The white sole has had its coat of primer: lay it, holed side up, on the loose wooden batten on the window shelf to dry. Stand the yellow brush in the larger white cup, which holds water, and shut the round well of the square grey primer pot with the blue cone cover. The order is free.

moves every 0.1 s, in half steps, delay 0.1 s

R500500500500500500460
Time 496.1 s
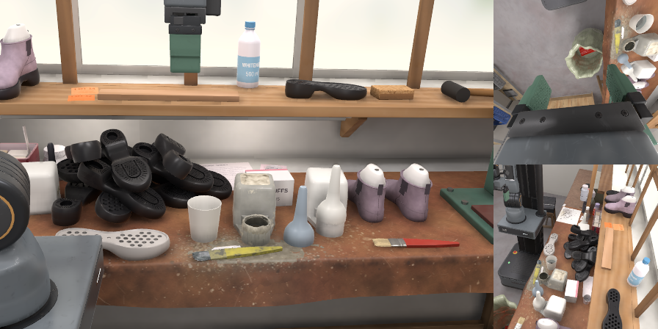C522 R481534437501600501488499599094e403501408

R501504504500496500460
R502512509500490500460
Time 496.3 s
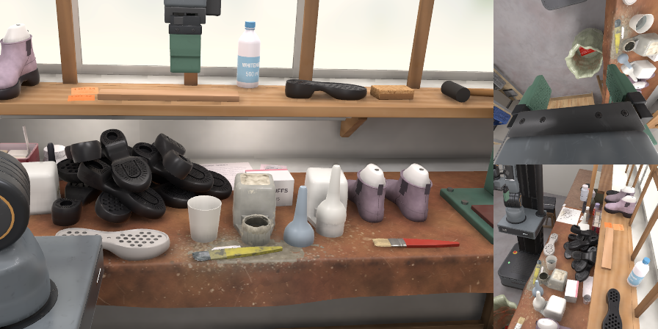C522 R481534437501600501488499599094e403501408

R507522518500478500500
R510532528502466499460
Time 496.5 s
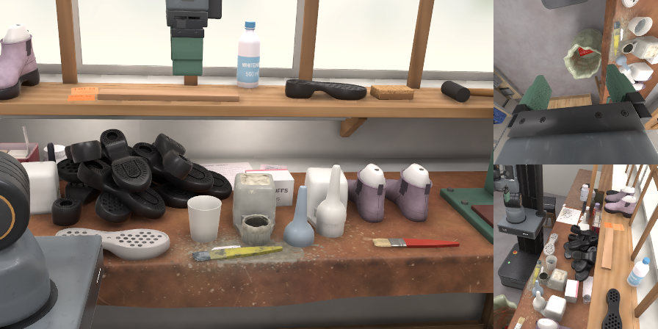C522 R481536438501600501483500599088e403501408

R513544537502454499460
R515556545502446499467
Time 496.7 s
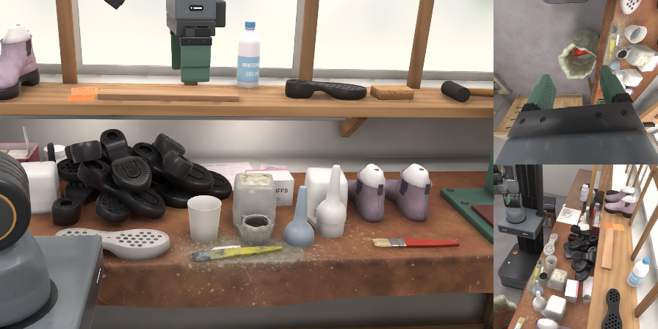C522 R482540441501600501469499595070e405501408

R517562551503440500500
R518562553503436500500
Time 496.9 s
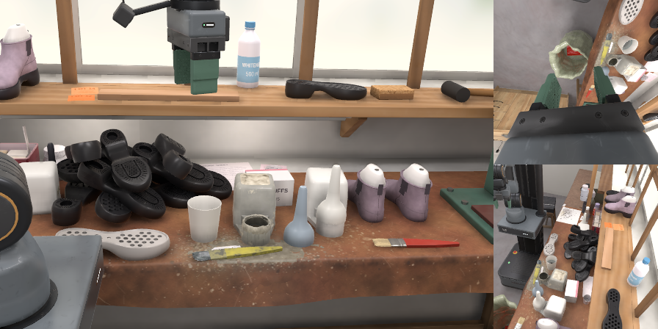C522 R484546446501600502449499586052e407501409

R517562551502436499500
R517562551503438497500
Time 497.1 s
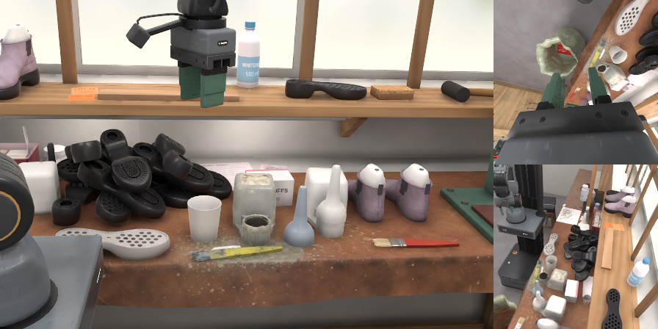C522 R486553452501600502430499572041e411500410

R517564551503438497500
R517562551502436499500
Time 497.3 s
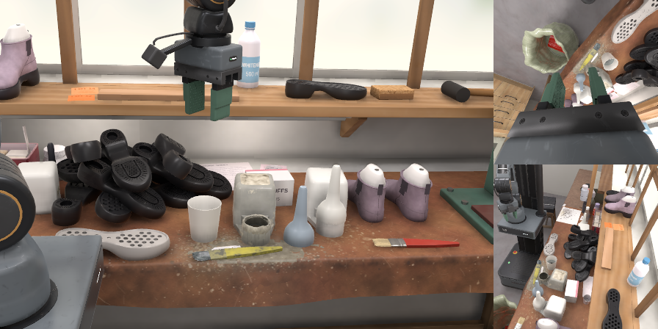C522 R488560458501600503416499554041e415500413

R517562551502436499500
R518564553503436500500
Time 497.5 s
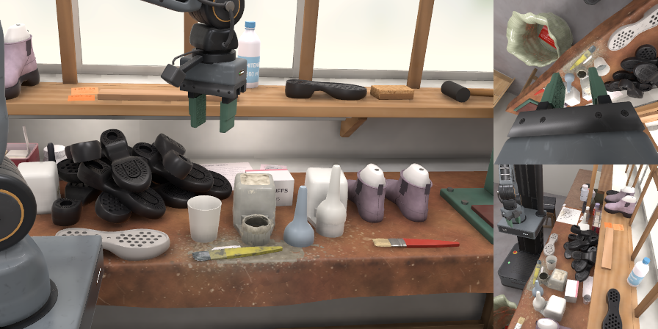C522 R490566463500600504405499532041e420500415

R517564551503438500500
R517562551503438500500
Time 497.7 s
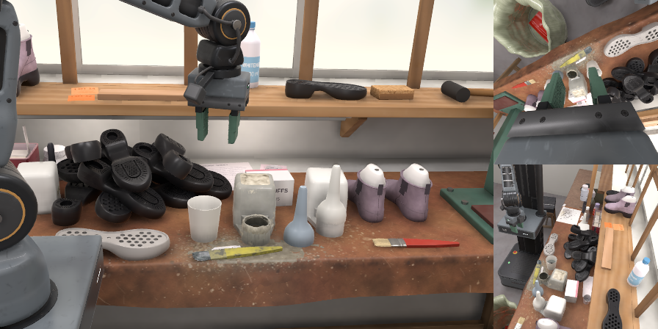C522 R493573469499600504400499509041e425501419

R517562551503436500500
R517562551504436502500
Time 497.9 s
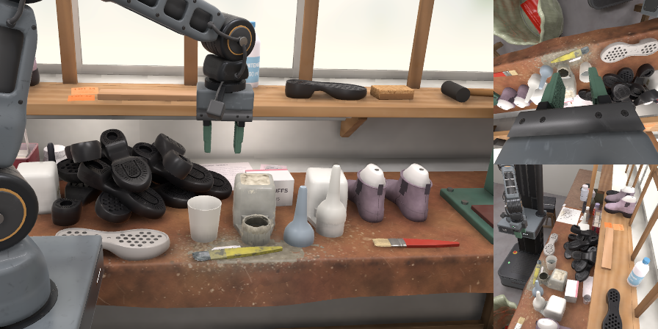C522 R495580474498600505401499485041e430502424

R517562551504436502500
R517562551503438500500
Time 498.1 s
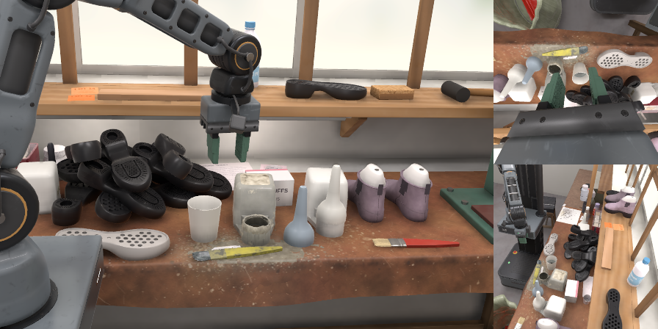C522 R497587480496600505407498462041e435504428

R517564551503436500500
R517564551503436500500
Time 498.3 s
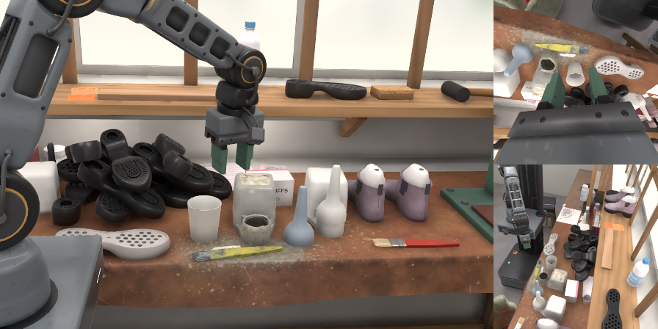C522 R499594485495600505419499442041e441507434

R516562547503438500500
R515564545504438502500
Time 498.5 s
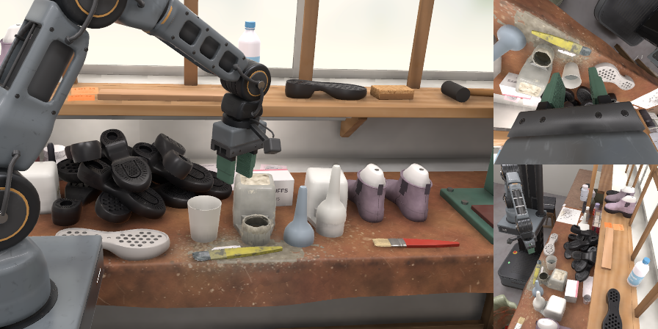C522 R501601491494600504435499424041e446511439

R512568539503436503500
R512572532501436502500
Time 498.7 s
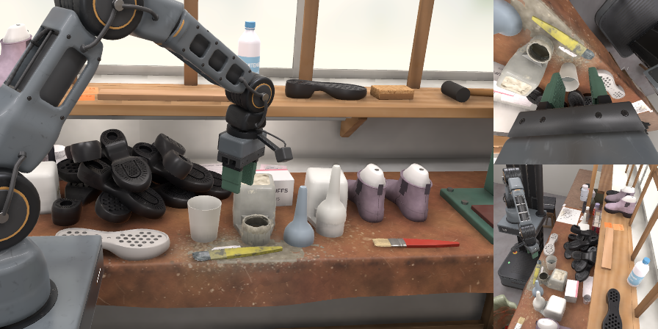C522 R502608495492600503455499411041e450515444

R508574525501438502500
R506578516501438502500
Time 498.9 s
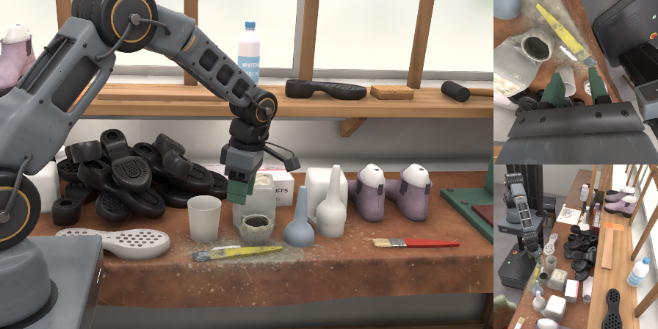C522 R503616499491600501477499403041e454520449

R504574507501444502500
R501564502501452502500
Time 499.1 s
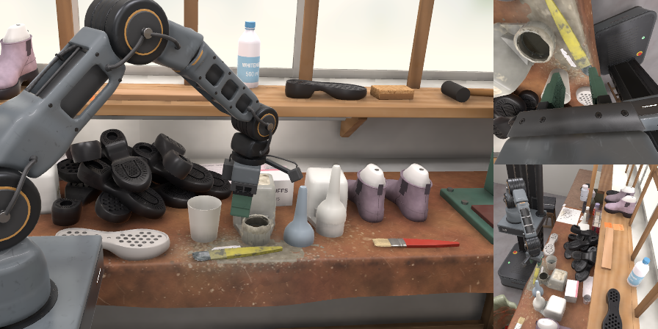C522 R504624500490599499499499400041e457525453

R500548500501464502500
R500532500501476502500
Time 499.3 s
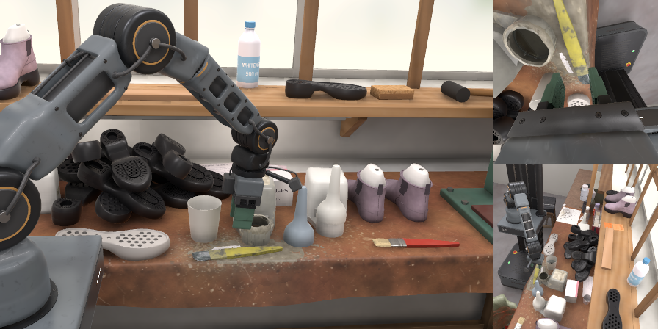C522 R504631500490599498516500401041e460529455

R499518498502488499500
hold
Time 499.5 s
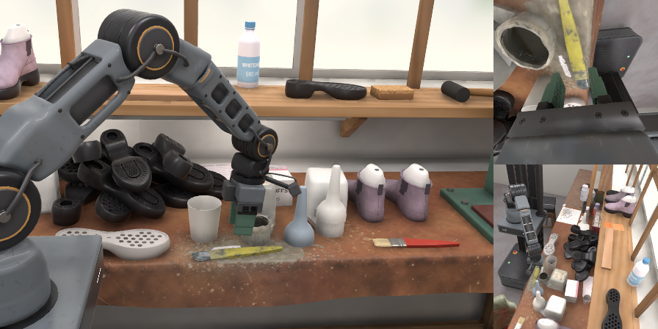C522 R504634500489599497523500403041e461531457

R500500500500500500500
hold
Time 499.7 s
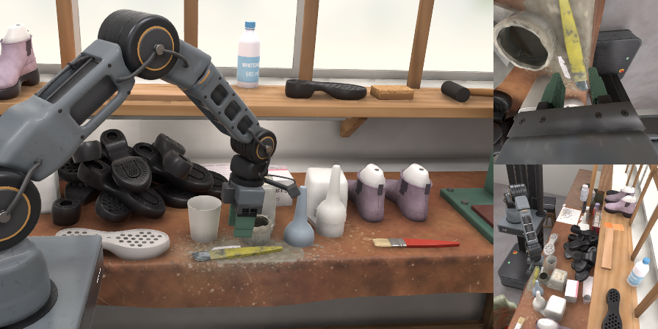C522 R504634500490599498524500403041e461532457

hold
R499502498
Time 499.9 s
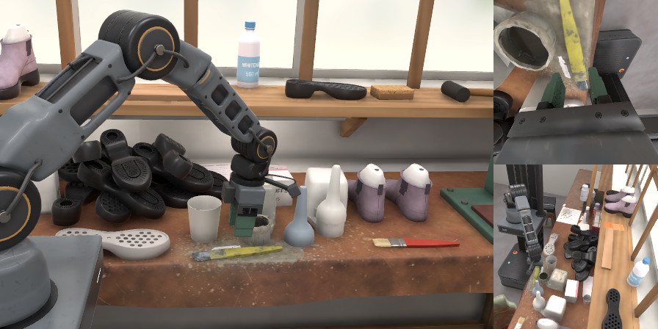C522 R504634500490599498524500403041e461532457

R500510497
R500522497
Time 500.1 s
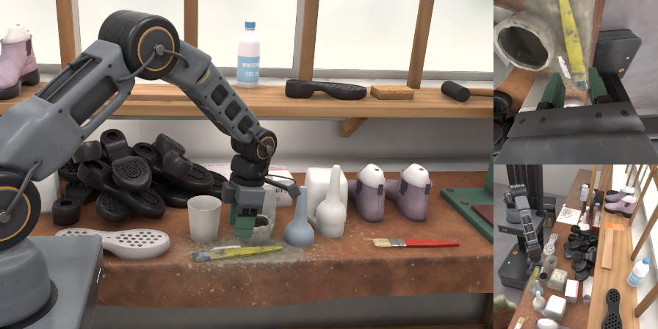C522 R504634500490599498524500403041e461532457

R500532497500498500500
R502538496
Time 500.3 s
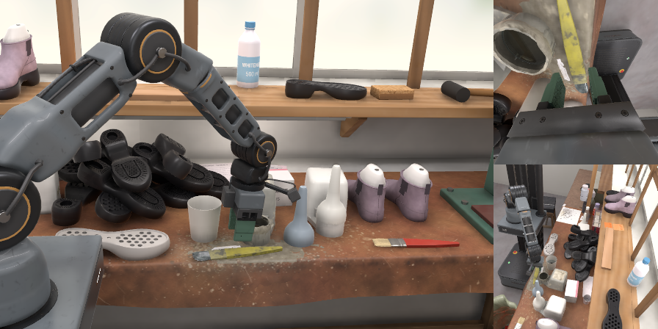C522 R504637500490599497524500403041e462533457

R502538496
R502534499
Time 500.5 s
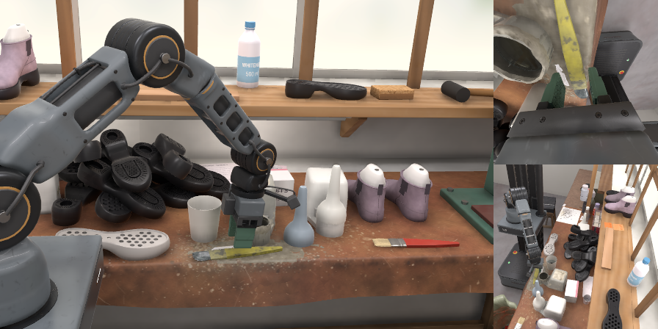C522 R504641500490599497524500403041e463535458

R500528500
R500522500
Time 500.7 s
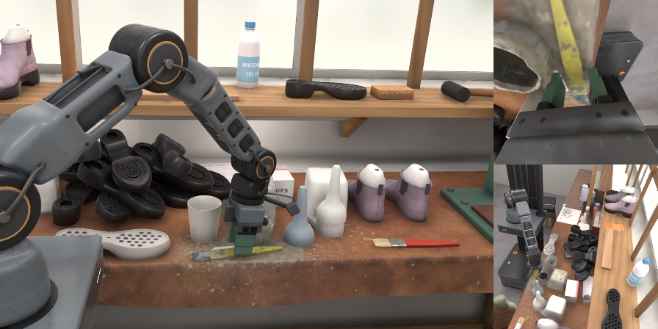C522 R504645500490599497524500403041e464537459

R500512500
hold
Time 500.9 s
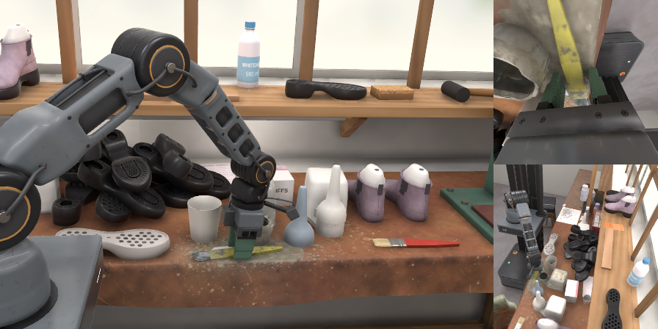C522 R504647500490599497524500403041e465539460

hold
R500500500500500500460
R500500500500500500460
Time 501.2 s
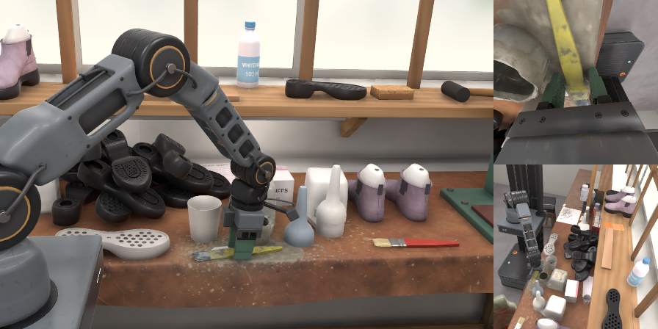C522 R504647500490599497524500403041e465539460

R500500500500500500460
R500500500500500500460
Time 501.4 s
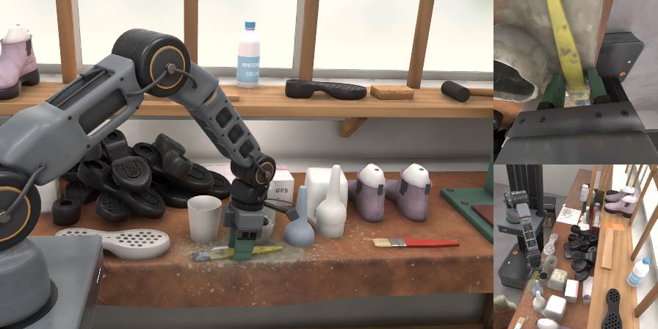C522 R504647500490599497524500403036e465539460

hold
hold
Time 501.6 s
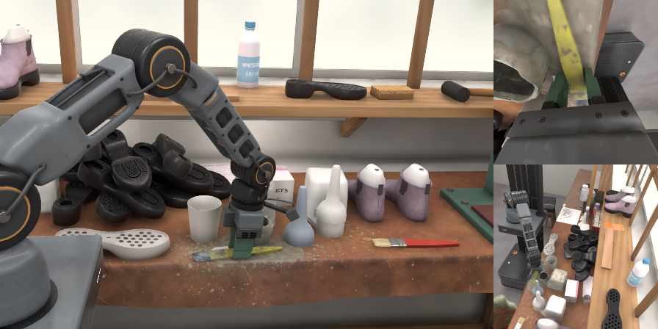C522 R504647500490599497524500403030e465539460

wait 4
R500486500
R500468500
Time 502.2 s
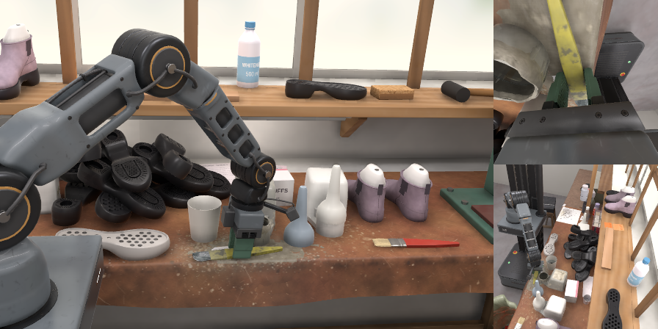C522 R504647500490599497524500403030e465539460

R498444504500500494500
R495426507502500487500
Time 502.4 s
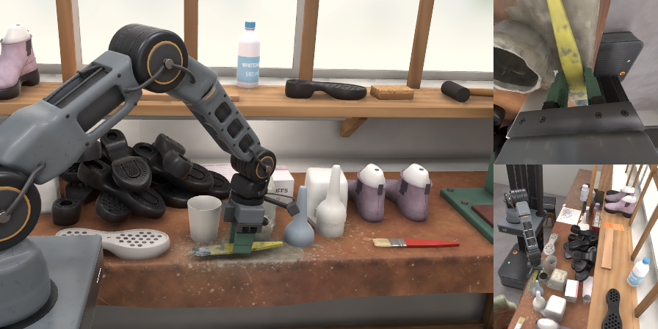C522 R504643500490600498524500403030e464537459

R492410512502500480500
R490404516502502472500
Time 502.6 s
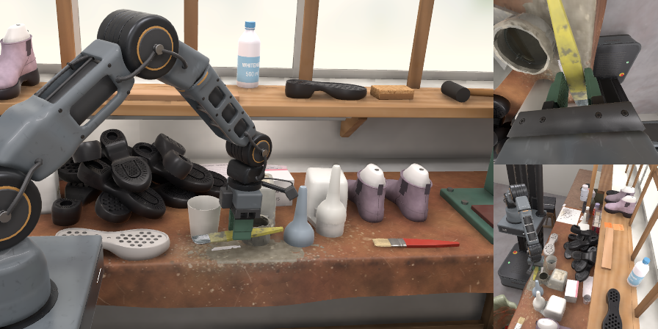C522 R504634500496600498524499403030e461532457

R490418519507500465500
R490436519510498463500
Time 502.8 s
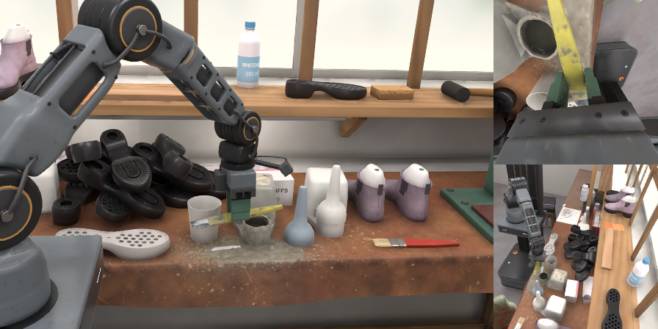C522 R503624503508600499523498403030e455525455

R493448519515498461500
R494450521515498459500
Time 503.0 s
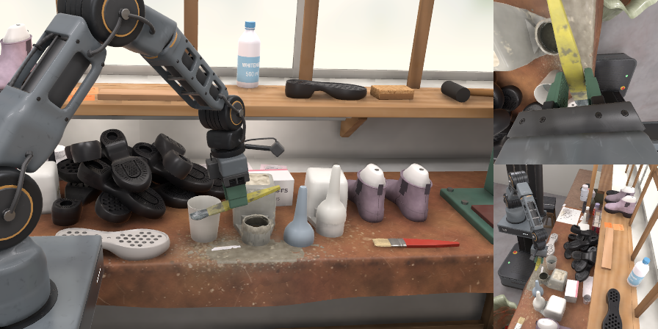C522 R502618505522598503524498403030e449519452

R490452522516498457500
R487456524516496457500
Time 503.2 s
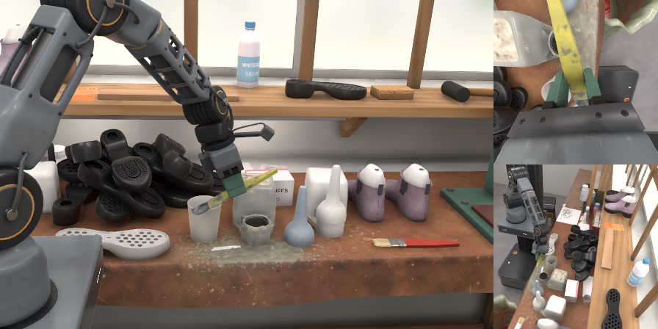C522 R501612507537592509524500403030e444515450

R485462526516494460500
R484466527517492462500
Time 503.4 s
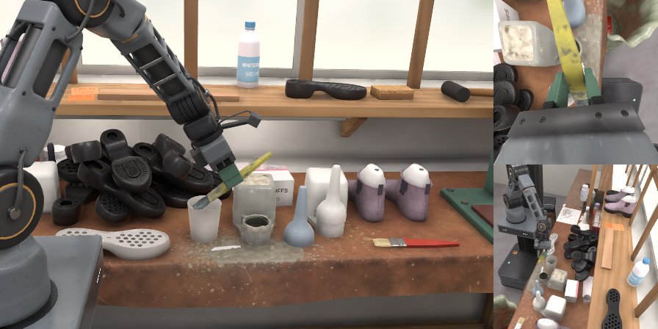C522 R499608509551585515526501403030e439512448

R485470529517484465500
R484474527516476466500
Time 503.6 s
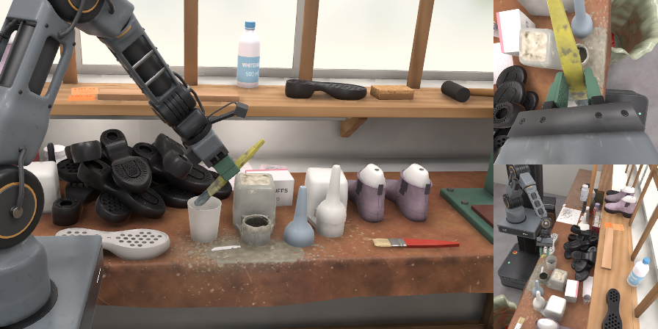C522 R497605512561576522530503405030e436511447

R482478528516474466500
R481482530516472466500
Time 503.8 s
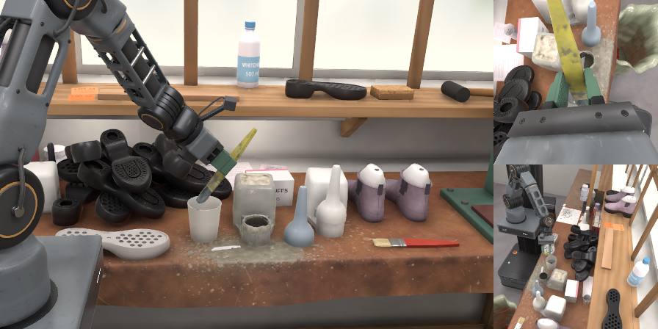C522 R496602515568567531539503408030e434510447

R479482531515472469500
R479484528515474471500
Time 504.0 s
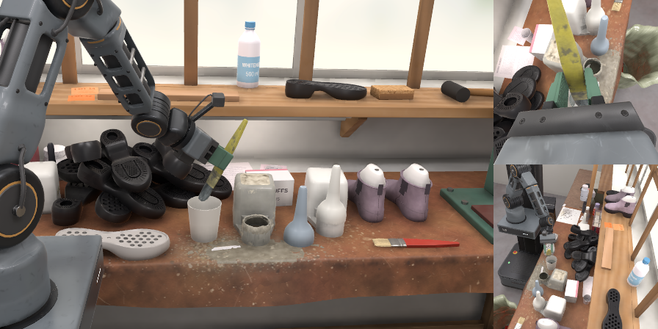C522 R494600518572556541549502413030e432510447

R483488523512480477500
R487492516509486482500
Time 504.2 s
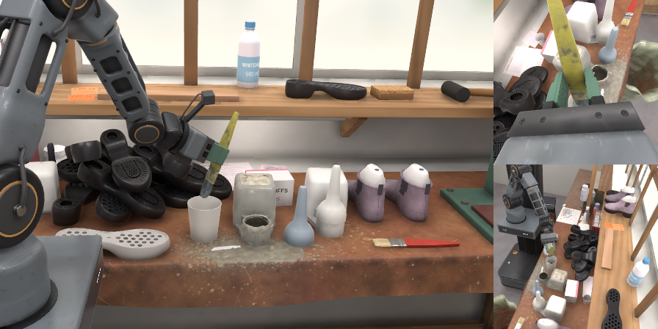C522 R491599521573546550556501417030e432510448

R494496508
hold
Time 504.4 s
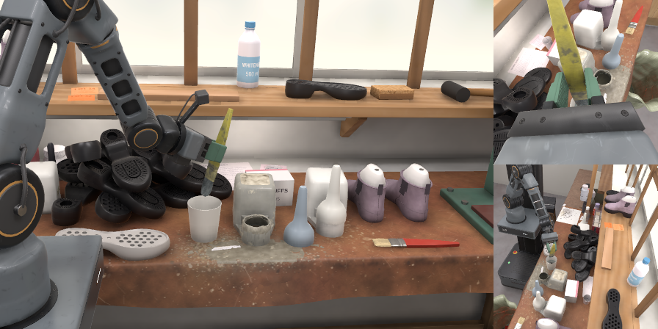C522 R490598523573541554560500420030e432511449

hold
hold
R499512498
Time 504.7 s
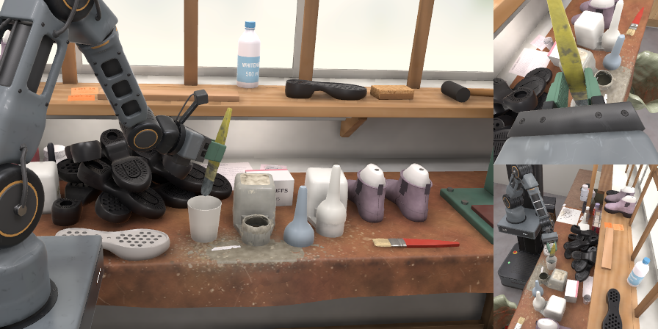C522 R490598523573541554560500420030e432511449

R496528498
R495550497
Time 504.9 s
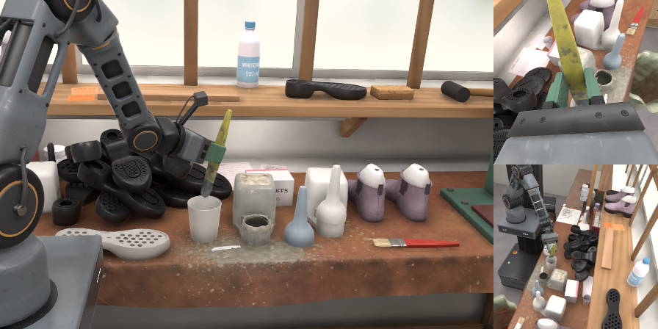C522 R490600523573541554559500420030e432511450

R493564495
R492570494500498500500
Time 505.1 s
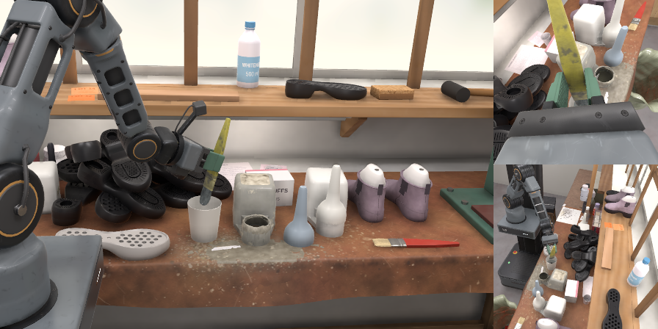C522 R489606522573541554559500420030e433513453

R493564495
R496552495
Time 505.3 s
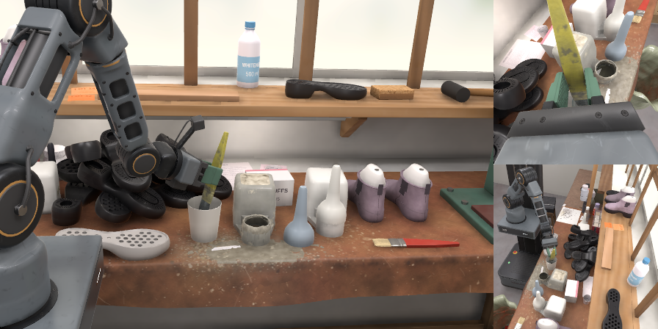C522 R489613522573541555560500420030e435517458

R497540497
R499532498
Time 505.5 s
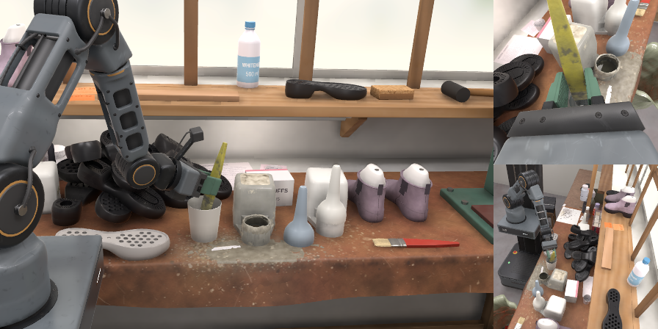C522 R488618522573541555560500420030e437521462

R500526497500500500513
R502516499
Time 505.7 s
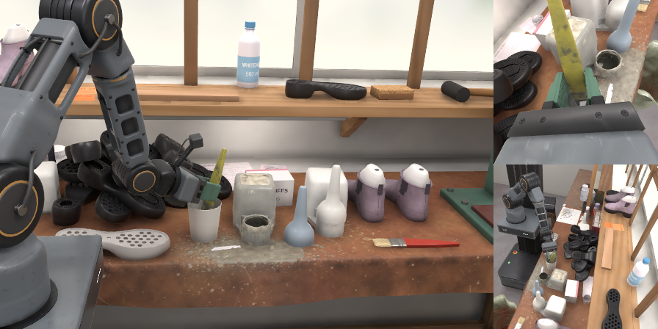C522 R488621522573541555560500420030e438523464

hold
hold
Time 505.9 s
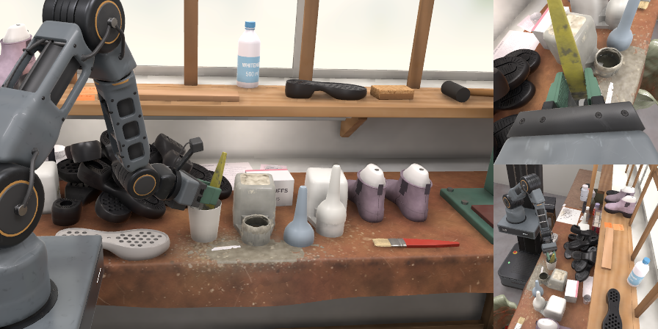C522 R488623521573541555560500420030e438524465

hold
hold
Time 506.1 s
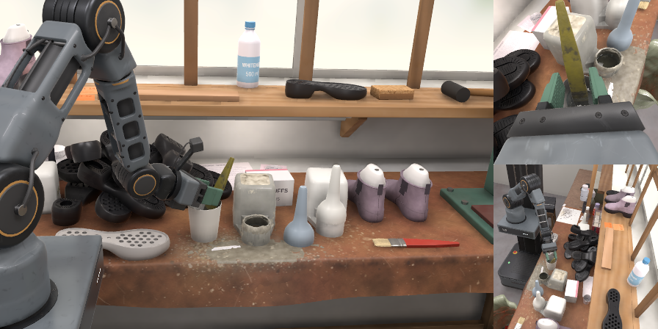C522 R488623521573541555560500420043e438524465

hold
hold
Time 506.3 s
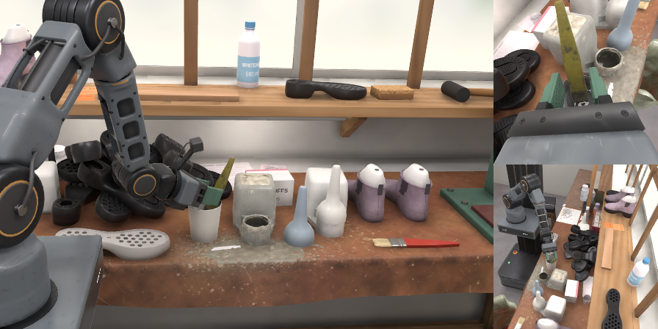C522 R488623521573541555560500420043e438524465

hold
hold
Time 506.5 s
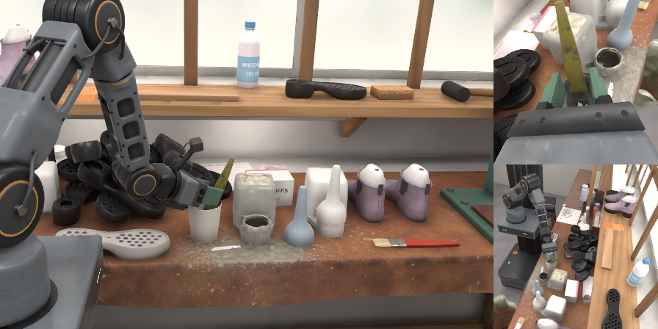C522 R488623521573541555560500420043e438524465

hold
hold
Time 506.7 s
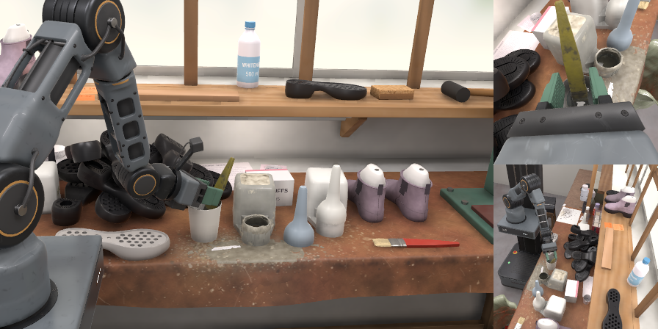C522 R488623521573541555560500420043e438524465

hold
R488490492
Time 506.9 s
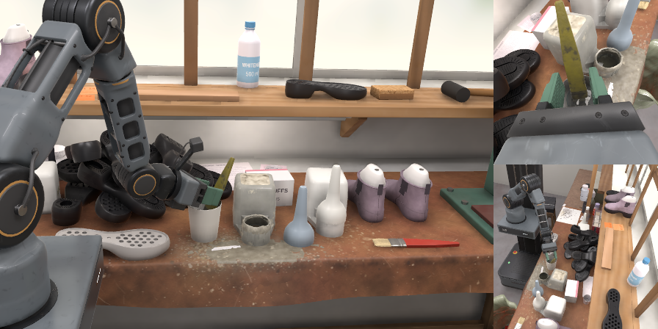C522 R488623521573541555560500420043e438524465

R476478481500500500523
R459468470500502503500
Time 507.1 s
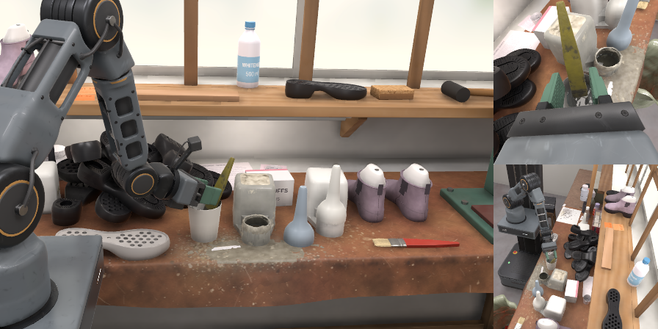C522 R487621520573541555560500420043e438524465

R446466461499502508500
R443478464499506524500
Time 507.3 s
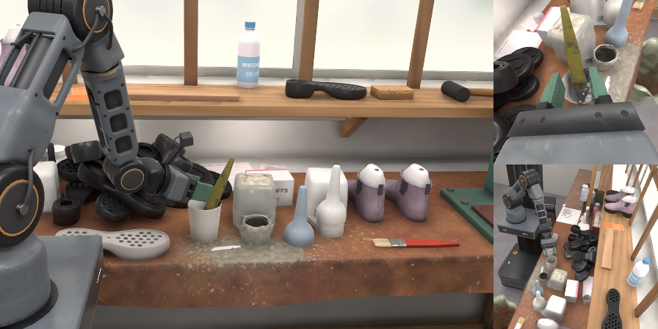C522 R482618517573542554560501420044e435520462

R446492467498508538500
R446500470496510545500
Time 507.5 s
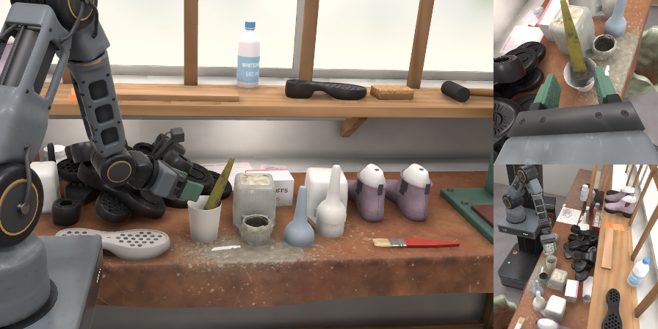C522 R475616513569549553557507418062e431515457

R444504468496510548500
R443504470494510549500
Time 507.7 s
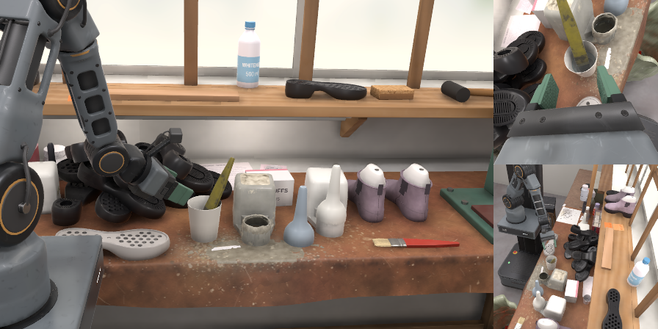C522 R470616510562561550552516416066e428511451

R441504471496510548500
R441504471496510548500
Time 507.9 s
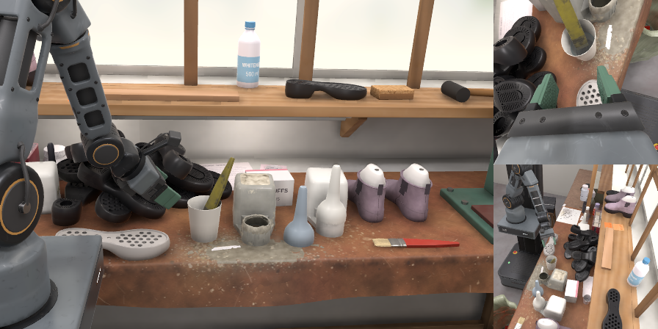C522 R463616507551572547546524414066e426508445

R444506471496510548500
R444510471495510546500
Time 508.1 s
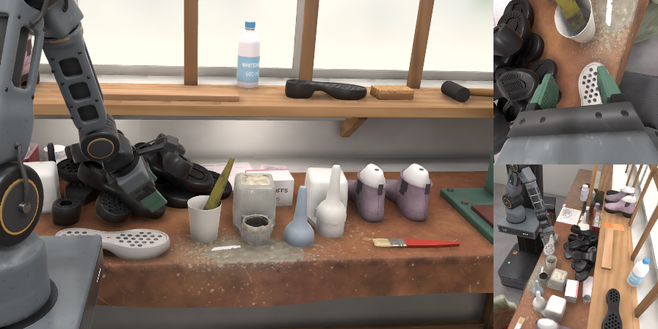C522 R457617504539580545538531413066e424506441

R446514473495510546500
R444518474496510545500
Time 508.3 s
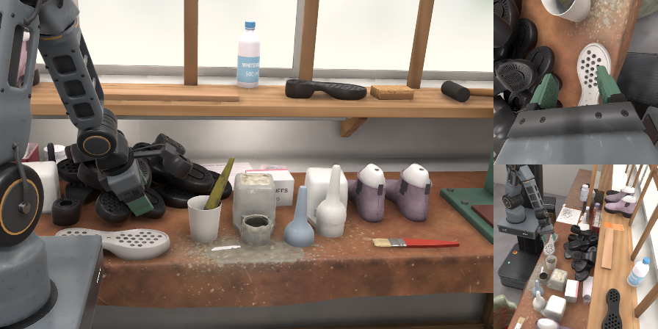C522 R451618501527586543529535411066e423504437

R444528471495508544500
R444542471494508536500
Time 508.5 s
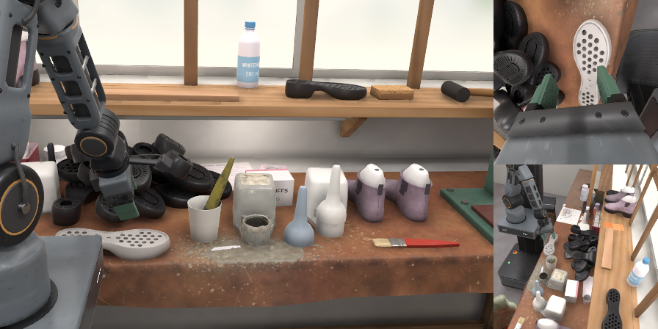C522 R444620498514590541520539410066e423504436

R444552471492506531500
R457546477492504522500
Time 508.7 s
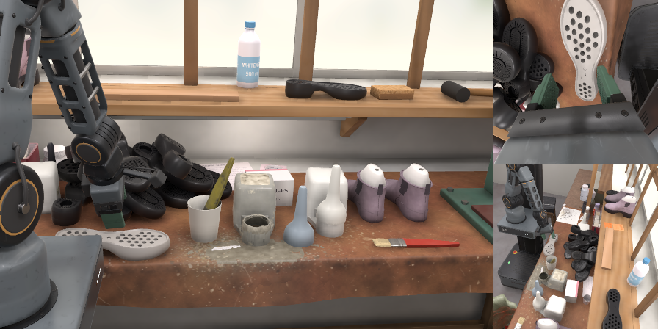C522 R438625495503592539512538408066e424504437

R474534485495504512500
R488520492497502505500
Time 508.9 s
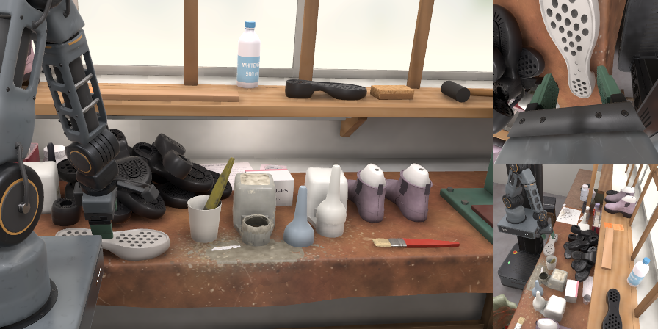C522 R434630494497593537508537407066e425506442

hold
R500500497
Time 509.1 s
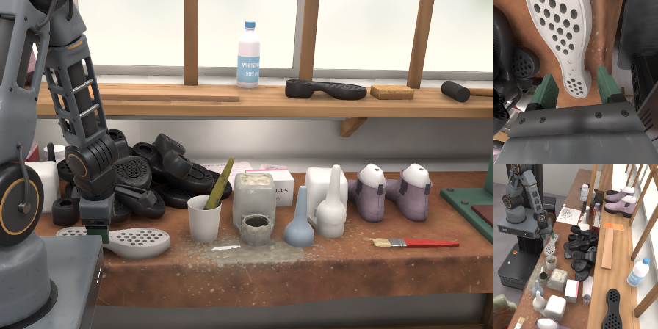C522 R433632493496593536507536407066e425507444

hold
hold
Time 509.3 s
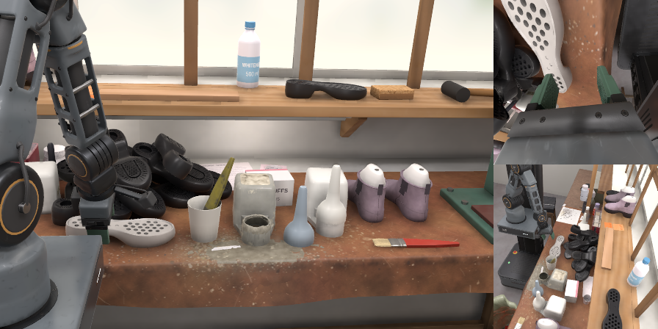C522 R433631493496593536507536407066e425507444

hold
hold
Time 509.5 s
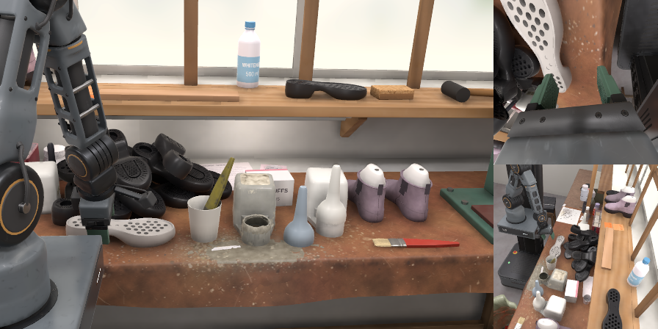C522 R433631493496593536507536407066e425507444

R502500514500500500497
R502500530503502500500
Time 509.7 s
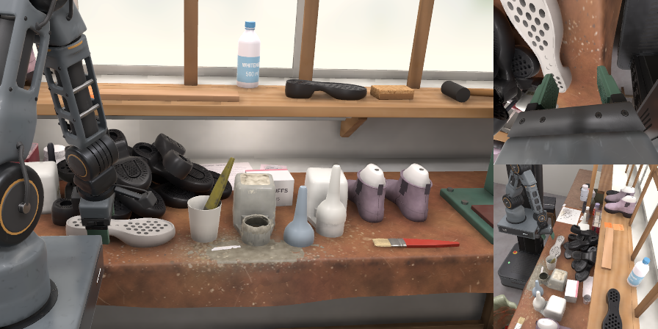C522 R433631493496593536507536407066e425507444

R502502548504504499500
R501500560506506498500
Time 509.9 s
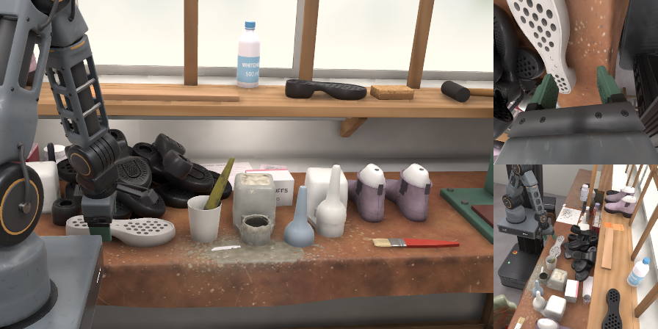C522 R434632497496593537506537407065e425508445

R501500554506506498500
R503500537504504499500
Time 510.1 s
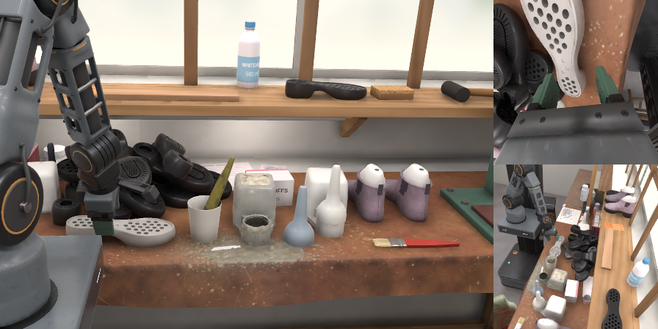C522 R434632504498592539505539408063e425509448

R503498519503502500500
R501498507
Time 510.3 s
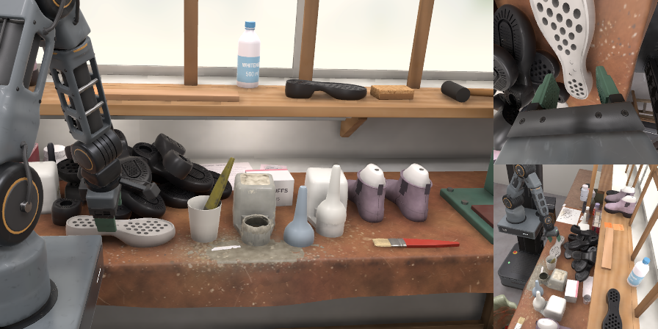C522 R434632507498592540504540408063e425510451

hold
hold
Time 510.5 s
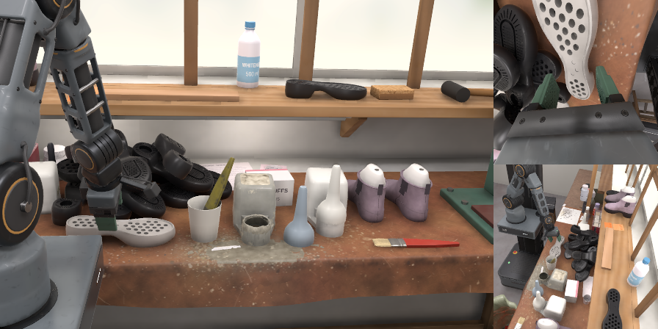C522 R434632507498591540504540409063e425510451

hold
R502514506
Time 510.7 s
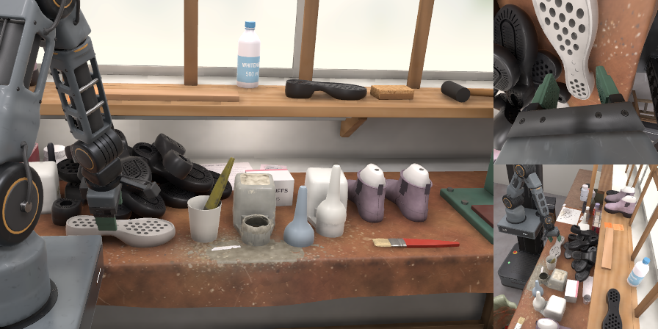C522 R434632507498591540504540409063e425510451

R500530513
R500540518
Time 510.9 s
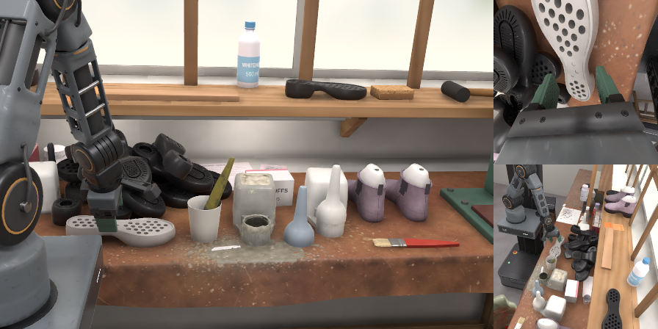C522 R434634508498591540503540409063e425511452

R498542520
R499540517
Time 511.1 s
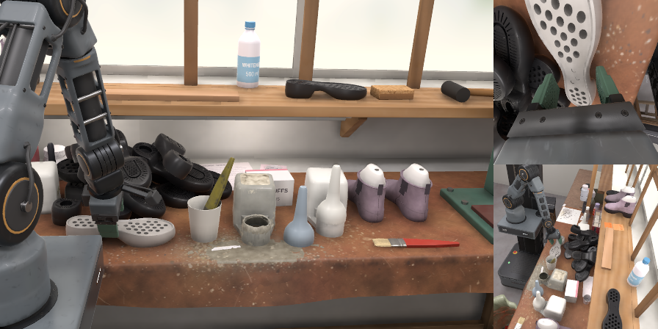C522 R434638510498592540503540409063e426514457

R499534514
R499518508
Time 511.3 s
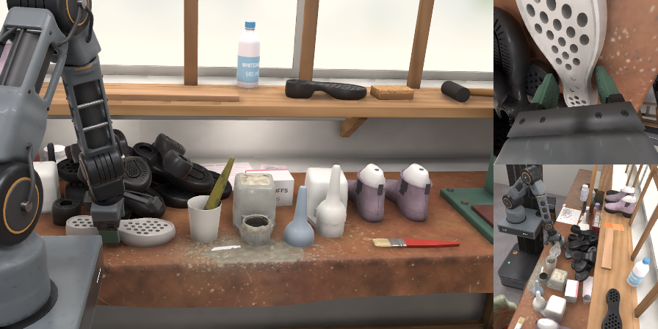C522 R434643512498592540503540409063e427518461

hold
hold
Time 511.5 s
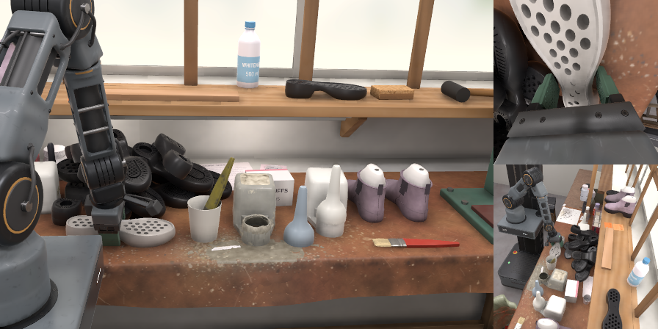C522 R434644513498591540503540409063e427520463

R500500500500500500460
R500500500500500500460
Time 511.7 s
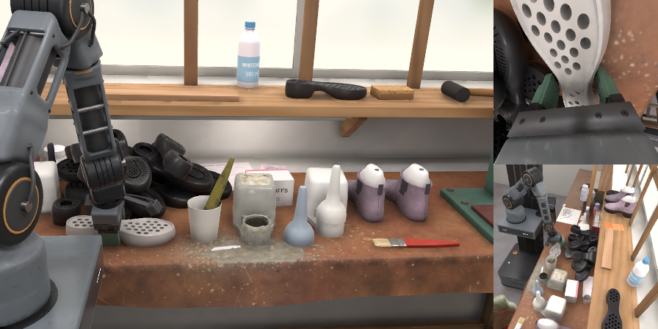C522 R434644513498591540504540409063e427520463

R500500500500500500460
hold
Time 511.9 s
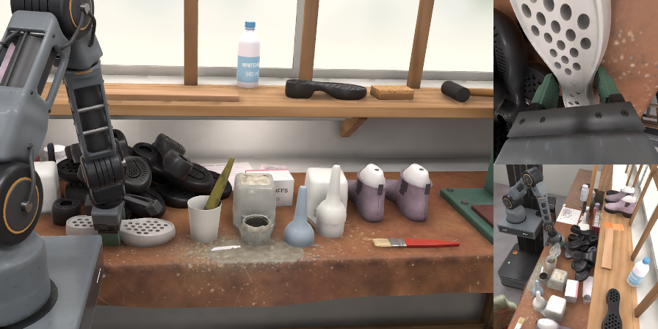C522 R434644513498591540503540409063e427520463

hold
R500500500500500500460
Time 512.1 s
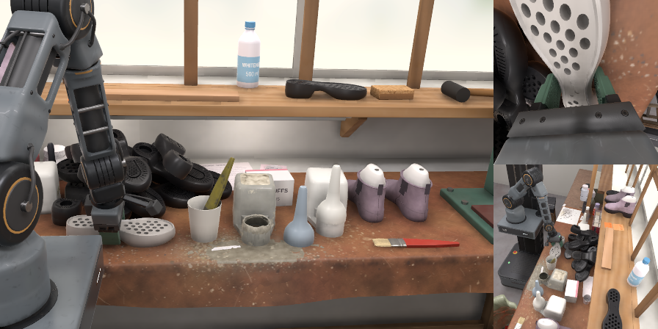C522 R434644513498591540503540409056e427520463

R500500500500500500490
R500500500500500500490
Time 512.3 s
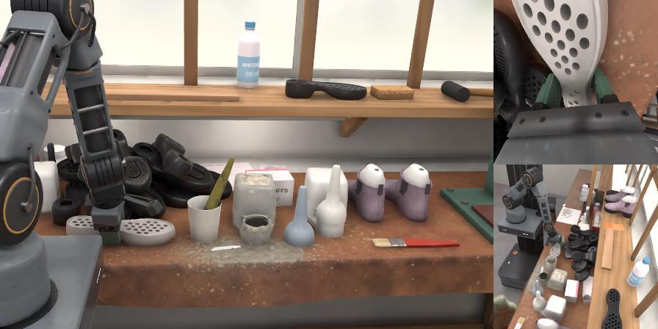C522 R434644513498591540503540409052e427520464

R500500500500500500490
R501500502500500500490
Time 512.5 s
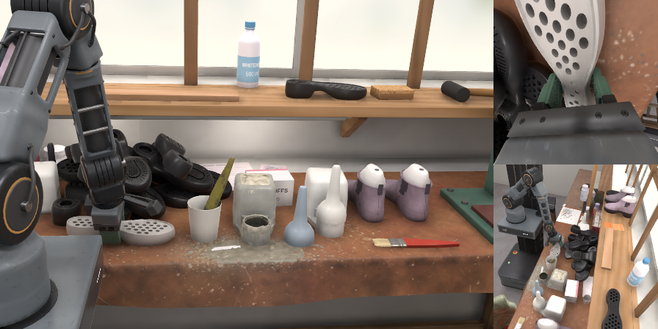C522 R434644513498591540503540409049e427520464

R501500502500500500490
R502498499500500500490
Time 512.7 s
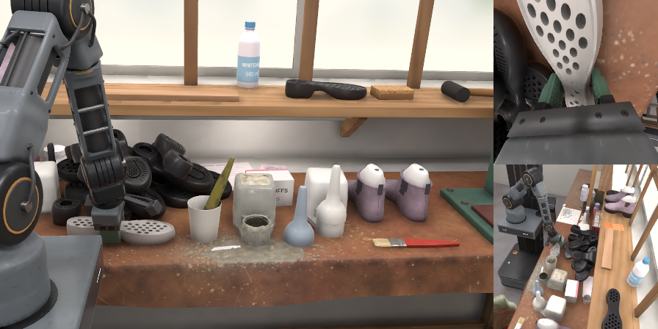C522 R434644513498591540503540409046e427520464

R502498499500500500490
R500500500502500499490
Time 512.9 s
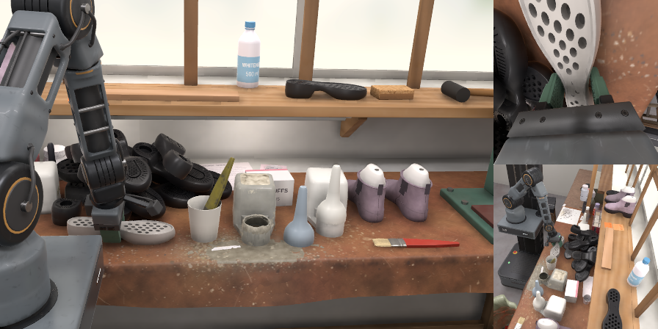C522 R434644513498591540503540409044e428520463

R500500500502500499490
hold
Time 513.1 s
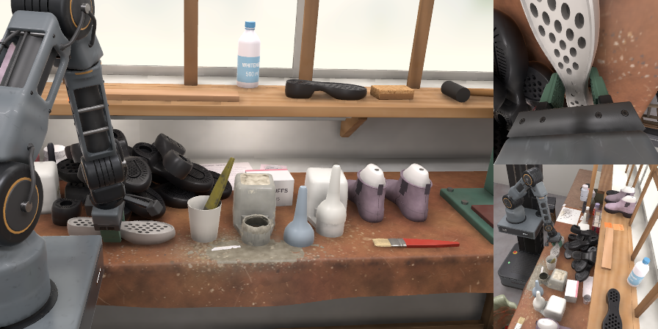C522 R434644513498591541503541409043e428520463

R500498500
R500492500499500498490e500492500
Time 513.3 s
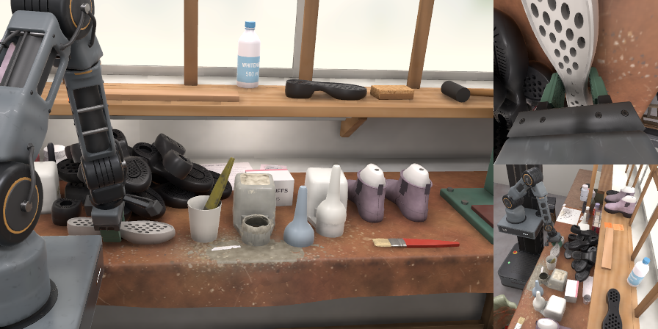C522 R434644513498591541503541409042e427520463

R500478500e500480500
R500464500500500500500e500464500
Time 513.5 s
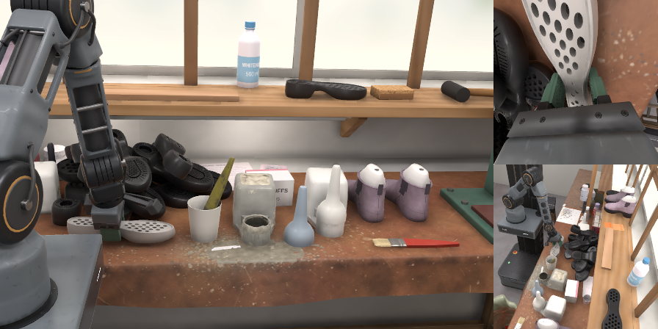C522 R434643513499591541504541409041e427519463

R500452500e499454496
R500446500e499450490
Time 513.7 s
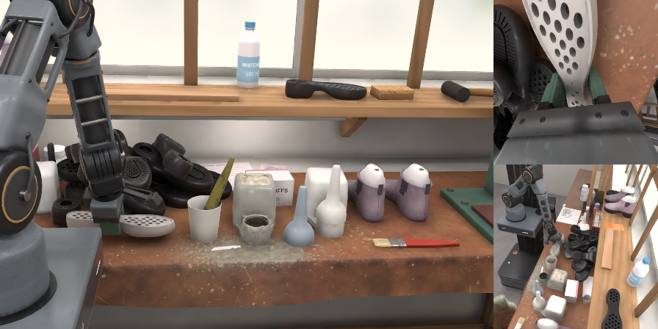C522 R434638513499591541504541409040e427515463

R500450500e499454493
R502458499e502458499
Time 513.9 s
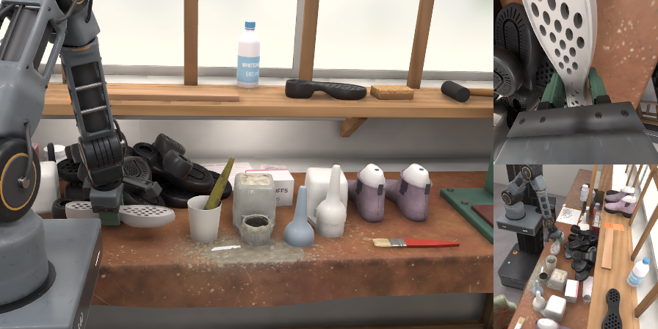C522 R434632513499591541504541409040e427510462

R500458500e500458500
R500458500e500458500
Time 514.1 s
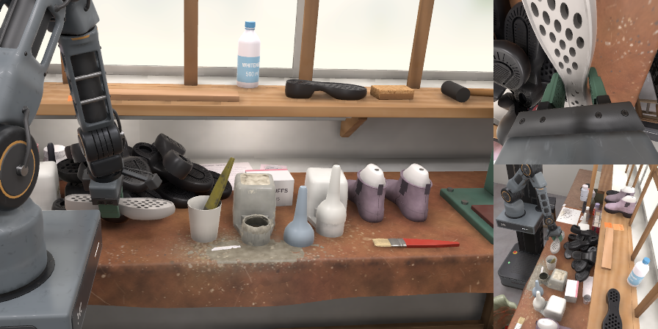C522 R434628513499591541503541409040e427505462

R500458500e500458500
R502460499500500500490e500460500
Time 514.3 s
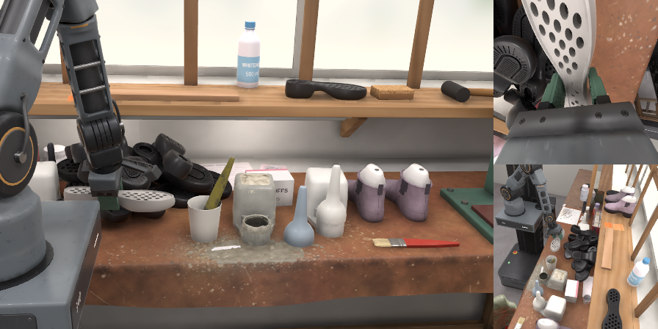C522 R434624513499591541504541409040e427501462

R500458500e500460500
R500460500e501460502
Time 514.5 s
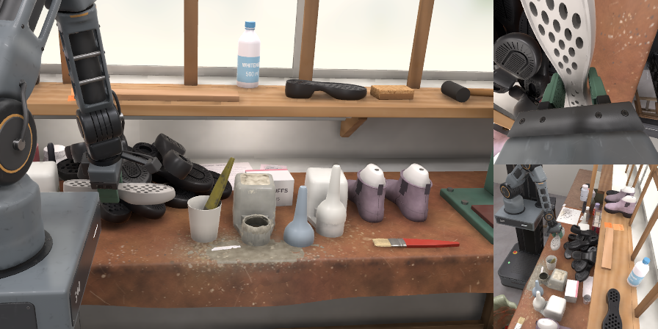C522 R434619513499591541504541409040e427496462

R500466500e501464507
R500480500e503476510
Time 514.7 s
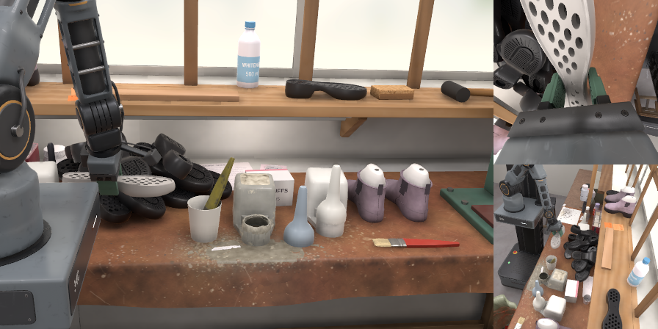C522 R434615513499591541504541409040e427492462

hold
hold
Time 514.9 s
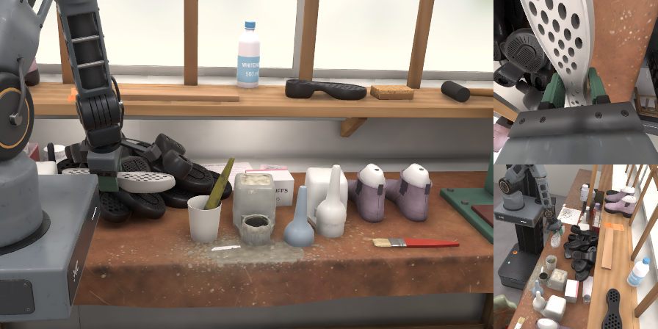C522 R434614513499591540504540409039e427489463

hold
hold
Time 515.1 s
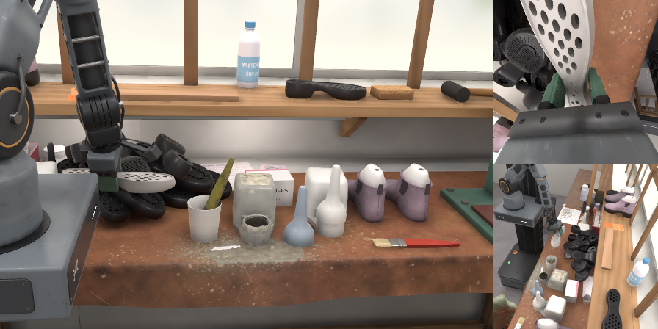C522 R434614513499591541503541409039e427489464

hold
R502484499
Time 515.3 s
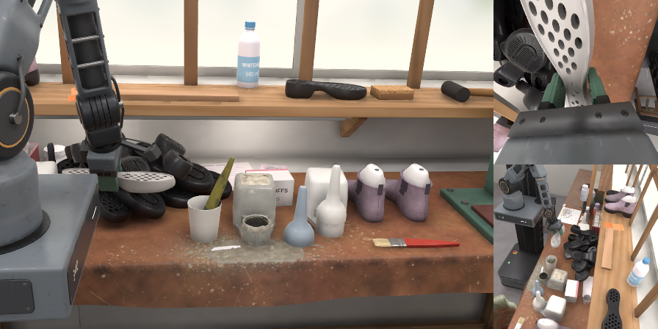C522 R434614513499591541504541409039e427489464

R502466499502500499500
R501442502503500495500
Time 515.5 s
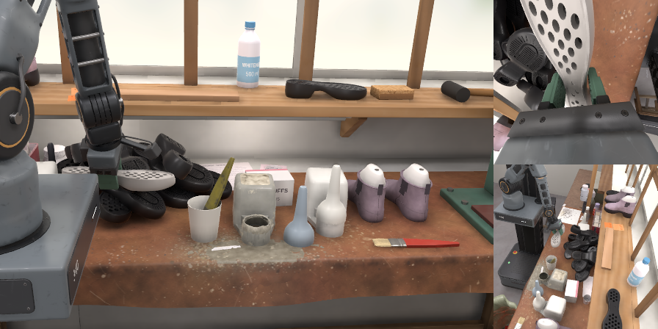C522 R434611513499591541504541409039e427488463

R501422502507500489500
R502406506510502487500
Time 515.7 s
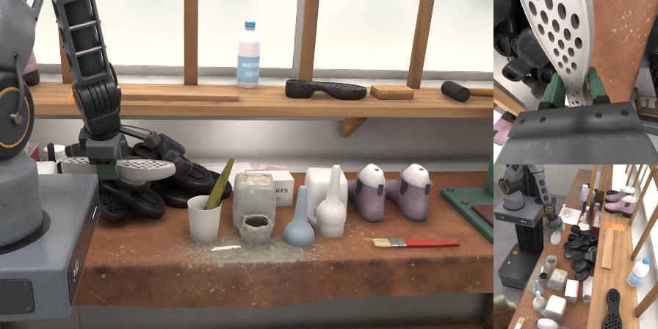C522 R434605513501591542505542409039e426485458

R503398510511502485500
R505398527513502484500
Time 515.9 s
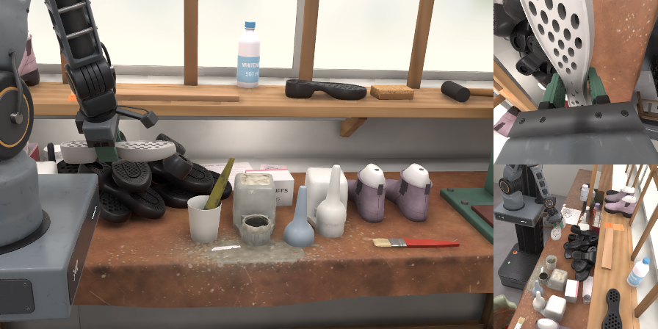C522 R435594514506589545506545411039e423479450

R505406546511504485500
R504422567508504488500
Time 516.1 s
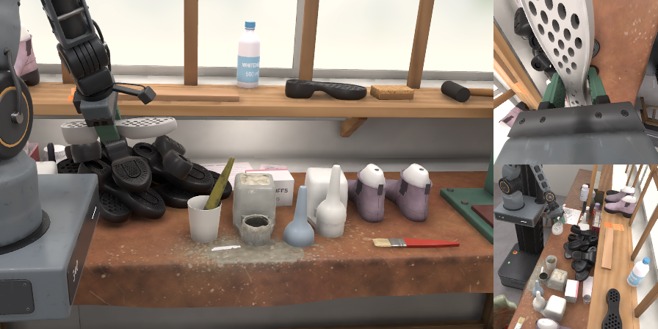C522 R435583517512586549508549413039e421475442

R504438583504504489500
R505458595501504492500
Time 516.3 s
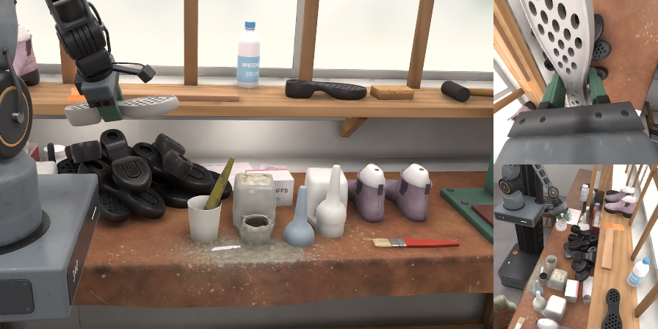C522 R436576524517584551509550414039e419474439

R506476600498504494500
R506488603496504498500
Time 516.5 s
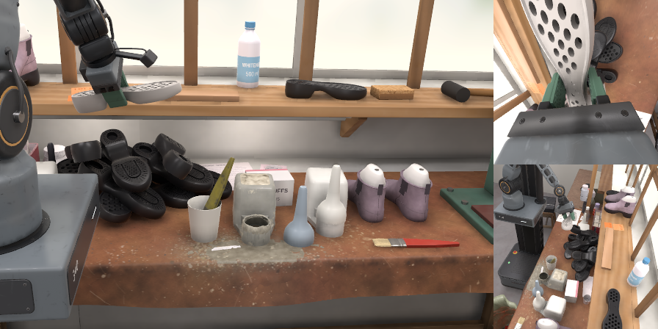C522 R436572535520584550509549413039e419476443

R504492604494504502500
R503496605495504507500
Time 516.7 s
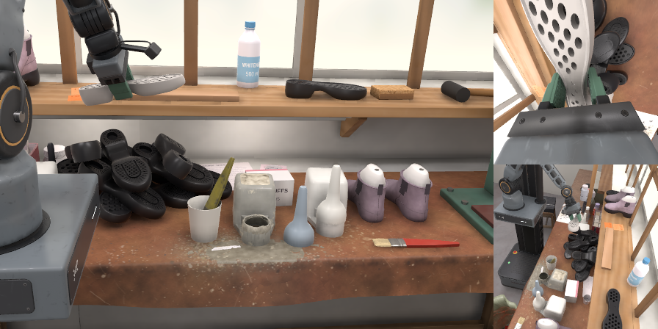C522 R437571546520586548507547412039e419479451

R501500604496502508500
R503504602498500510500
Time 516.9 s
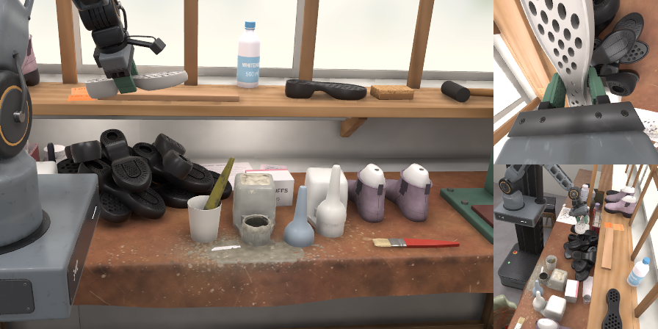C522 R437570557518587546505545411039e420485459

R503508605499498511500
R504512607502496514500
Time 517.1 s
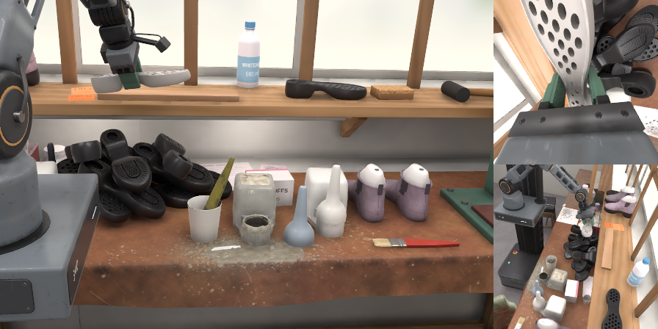C522 R438571568515588545504545411039e421491467

R503514605506494516500
R502512598510490515500
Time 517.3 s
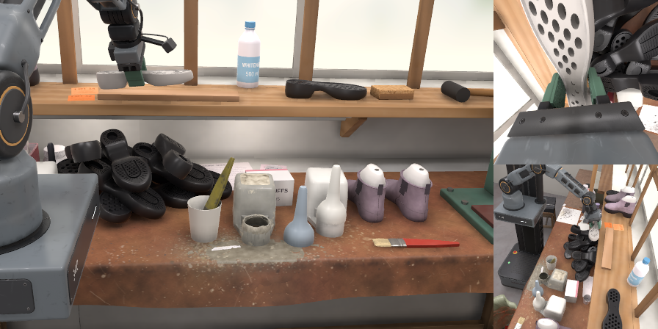C522 R438572580509589545503545411039e423501475

R501512588512490514500
R502510564512492511500
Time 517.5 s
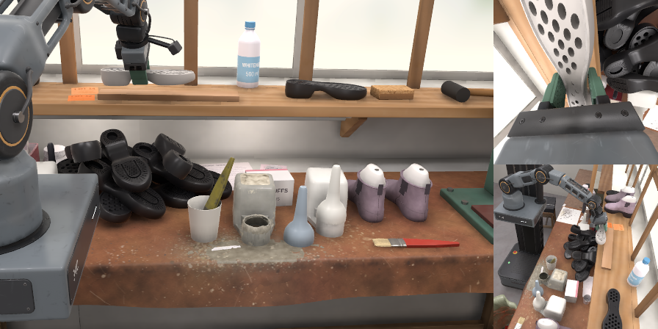C522 R438573590502587548504548413039e424512482

R502508543511494507500
R502502521508496504500
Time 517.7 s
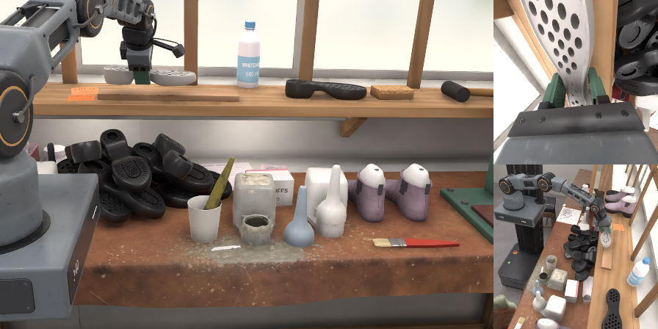C522 R438575596498586552505552415039e426522486

hold
hold
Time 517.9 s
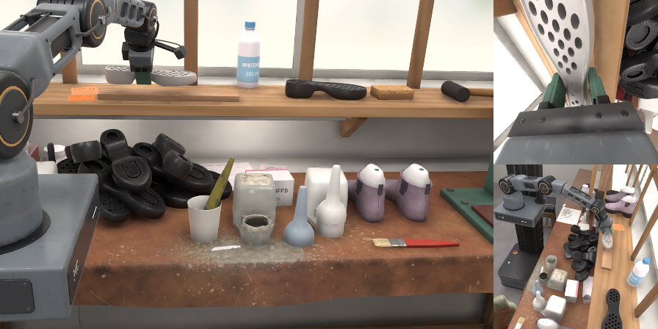C522 R438575598496584554505554416039e427527488

hold
hold
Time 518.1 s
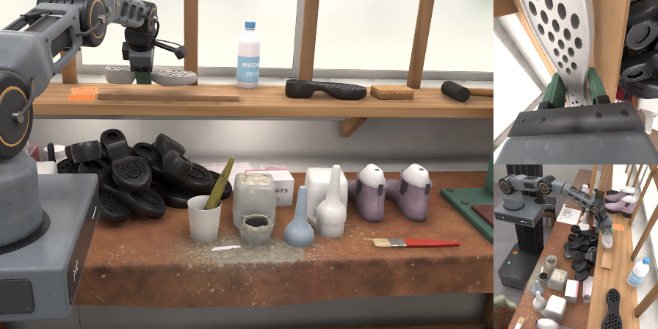C522 R439575598496584554505554416039e427527488

R501508504
R500516506
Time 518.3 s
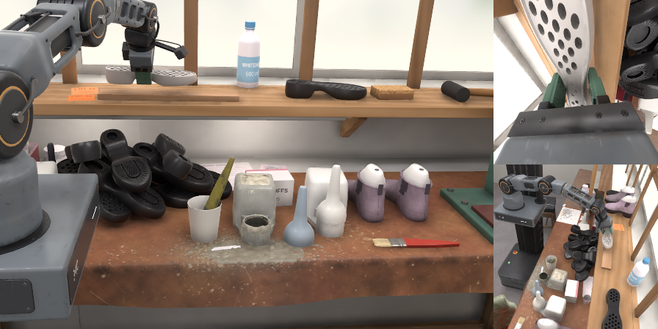C522 R439575598496584554505554416039e427527488

R498522507
R500520506
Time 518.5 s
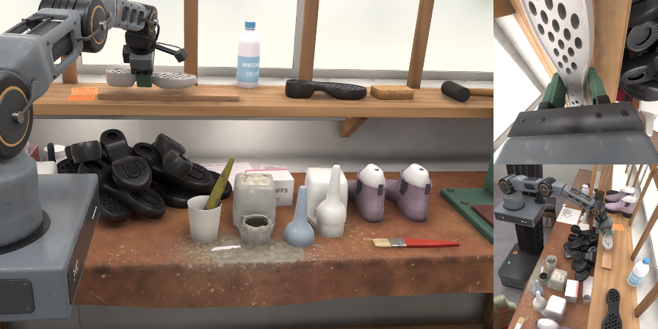C522 R439577599496584554505554416039e427529488

R500520503
R500518503500500500533
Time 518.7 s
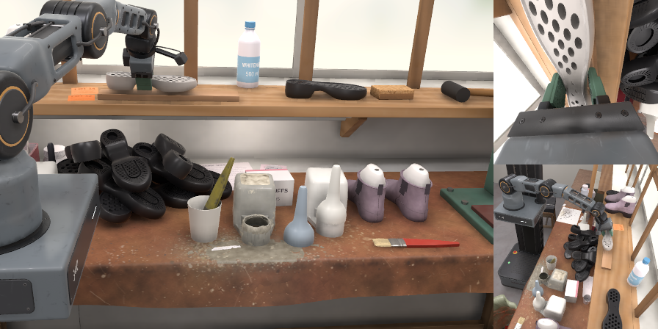C522 R439580599496584554505554416039e427532489

R500510500
hold
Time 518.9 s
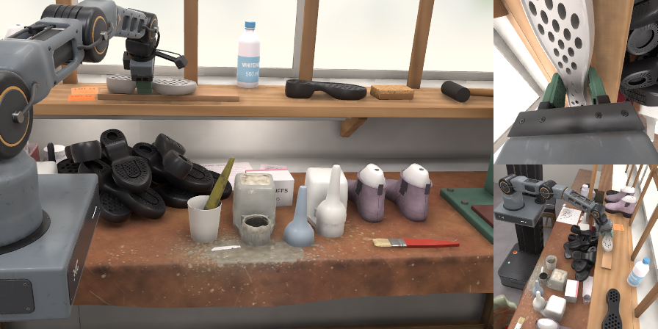C522 R438581600496584554505554416039e427534489

hold
hold
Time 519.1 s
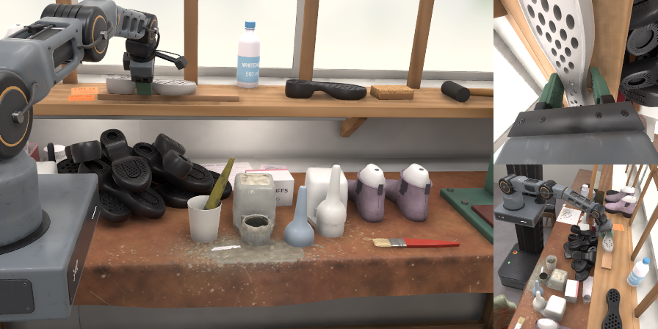C522 R439582599496584554505554416051e427533489

hold
hold
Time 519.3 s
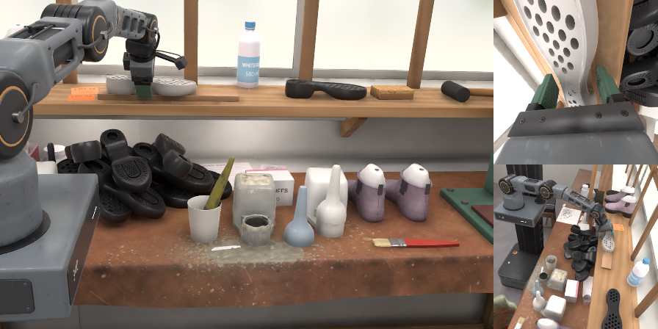C522 R439582600496584554505554416069e427533489

hold
hold
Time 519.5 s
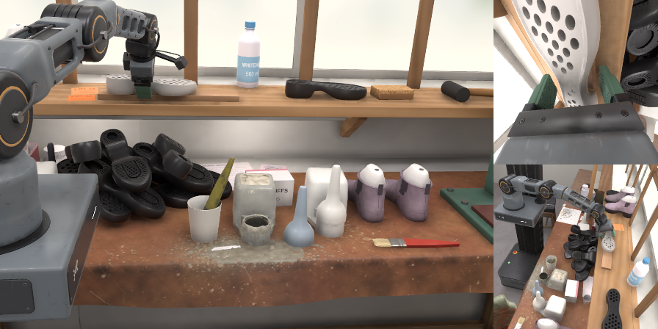C522 R439582600496584554505554416072e427533489

hold
R501486492
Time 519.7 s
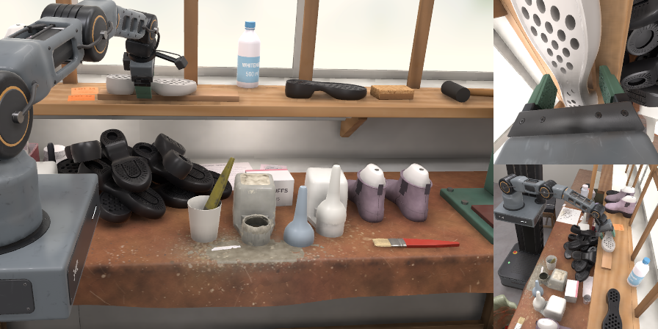C522 R439582600496584554505554416072e427533489

R502470480
R507448465
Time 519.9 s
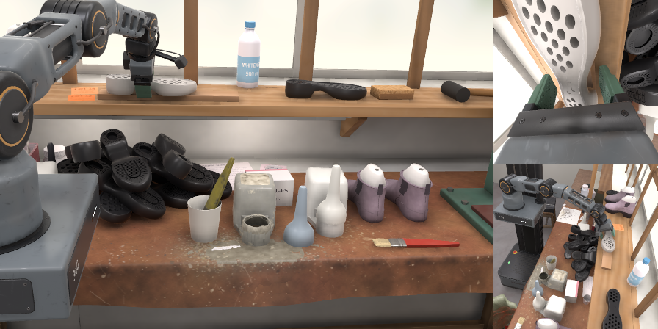C522 R439580599496584554505554416072e427531489

R517442452498502501468
R540454442494512502500
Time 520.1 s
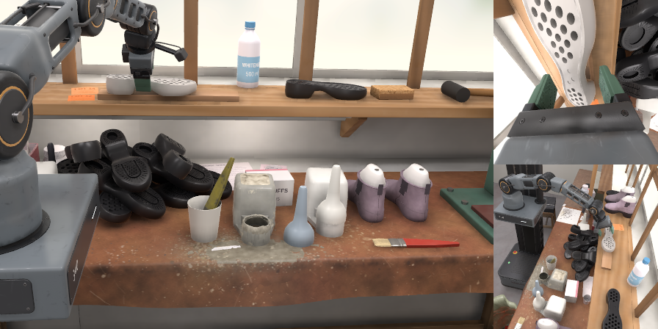C522 R439574594496584554505554416072e427522486

R566476439491524505500
R583492437488530508500
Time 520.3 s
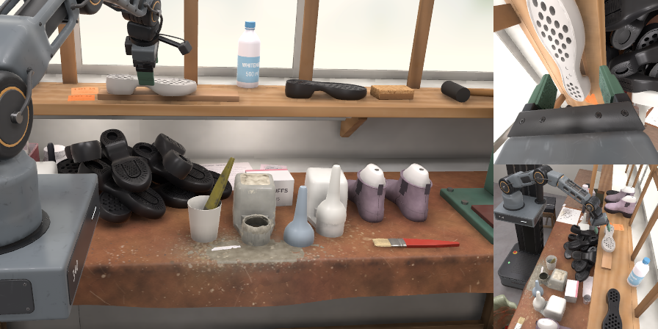C522 R444570588498585552499552415072e428512482

R595500436486532509500
R596506434486532509500
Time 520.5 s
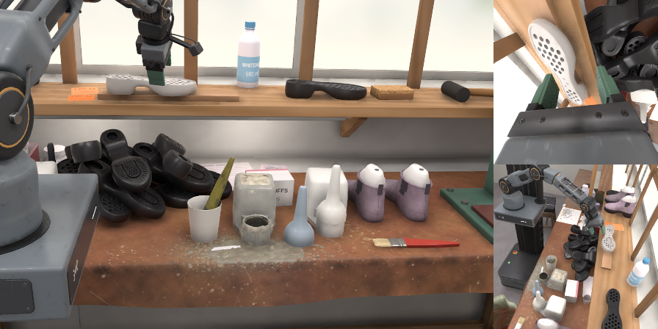C522 R454569581501587548487548413060e431507478

R595512436486532509500
R593518437485534507500
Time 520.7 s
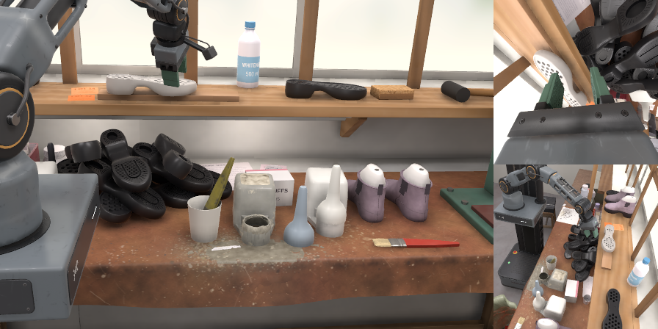C522 R464570573504590544475544413042e435504475

R595522436485534507500
R592528435486532509500
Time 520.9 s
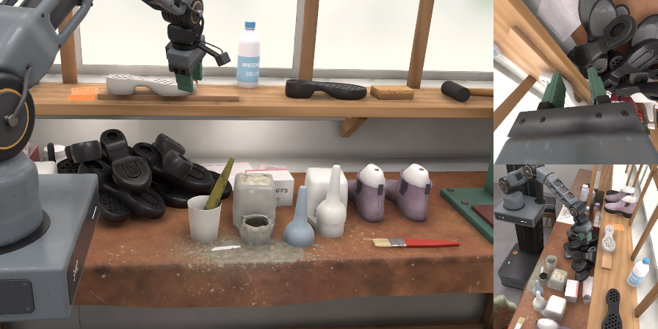C522 R474572567506592539463538415040e439503473

R590532437488532508500
R589536438487534506500
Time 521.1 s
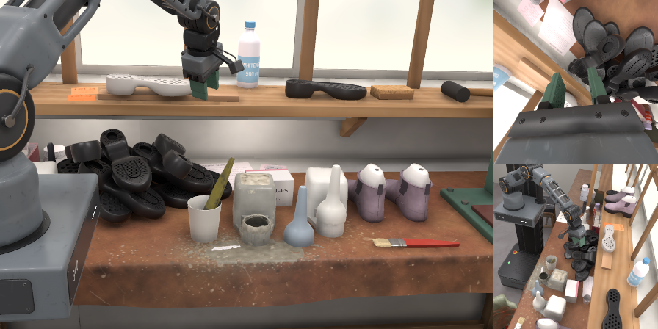C522 R483576559507594534452533419040e443503471

R589536438485534507500
R590536437486532509500
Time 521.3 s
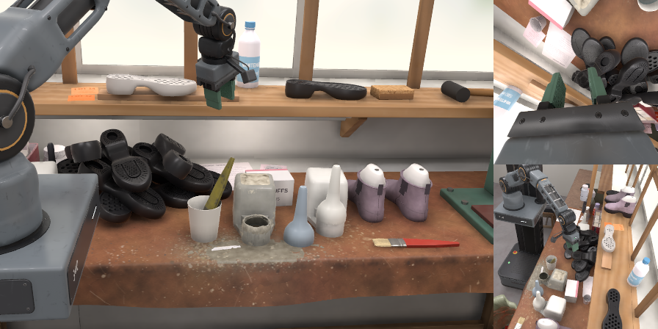C522 R493580552508596528441528424040e447504470

R589536438488532508500
R588538436488532508500
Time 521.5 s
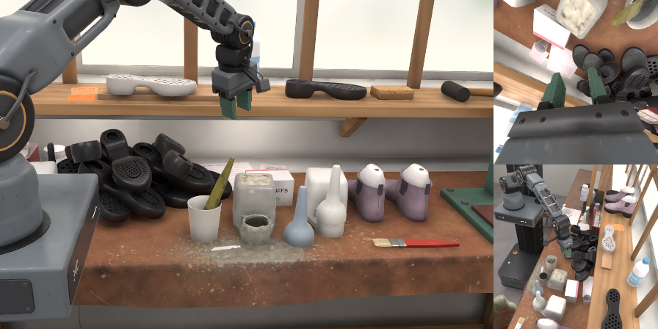C522 R502583545508597523432522430040e452506469

R589536438488532508500
R589538438486534509500
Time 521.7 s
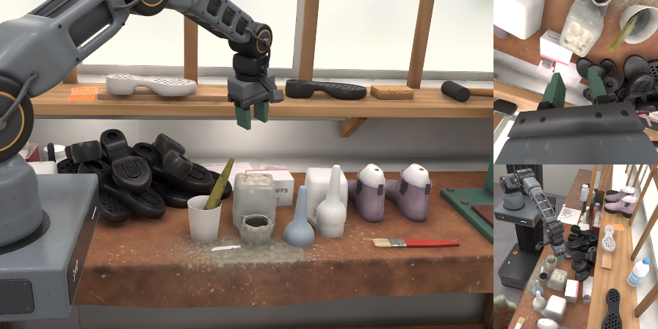C522 R512587538507598518423517438040e457510468

R587540439485534507500
R580550443487532506500
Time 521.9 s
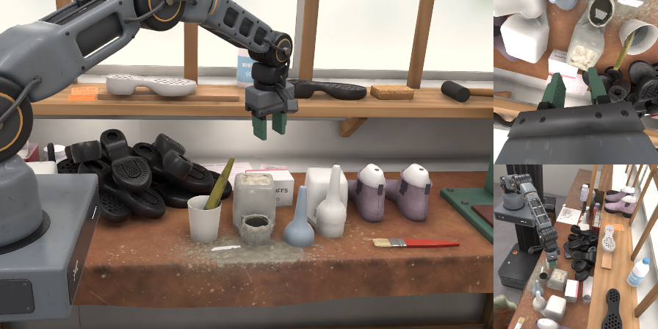C522 R521592532505599512415511448040e462515467

R571560448488532508500
R559570455490528506500
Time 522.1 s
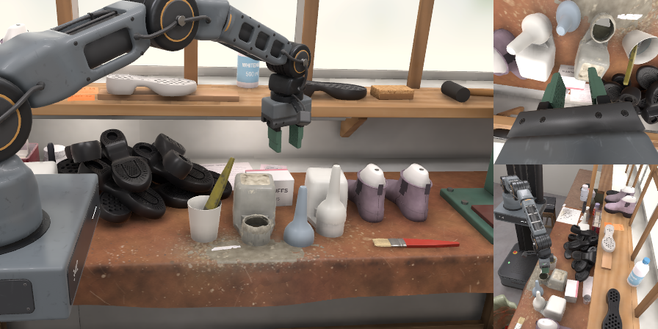C522 R529597525504600507409506458040e468522466

R547570466491522505500
R530556480494514502500
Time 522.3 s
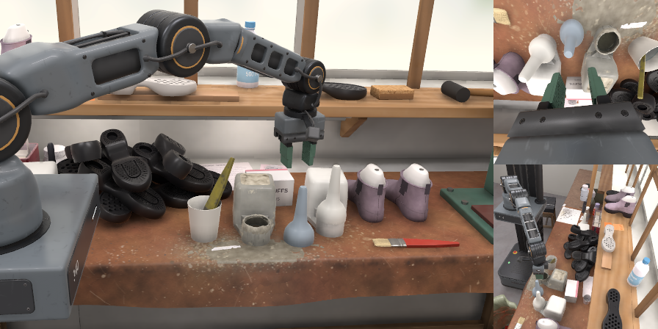C522 R535605521501600502406502467040e472532465

R517538489497510500500
R508518494
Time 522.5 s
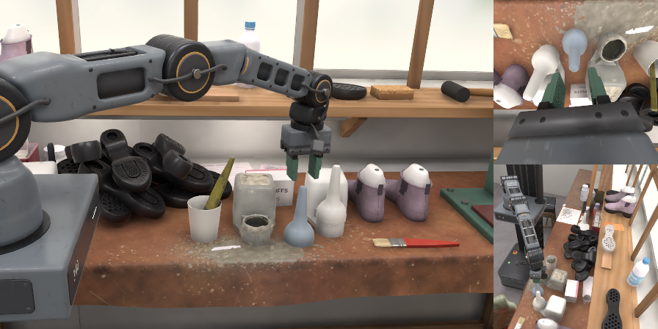C522 R538610519501600501404501471040e474542465

hold
hold
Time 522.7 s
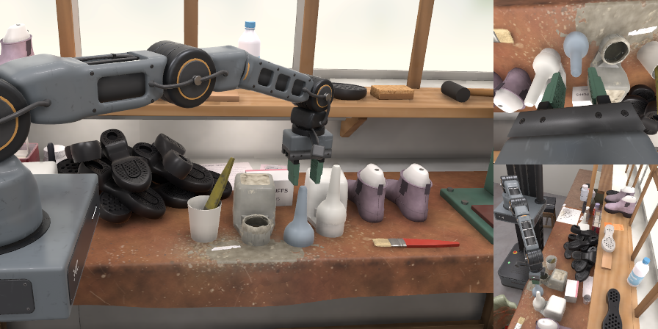C522 R539612518501600500404501473040e475544465

hold
hold
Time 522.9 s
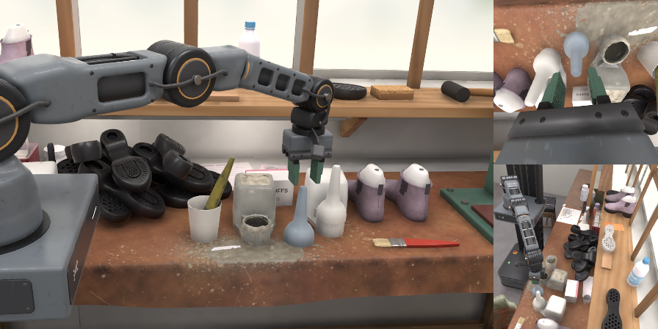C522 R539612518501600500404501473040e475544465

R498512501503500503500
R498524501505500503500
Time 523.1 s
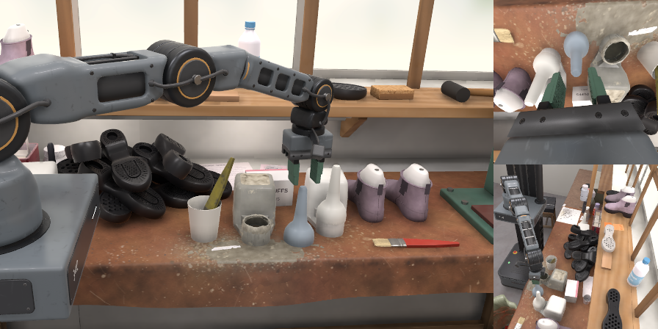C522 R539612518501600501404501473040e475544465

R500540500505500503500
R499546498507500502500
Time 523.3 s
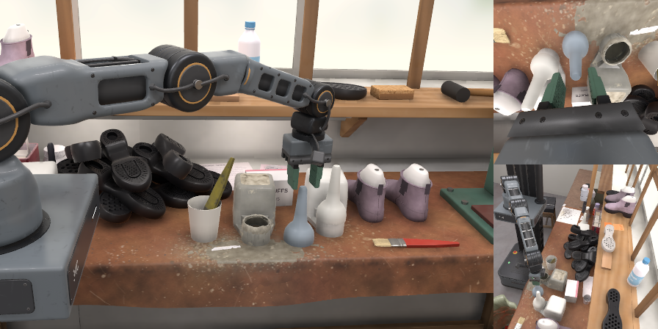C522 R538615518500600503404500473040e475546464

R497544500
R498530501504500502500
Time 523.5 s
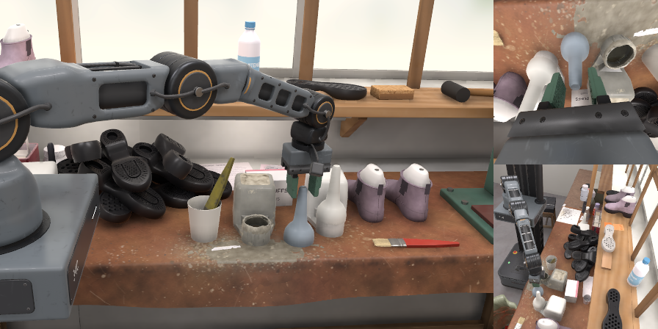C522 R538620518499600505404500473040e476549464

R500516500
hold
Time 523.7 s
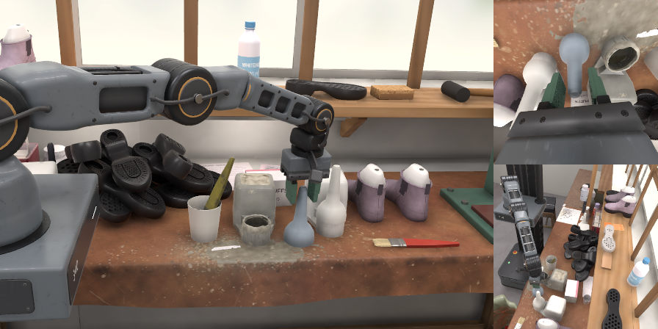C522 R538623518498600506404500473040e476551464

R500500500
R500500500500500500460
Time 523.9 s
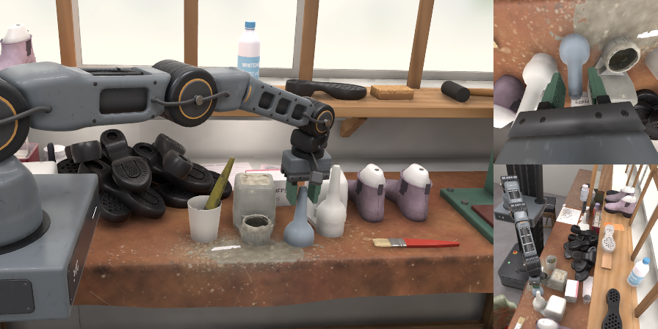C522 R538623518498600506404500473040e476552464

hold
hold
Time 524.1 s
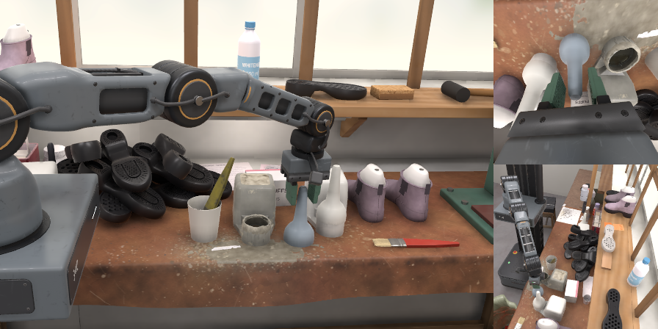C522 R538624518498600506404500473040e476552464

hold
hold
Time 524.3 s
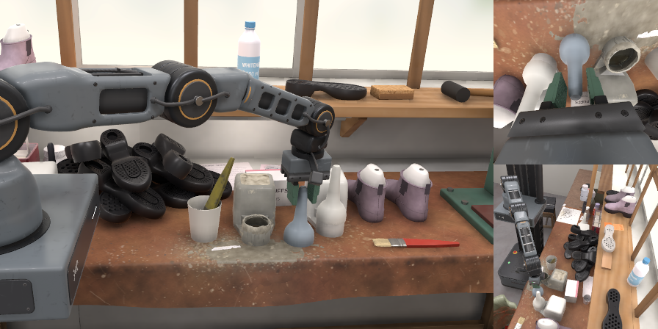C522 R538624518498600506404500473030e476552464

hold
hold
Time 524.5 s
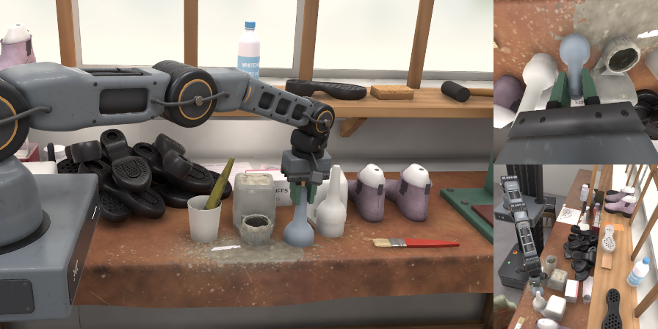C522 R538624518498600506404500473021e476552464

hold
hold
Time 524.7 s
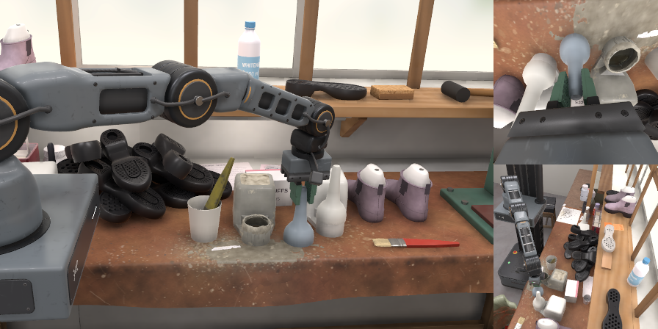C522 R538624518498600506404500473021e476552464

hold
R500484500
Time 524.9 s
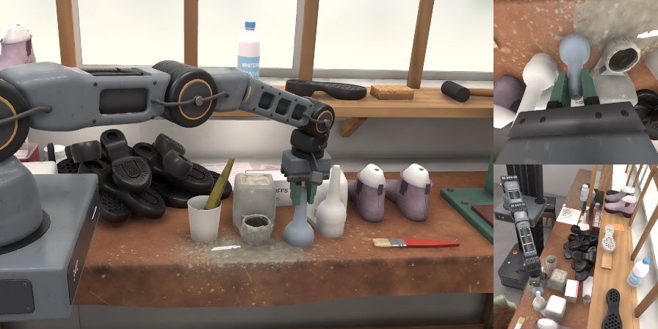C522 R538624518498600506404500473021e476552464

R498466501
R496440501
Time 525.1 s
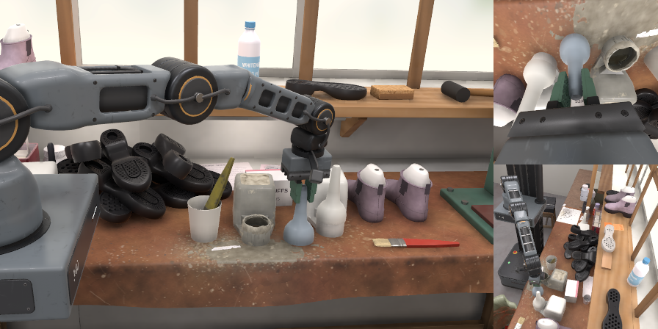C522 R538621518498600506404500473021e476551464

R486426499
R461430497
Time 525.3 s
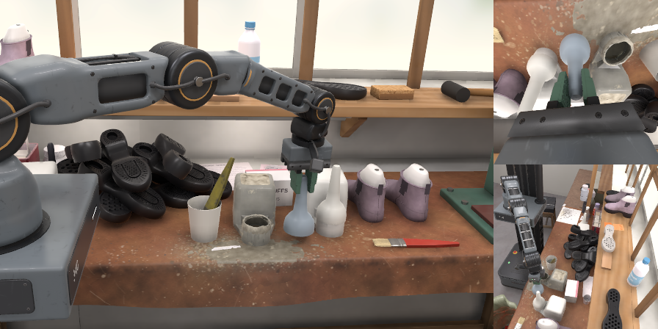C522 R538615519498600507404500473021e476544464

R434450493
R418472493
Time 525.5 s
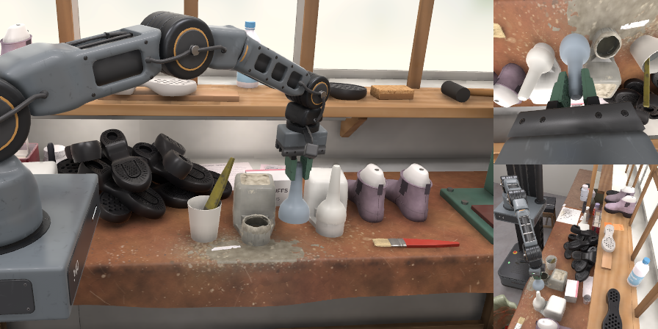C522 R532608518498600507404500473021e474532464

R413490490
R425500492
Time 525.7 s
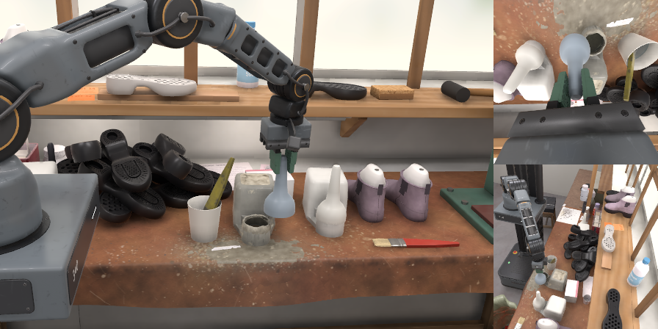C522 R523605518499600507404500473021e469521463

R448502494
R472502498
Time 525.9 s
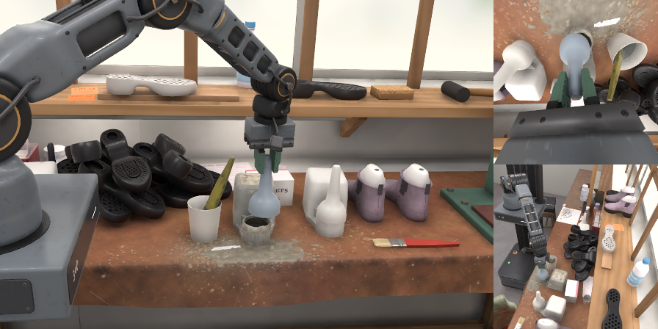C522 R516605517498600507404500473021e466514463

hold
R499500498
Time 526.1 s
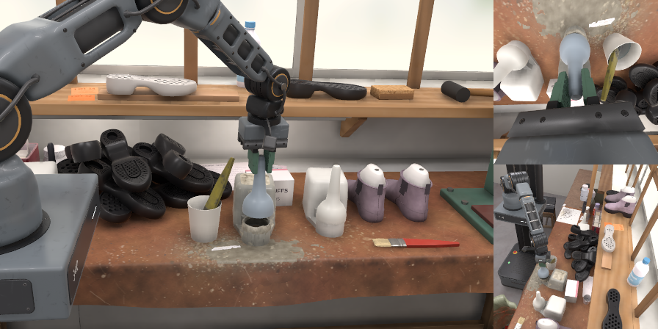C522 R514606517498600506404500473021e464512463

hold
hold
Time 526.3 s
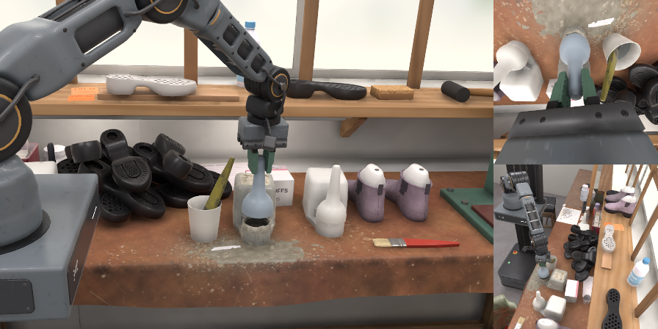C522 R514606517498600506404500473021e464512463

hold
R498514501
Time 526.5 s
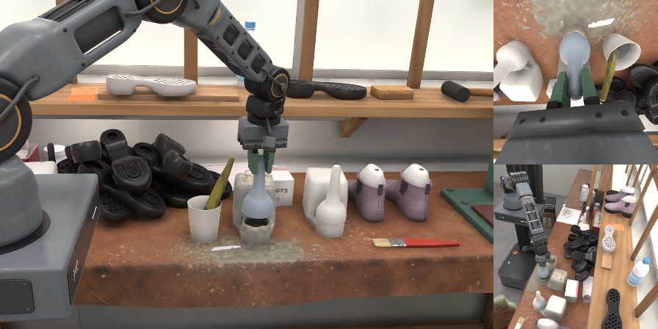C522 R514606517498600506404500473021e464512463

R498526501
R498532501
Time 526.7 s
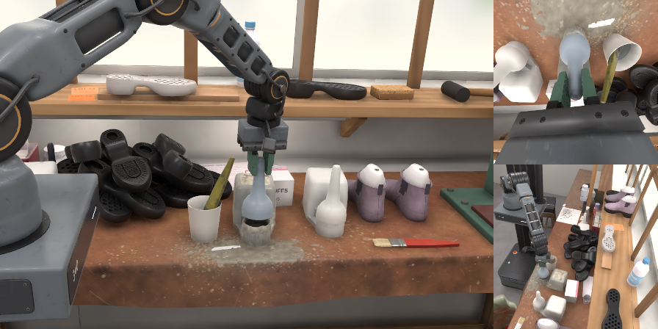C522 R513608517498600506404500473021e464512463

R500528500
R500524500
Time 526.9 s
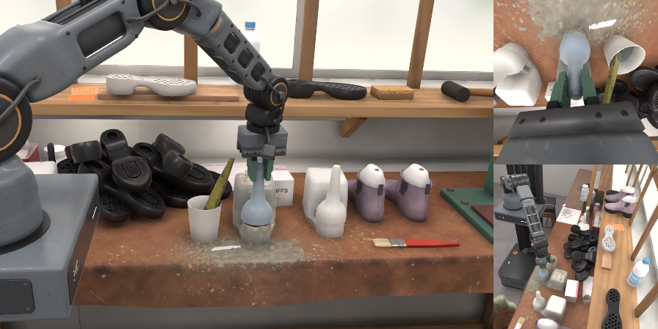C522 R513611517498600506404500473021e465514464

R499520498
hold
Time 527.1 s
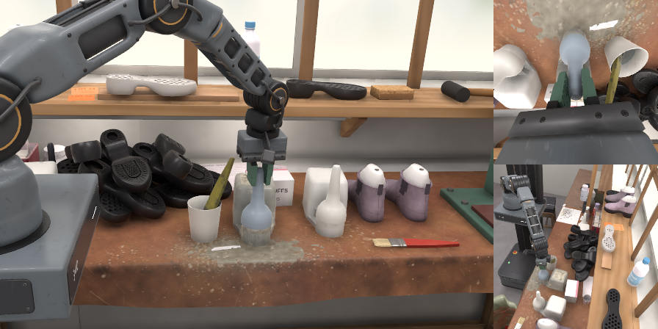C522 R513614517498600506404500473021e465516465

R500502500
hold
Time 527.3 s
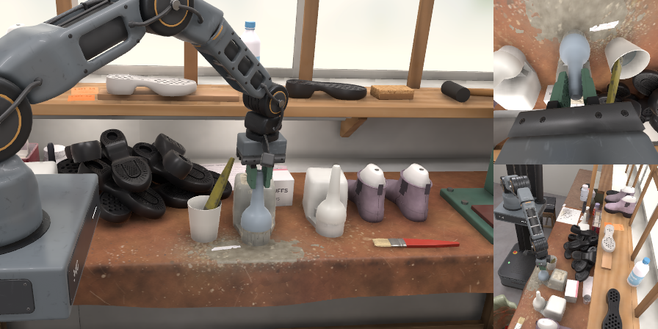C522 R513614517498600506404500473021e465516465

hold
R500506500
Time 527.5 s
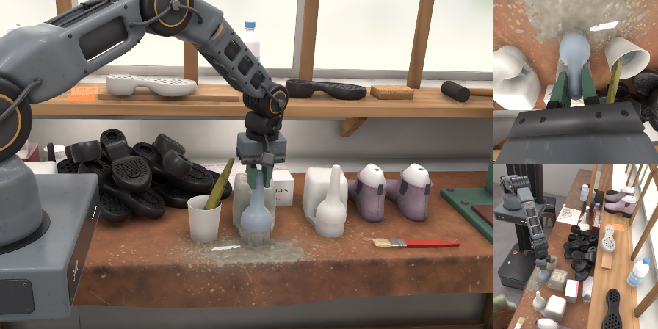C522 R513614517498600506404500473021e465517465

R500512500
R500516500
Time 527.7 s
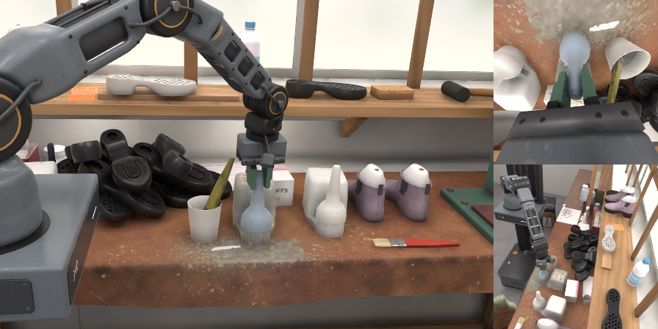C522 R513615517498600506404500473021e466517465

R500522500
R500530500
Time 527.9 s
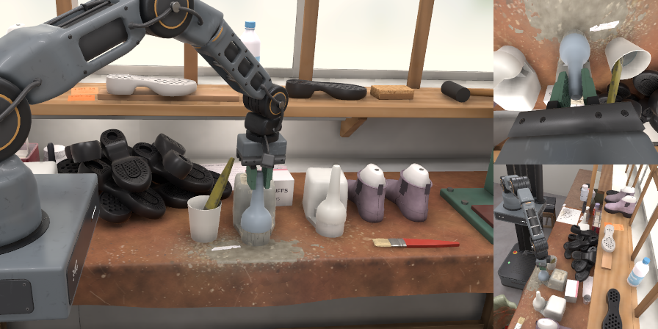C522 R513615517498600506404500473021e466517465

R500534500
hold
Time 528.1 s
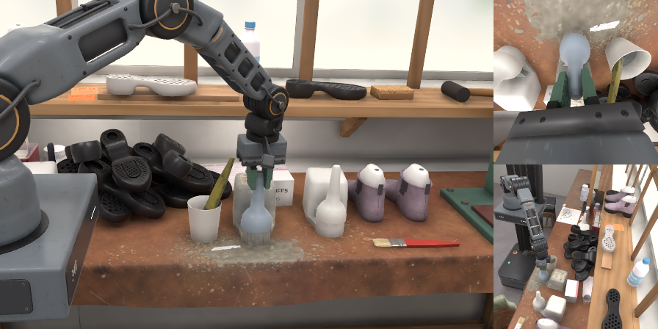C522 R514615517498600507404500473021e466518465

hold
R499520498
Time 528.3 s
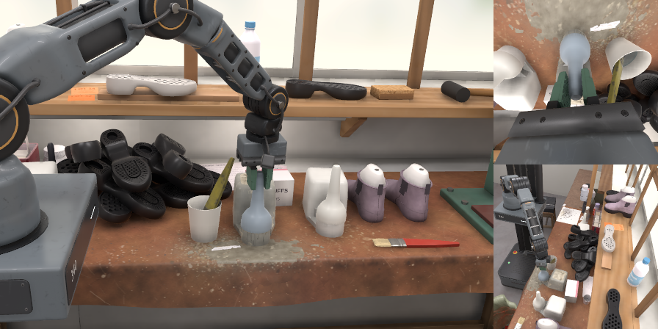C522 R514615517498600507404500473021e466518465

R499508498
R500500500
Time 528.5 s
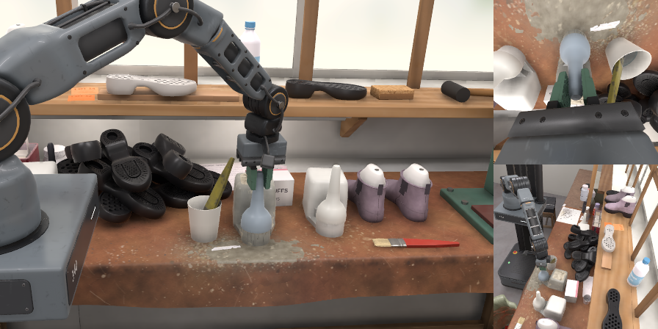C522 R514615517498600507404500473021e466517465

R500496500
R500494500
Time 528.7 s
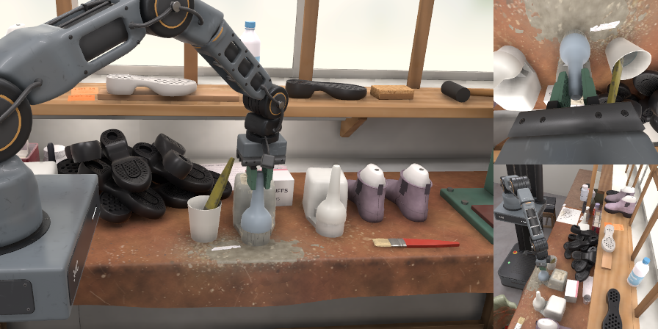C522 R514615517498600507404500473021e466517465

hold
hold
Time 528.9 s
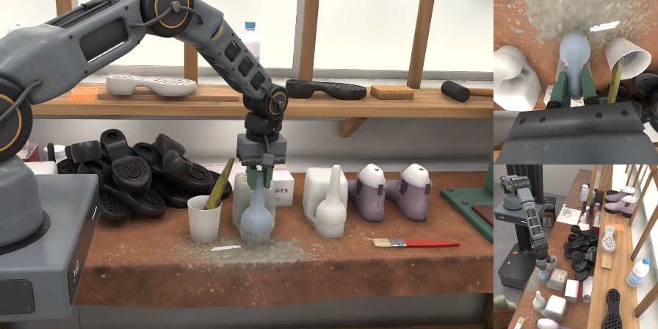C522 R514615517498600506404500473021e466517465

hold
R500500500
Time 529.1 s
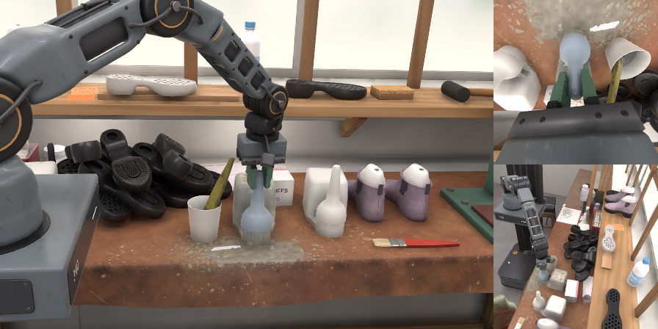C522 R514615517498600506404500473021e466517465

R500504500500500500523
hold
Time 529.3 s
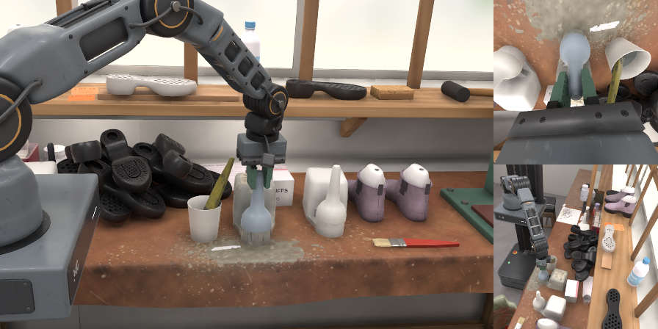C522 R514615517498600506404500473021e466517465

hold
R499502498
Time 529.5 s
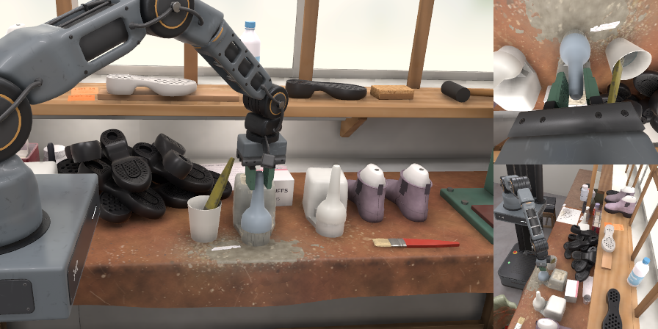C522 R514615517498600506404500473031e466517465

hold
hold
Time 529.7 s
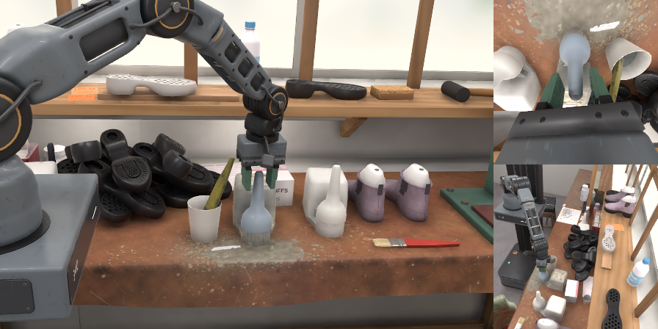C522 R513615517498600506404500473044e466517465

R500498500
R500486500
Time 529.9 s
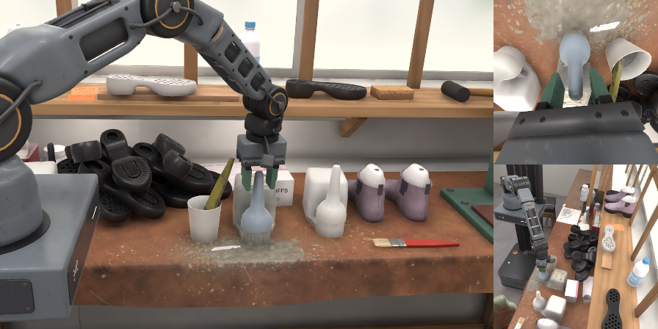C522 R513615517498600506404500473044e466517465

R500472500
R502452499
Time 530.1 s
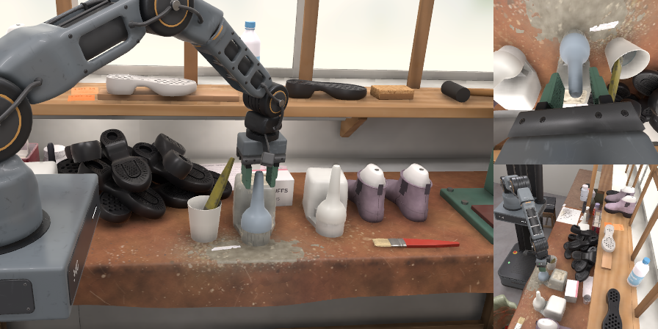C522 R513613517498600506404500473044e465517465

R502432496500500500540
R501416489500500500540
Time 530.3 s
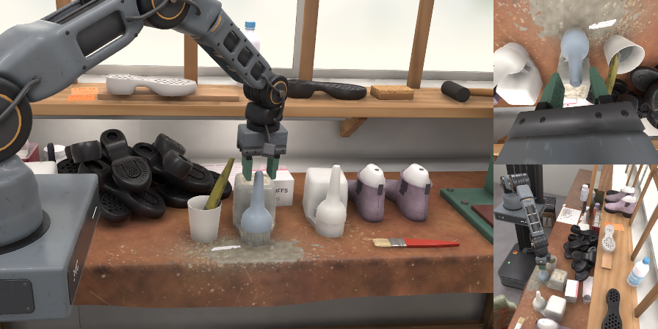C522 R514608517498600506404500473044e465514464

R502410480500500500540
R503416476500500500540
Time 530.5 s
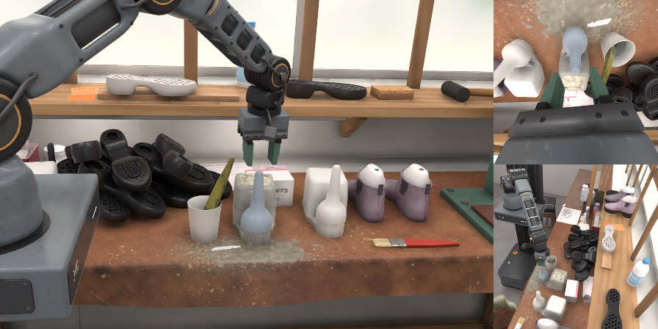C522 R514598516498600506404500473044e463508462

R505426478500500500540
R503446485500500500540
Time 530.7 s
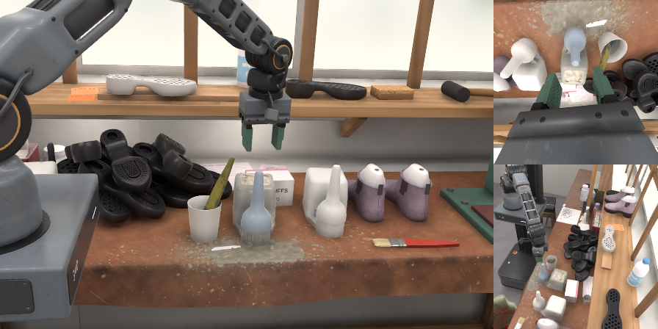C522 R514589513499600506404500473058e461502458

R502464490
R500484494
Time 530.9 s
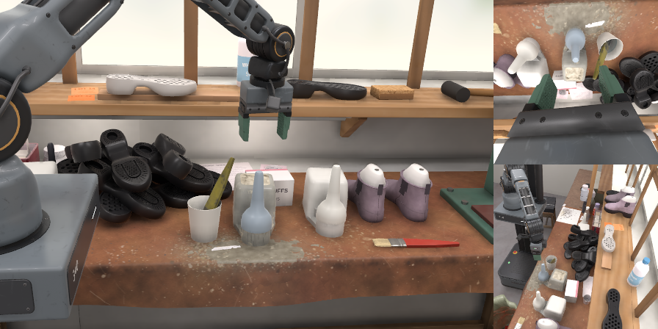C522 R514584511499600507404501473076e459499456

hold
hold
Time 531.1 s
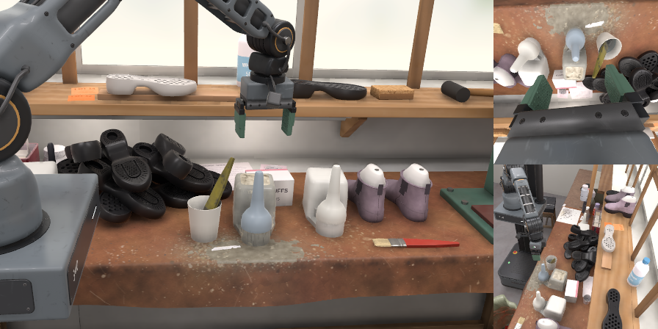C522 R514583511499600507404501473093e459498455

hold
hold
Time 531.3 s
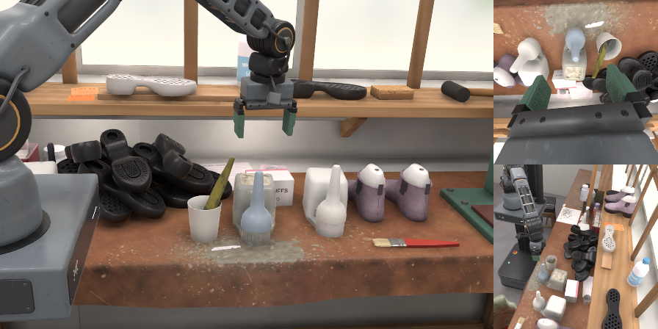C522 R514583511499600506404500473093e459498455

hold
hold
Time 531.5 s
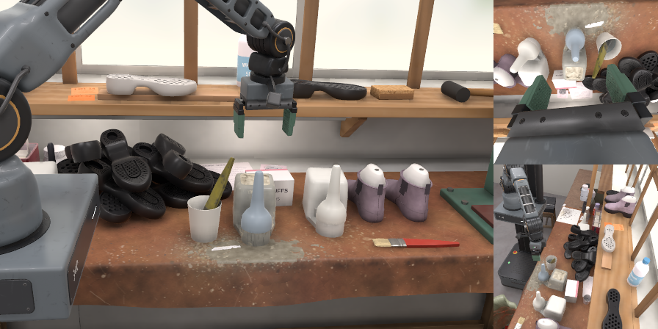C522 R514583511499600506404500473093e459498455

hold
hold
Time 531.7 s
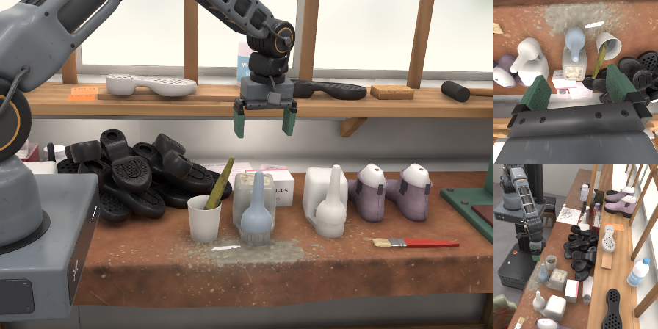C522 R514583511499600506404500473093e459498455

hold
hold
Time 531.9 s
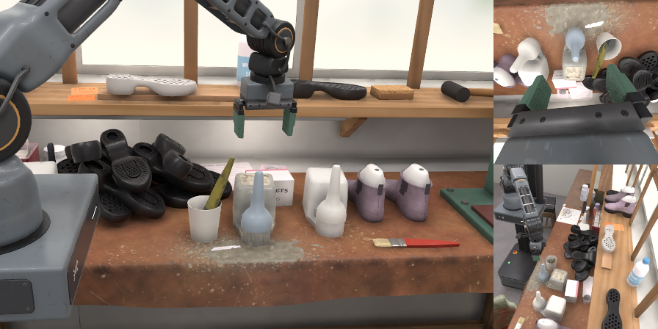C522 R514583511499600506404500473093e459498455

hold
hold
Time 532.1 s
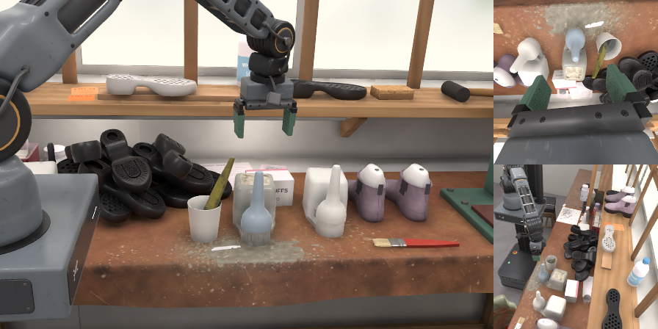C522 R514583511499600506404500473093e459498455

hold
hold
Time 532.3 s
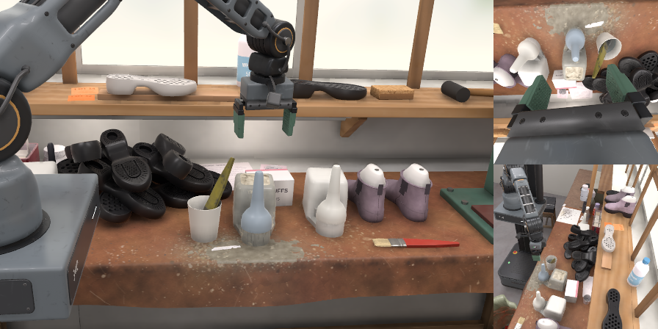C522 R514583511499600506404500473093e459498455

hold
hold
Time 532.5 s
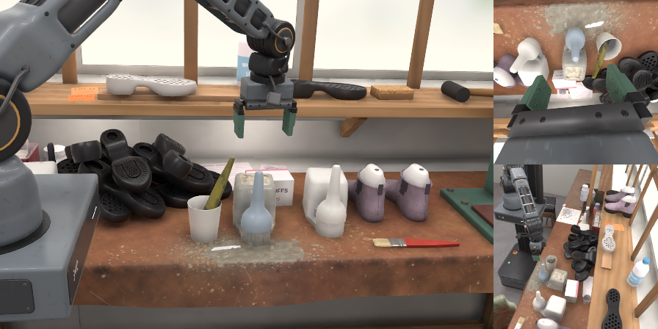C522 R514583511499600506404500473093e459498455

hold
hold
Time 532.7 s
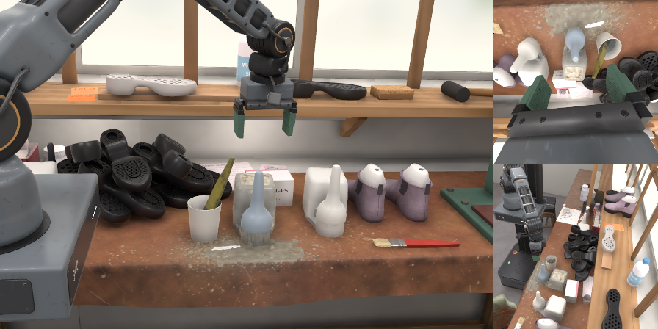C522 R514583511499600506404500473093e459498455

done
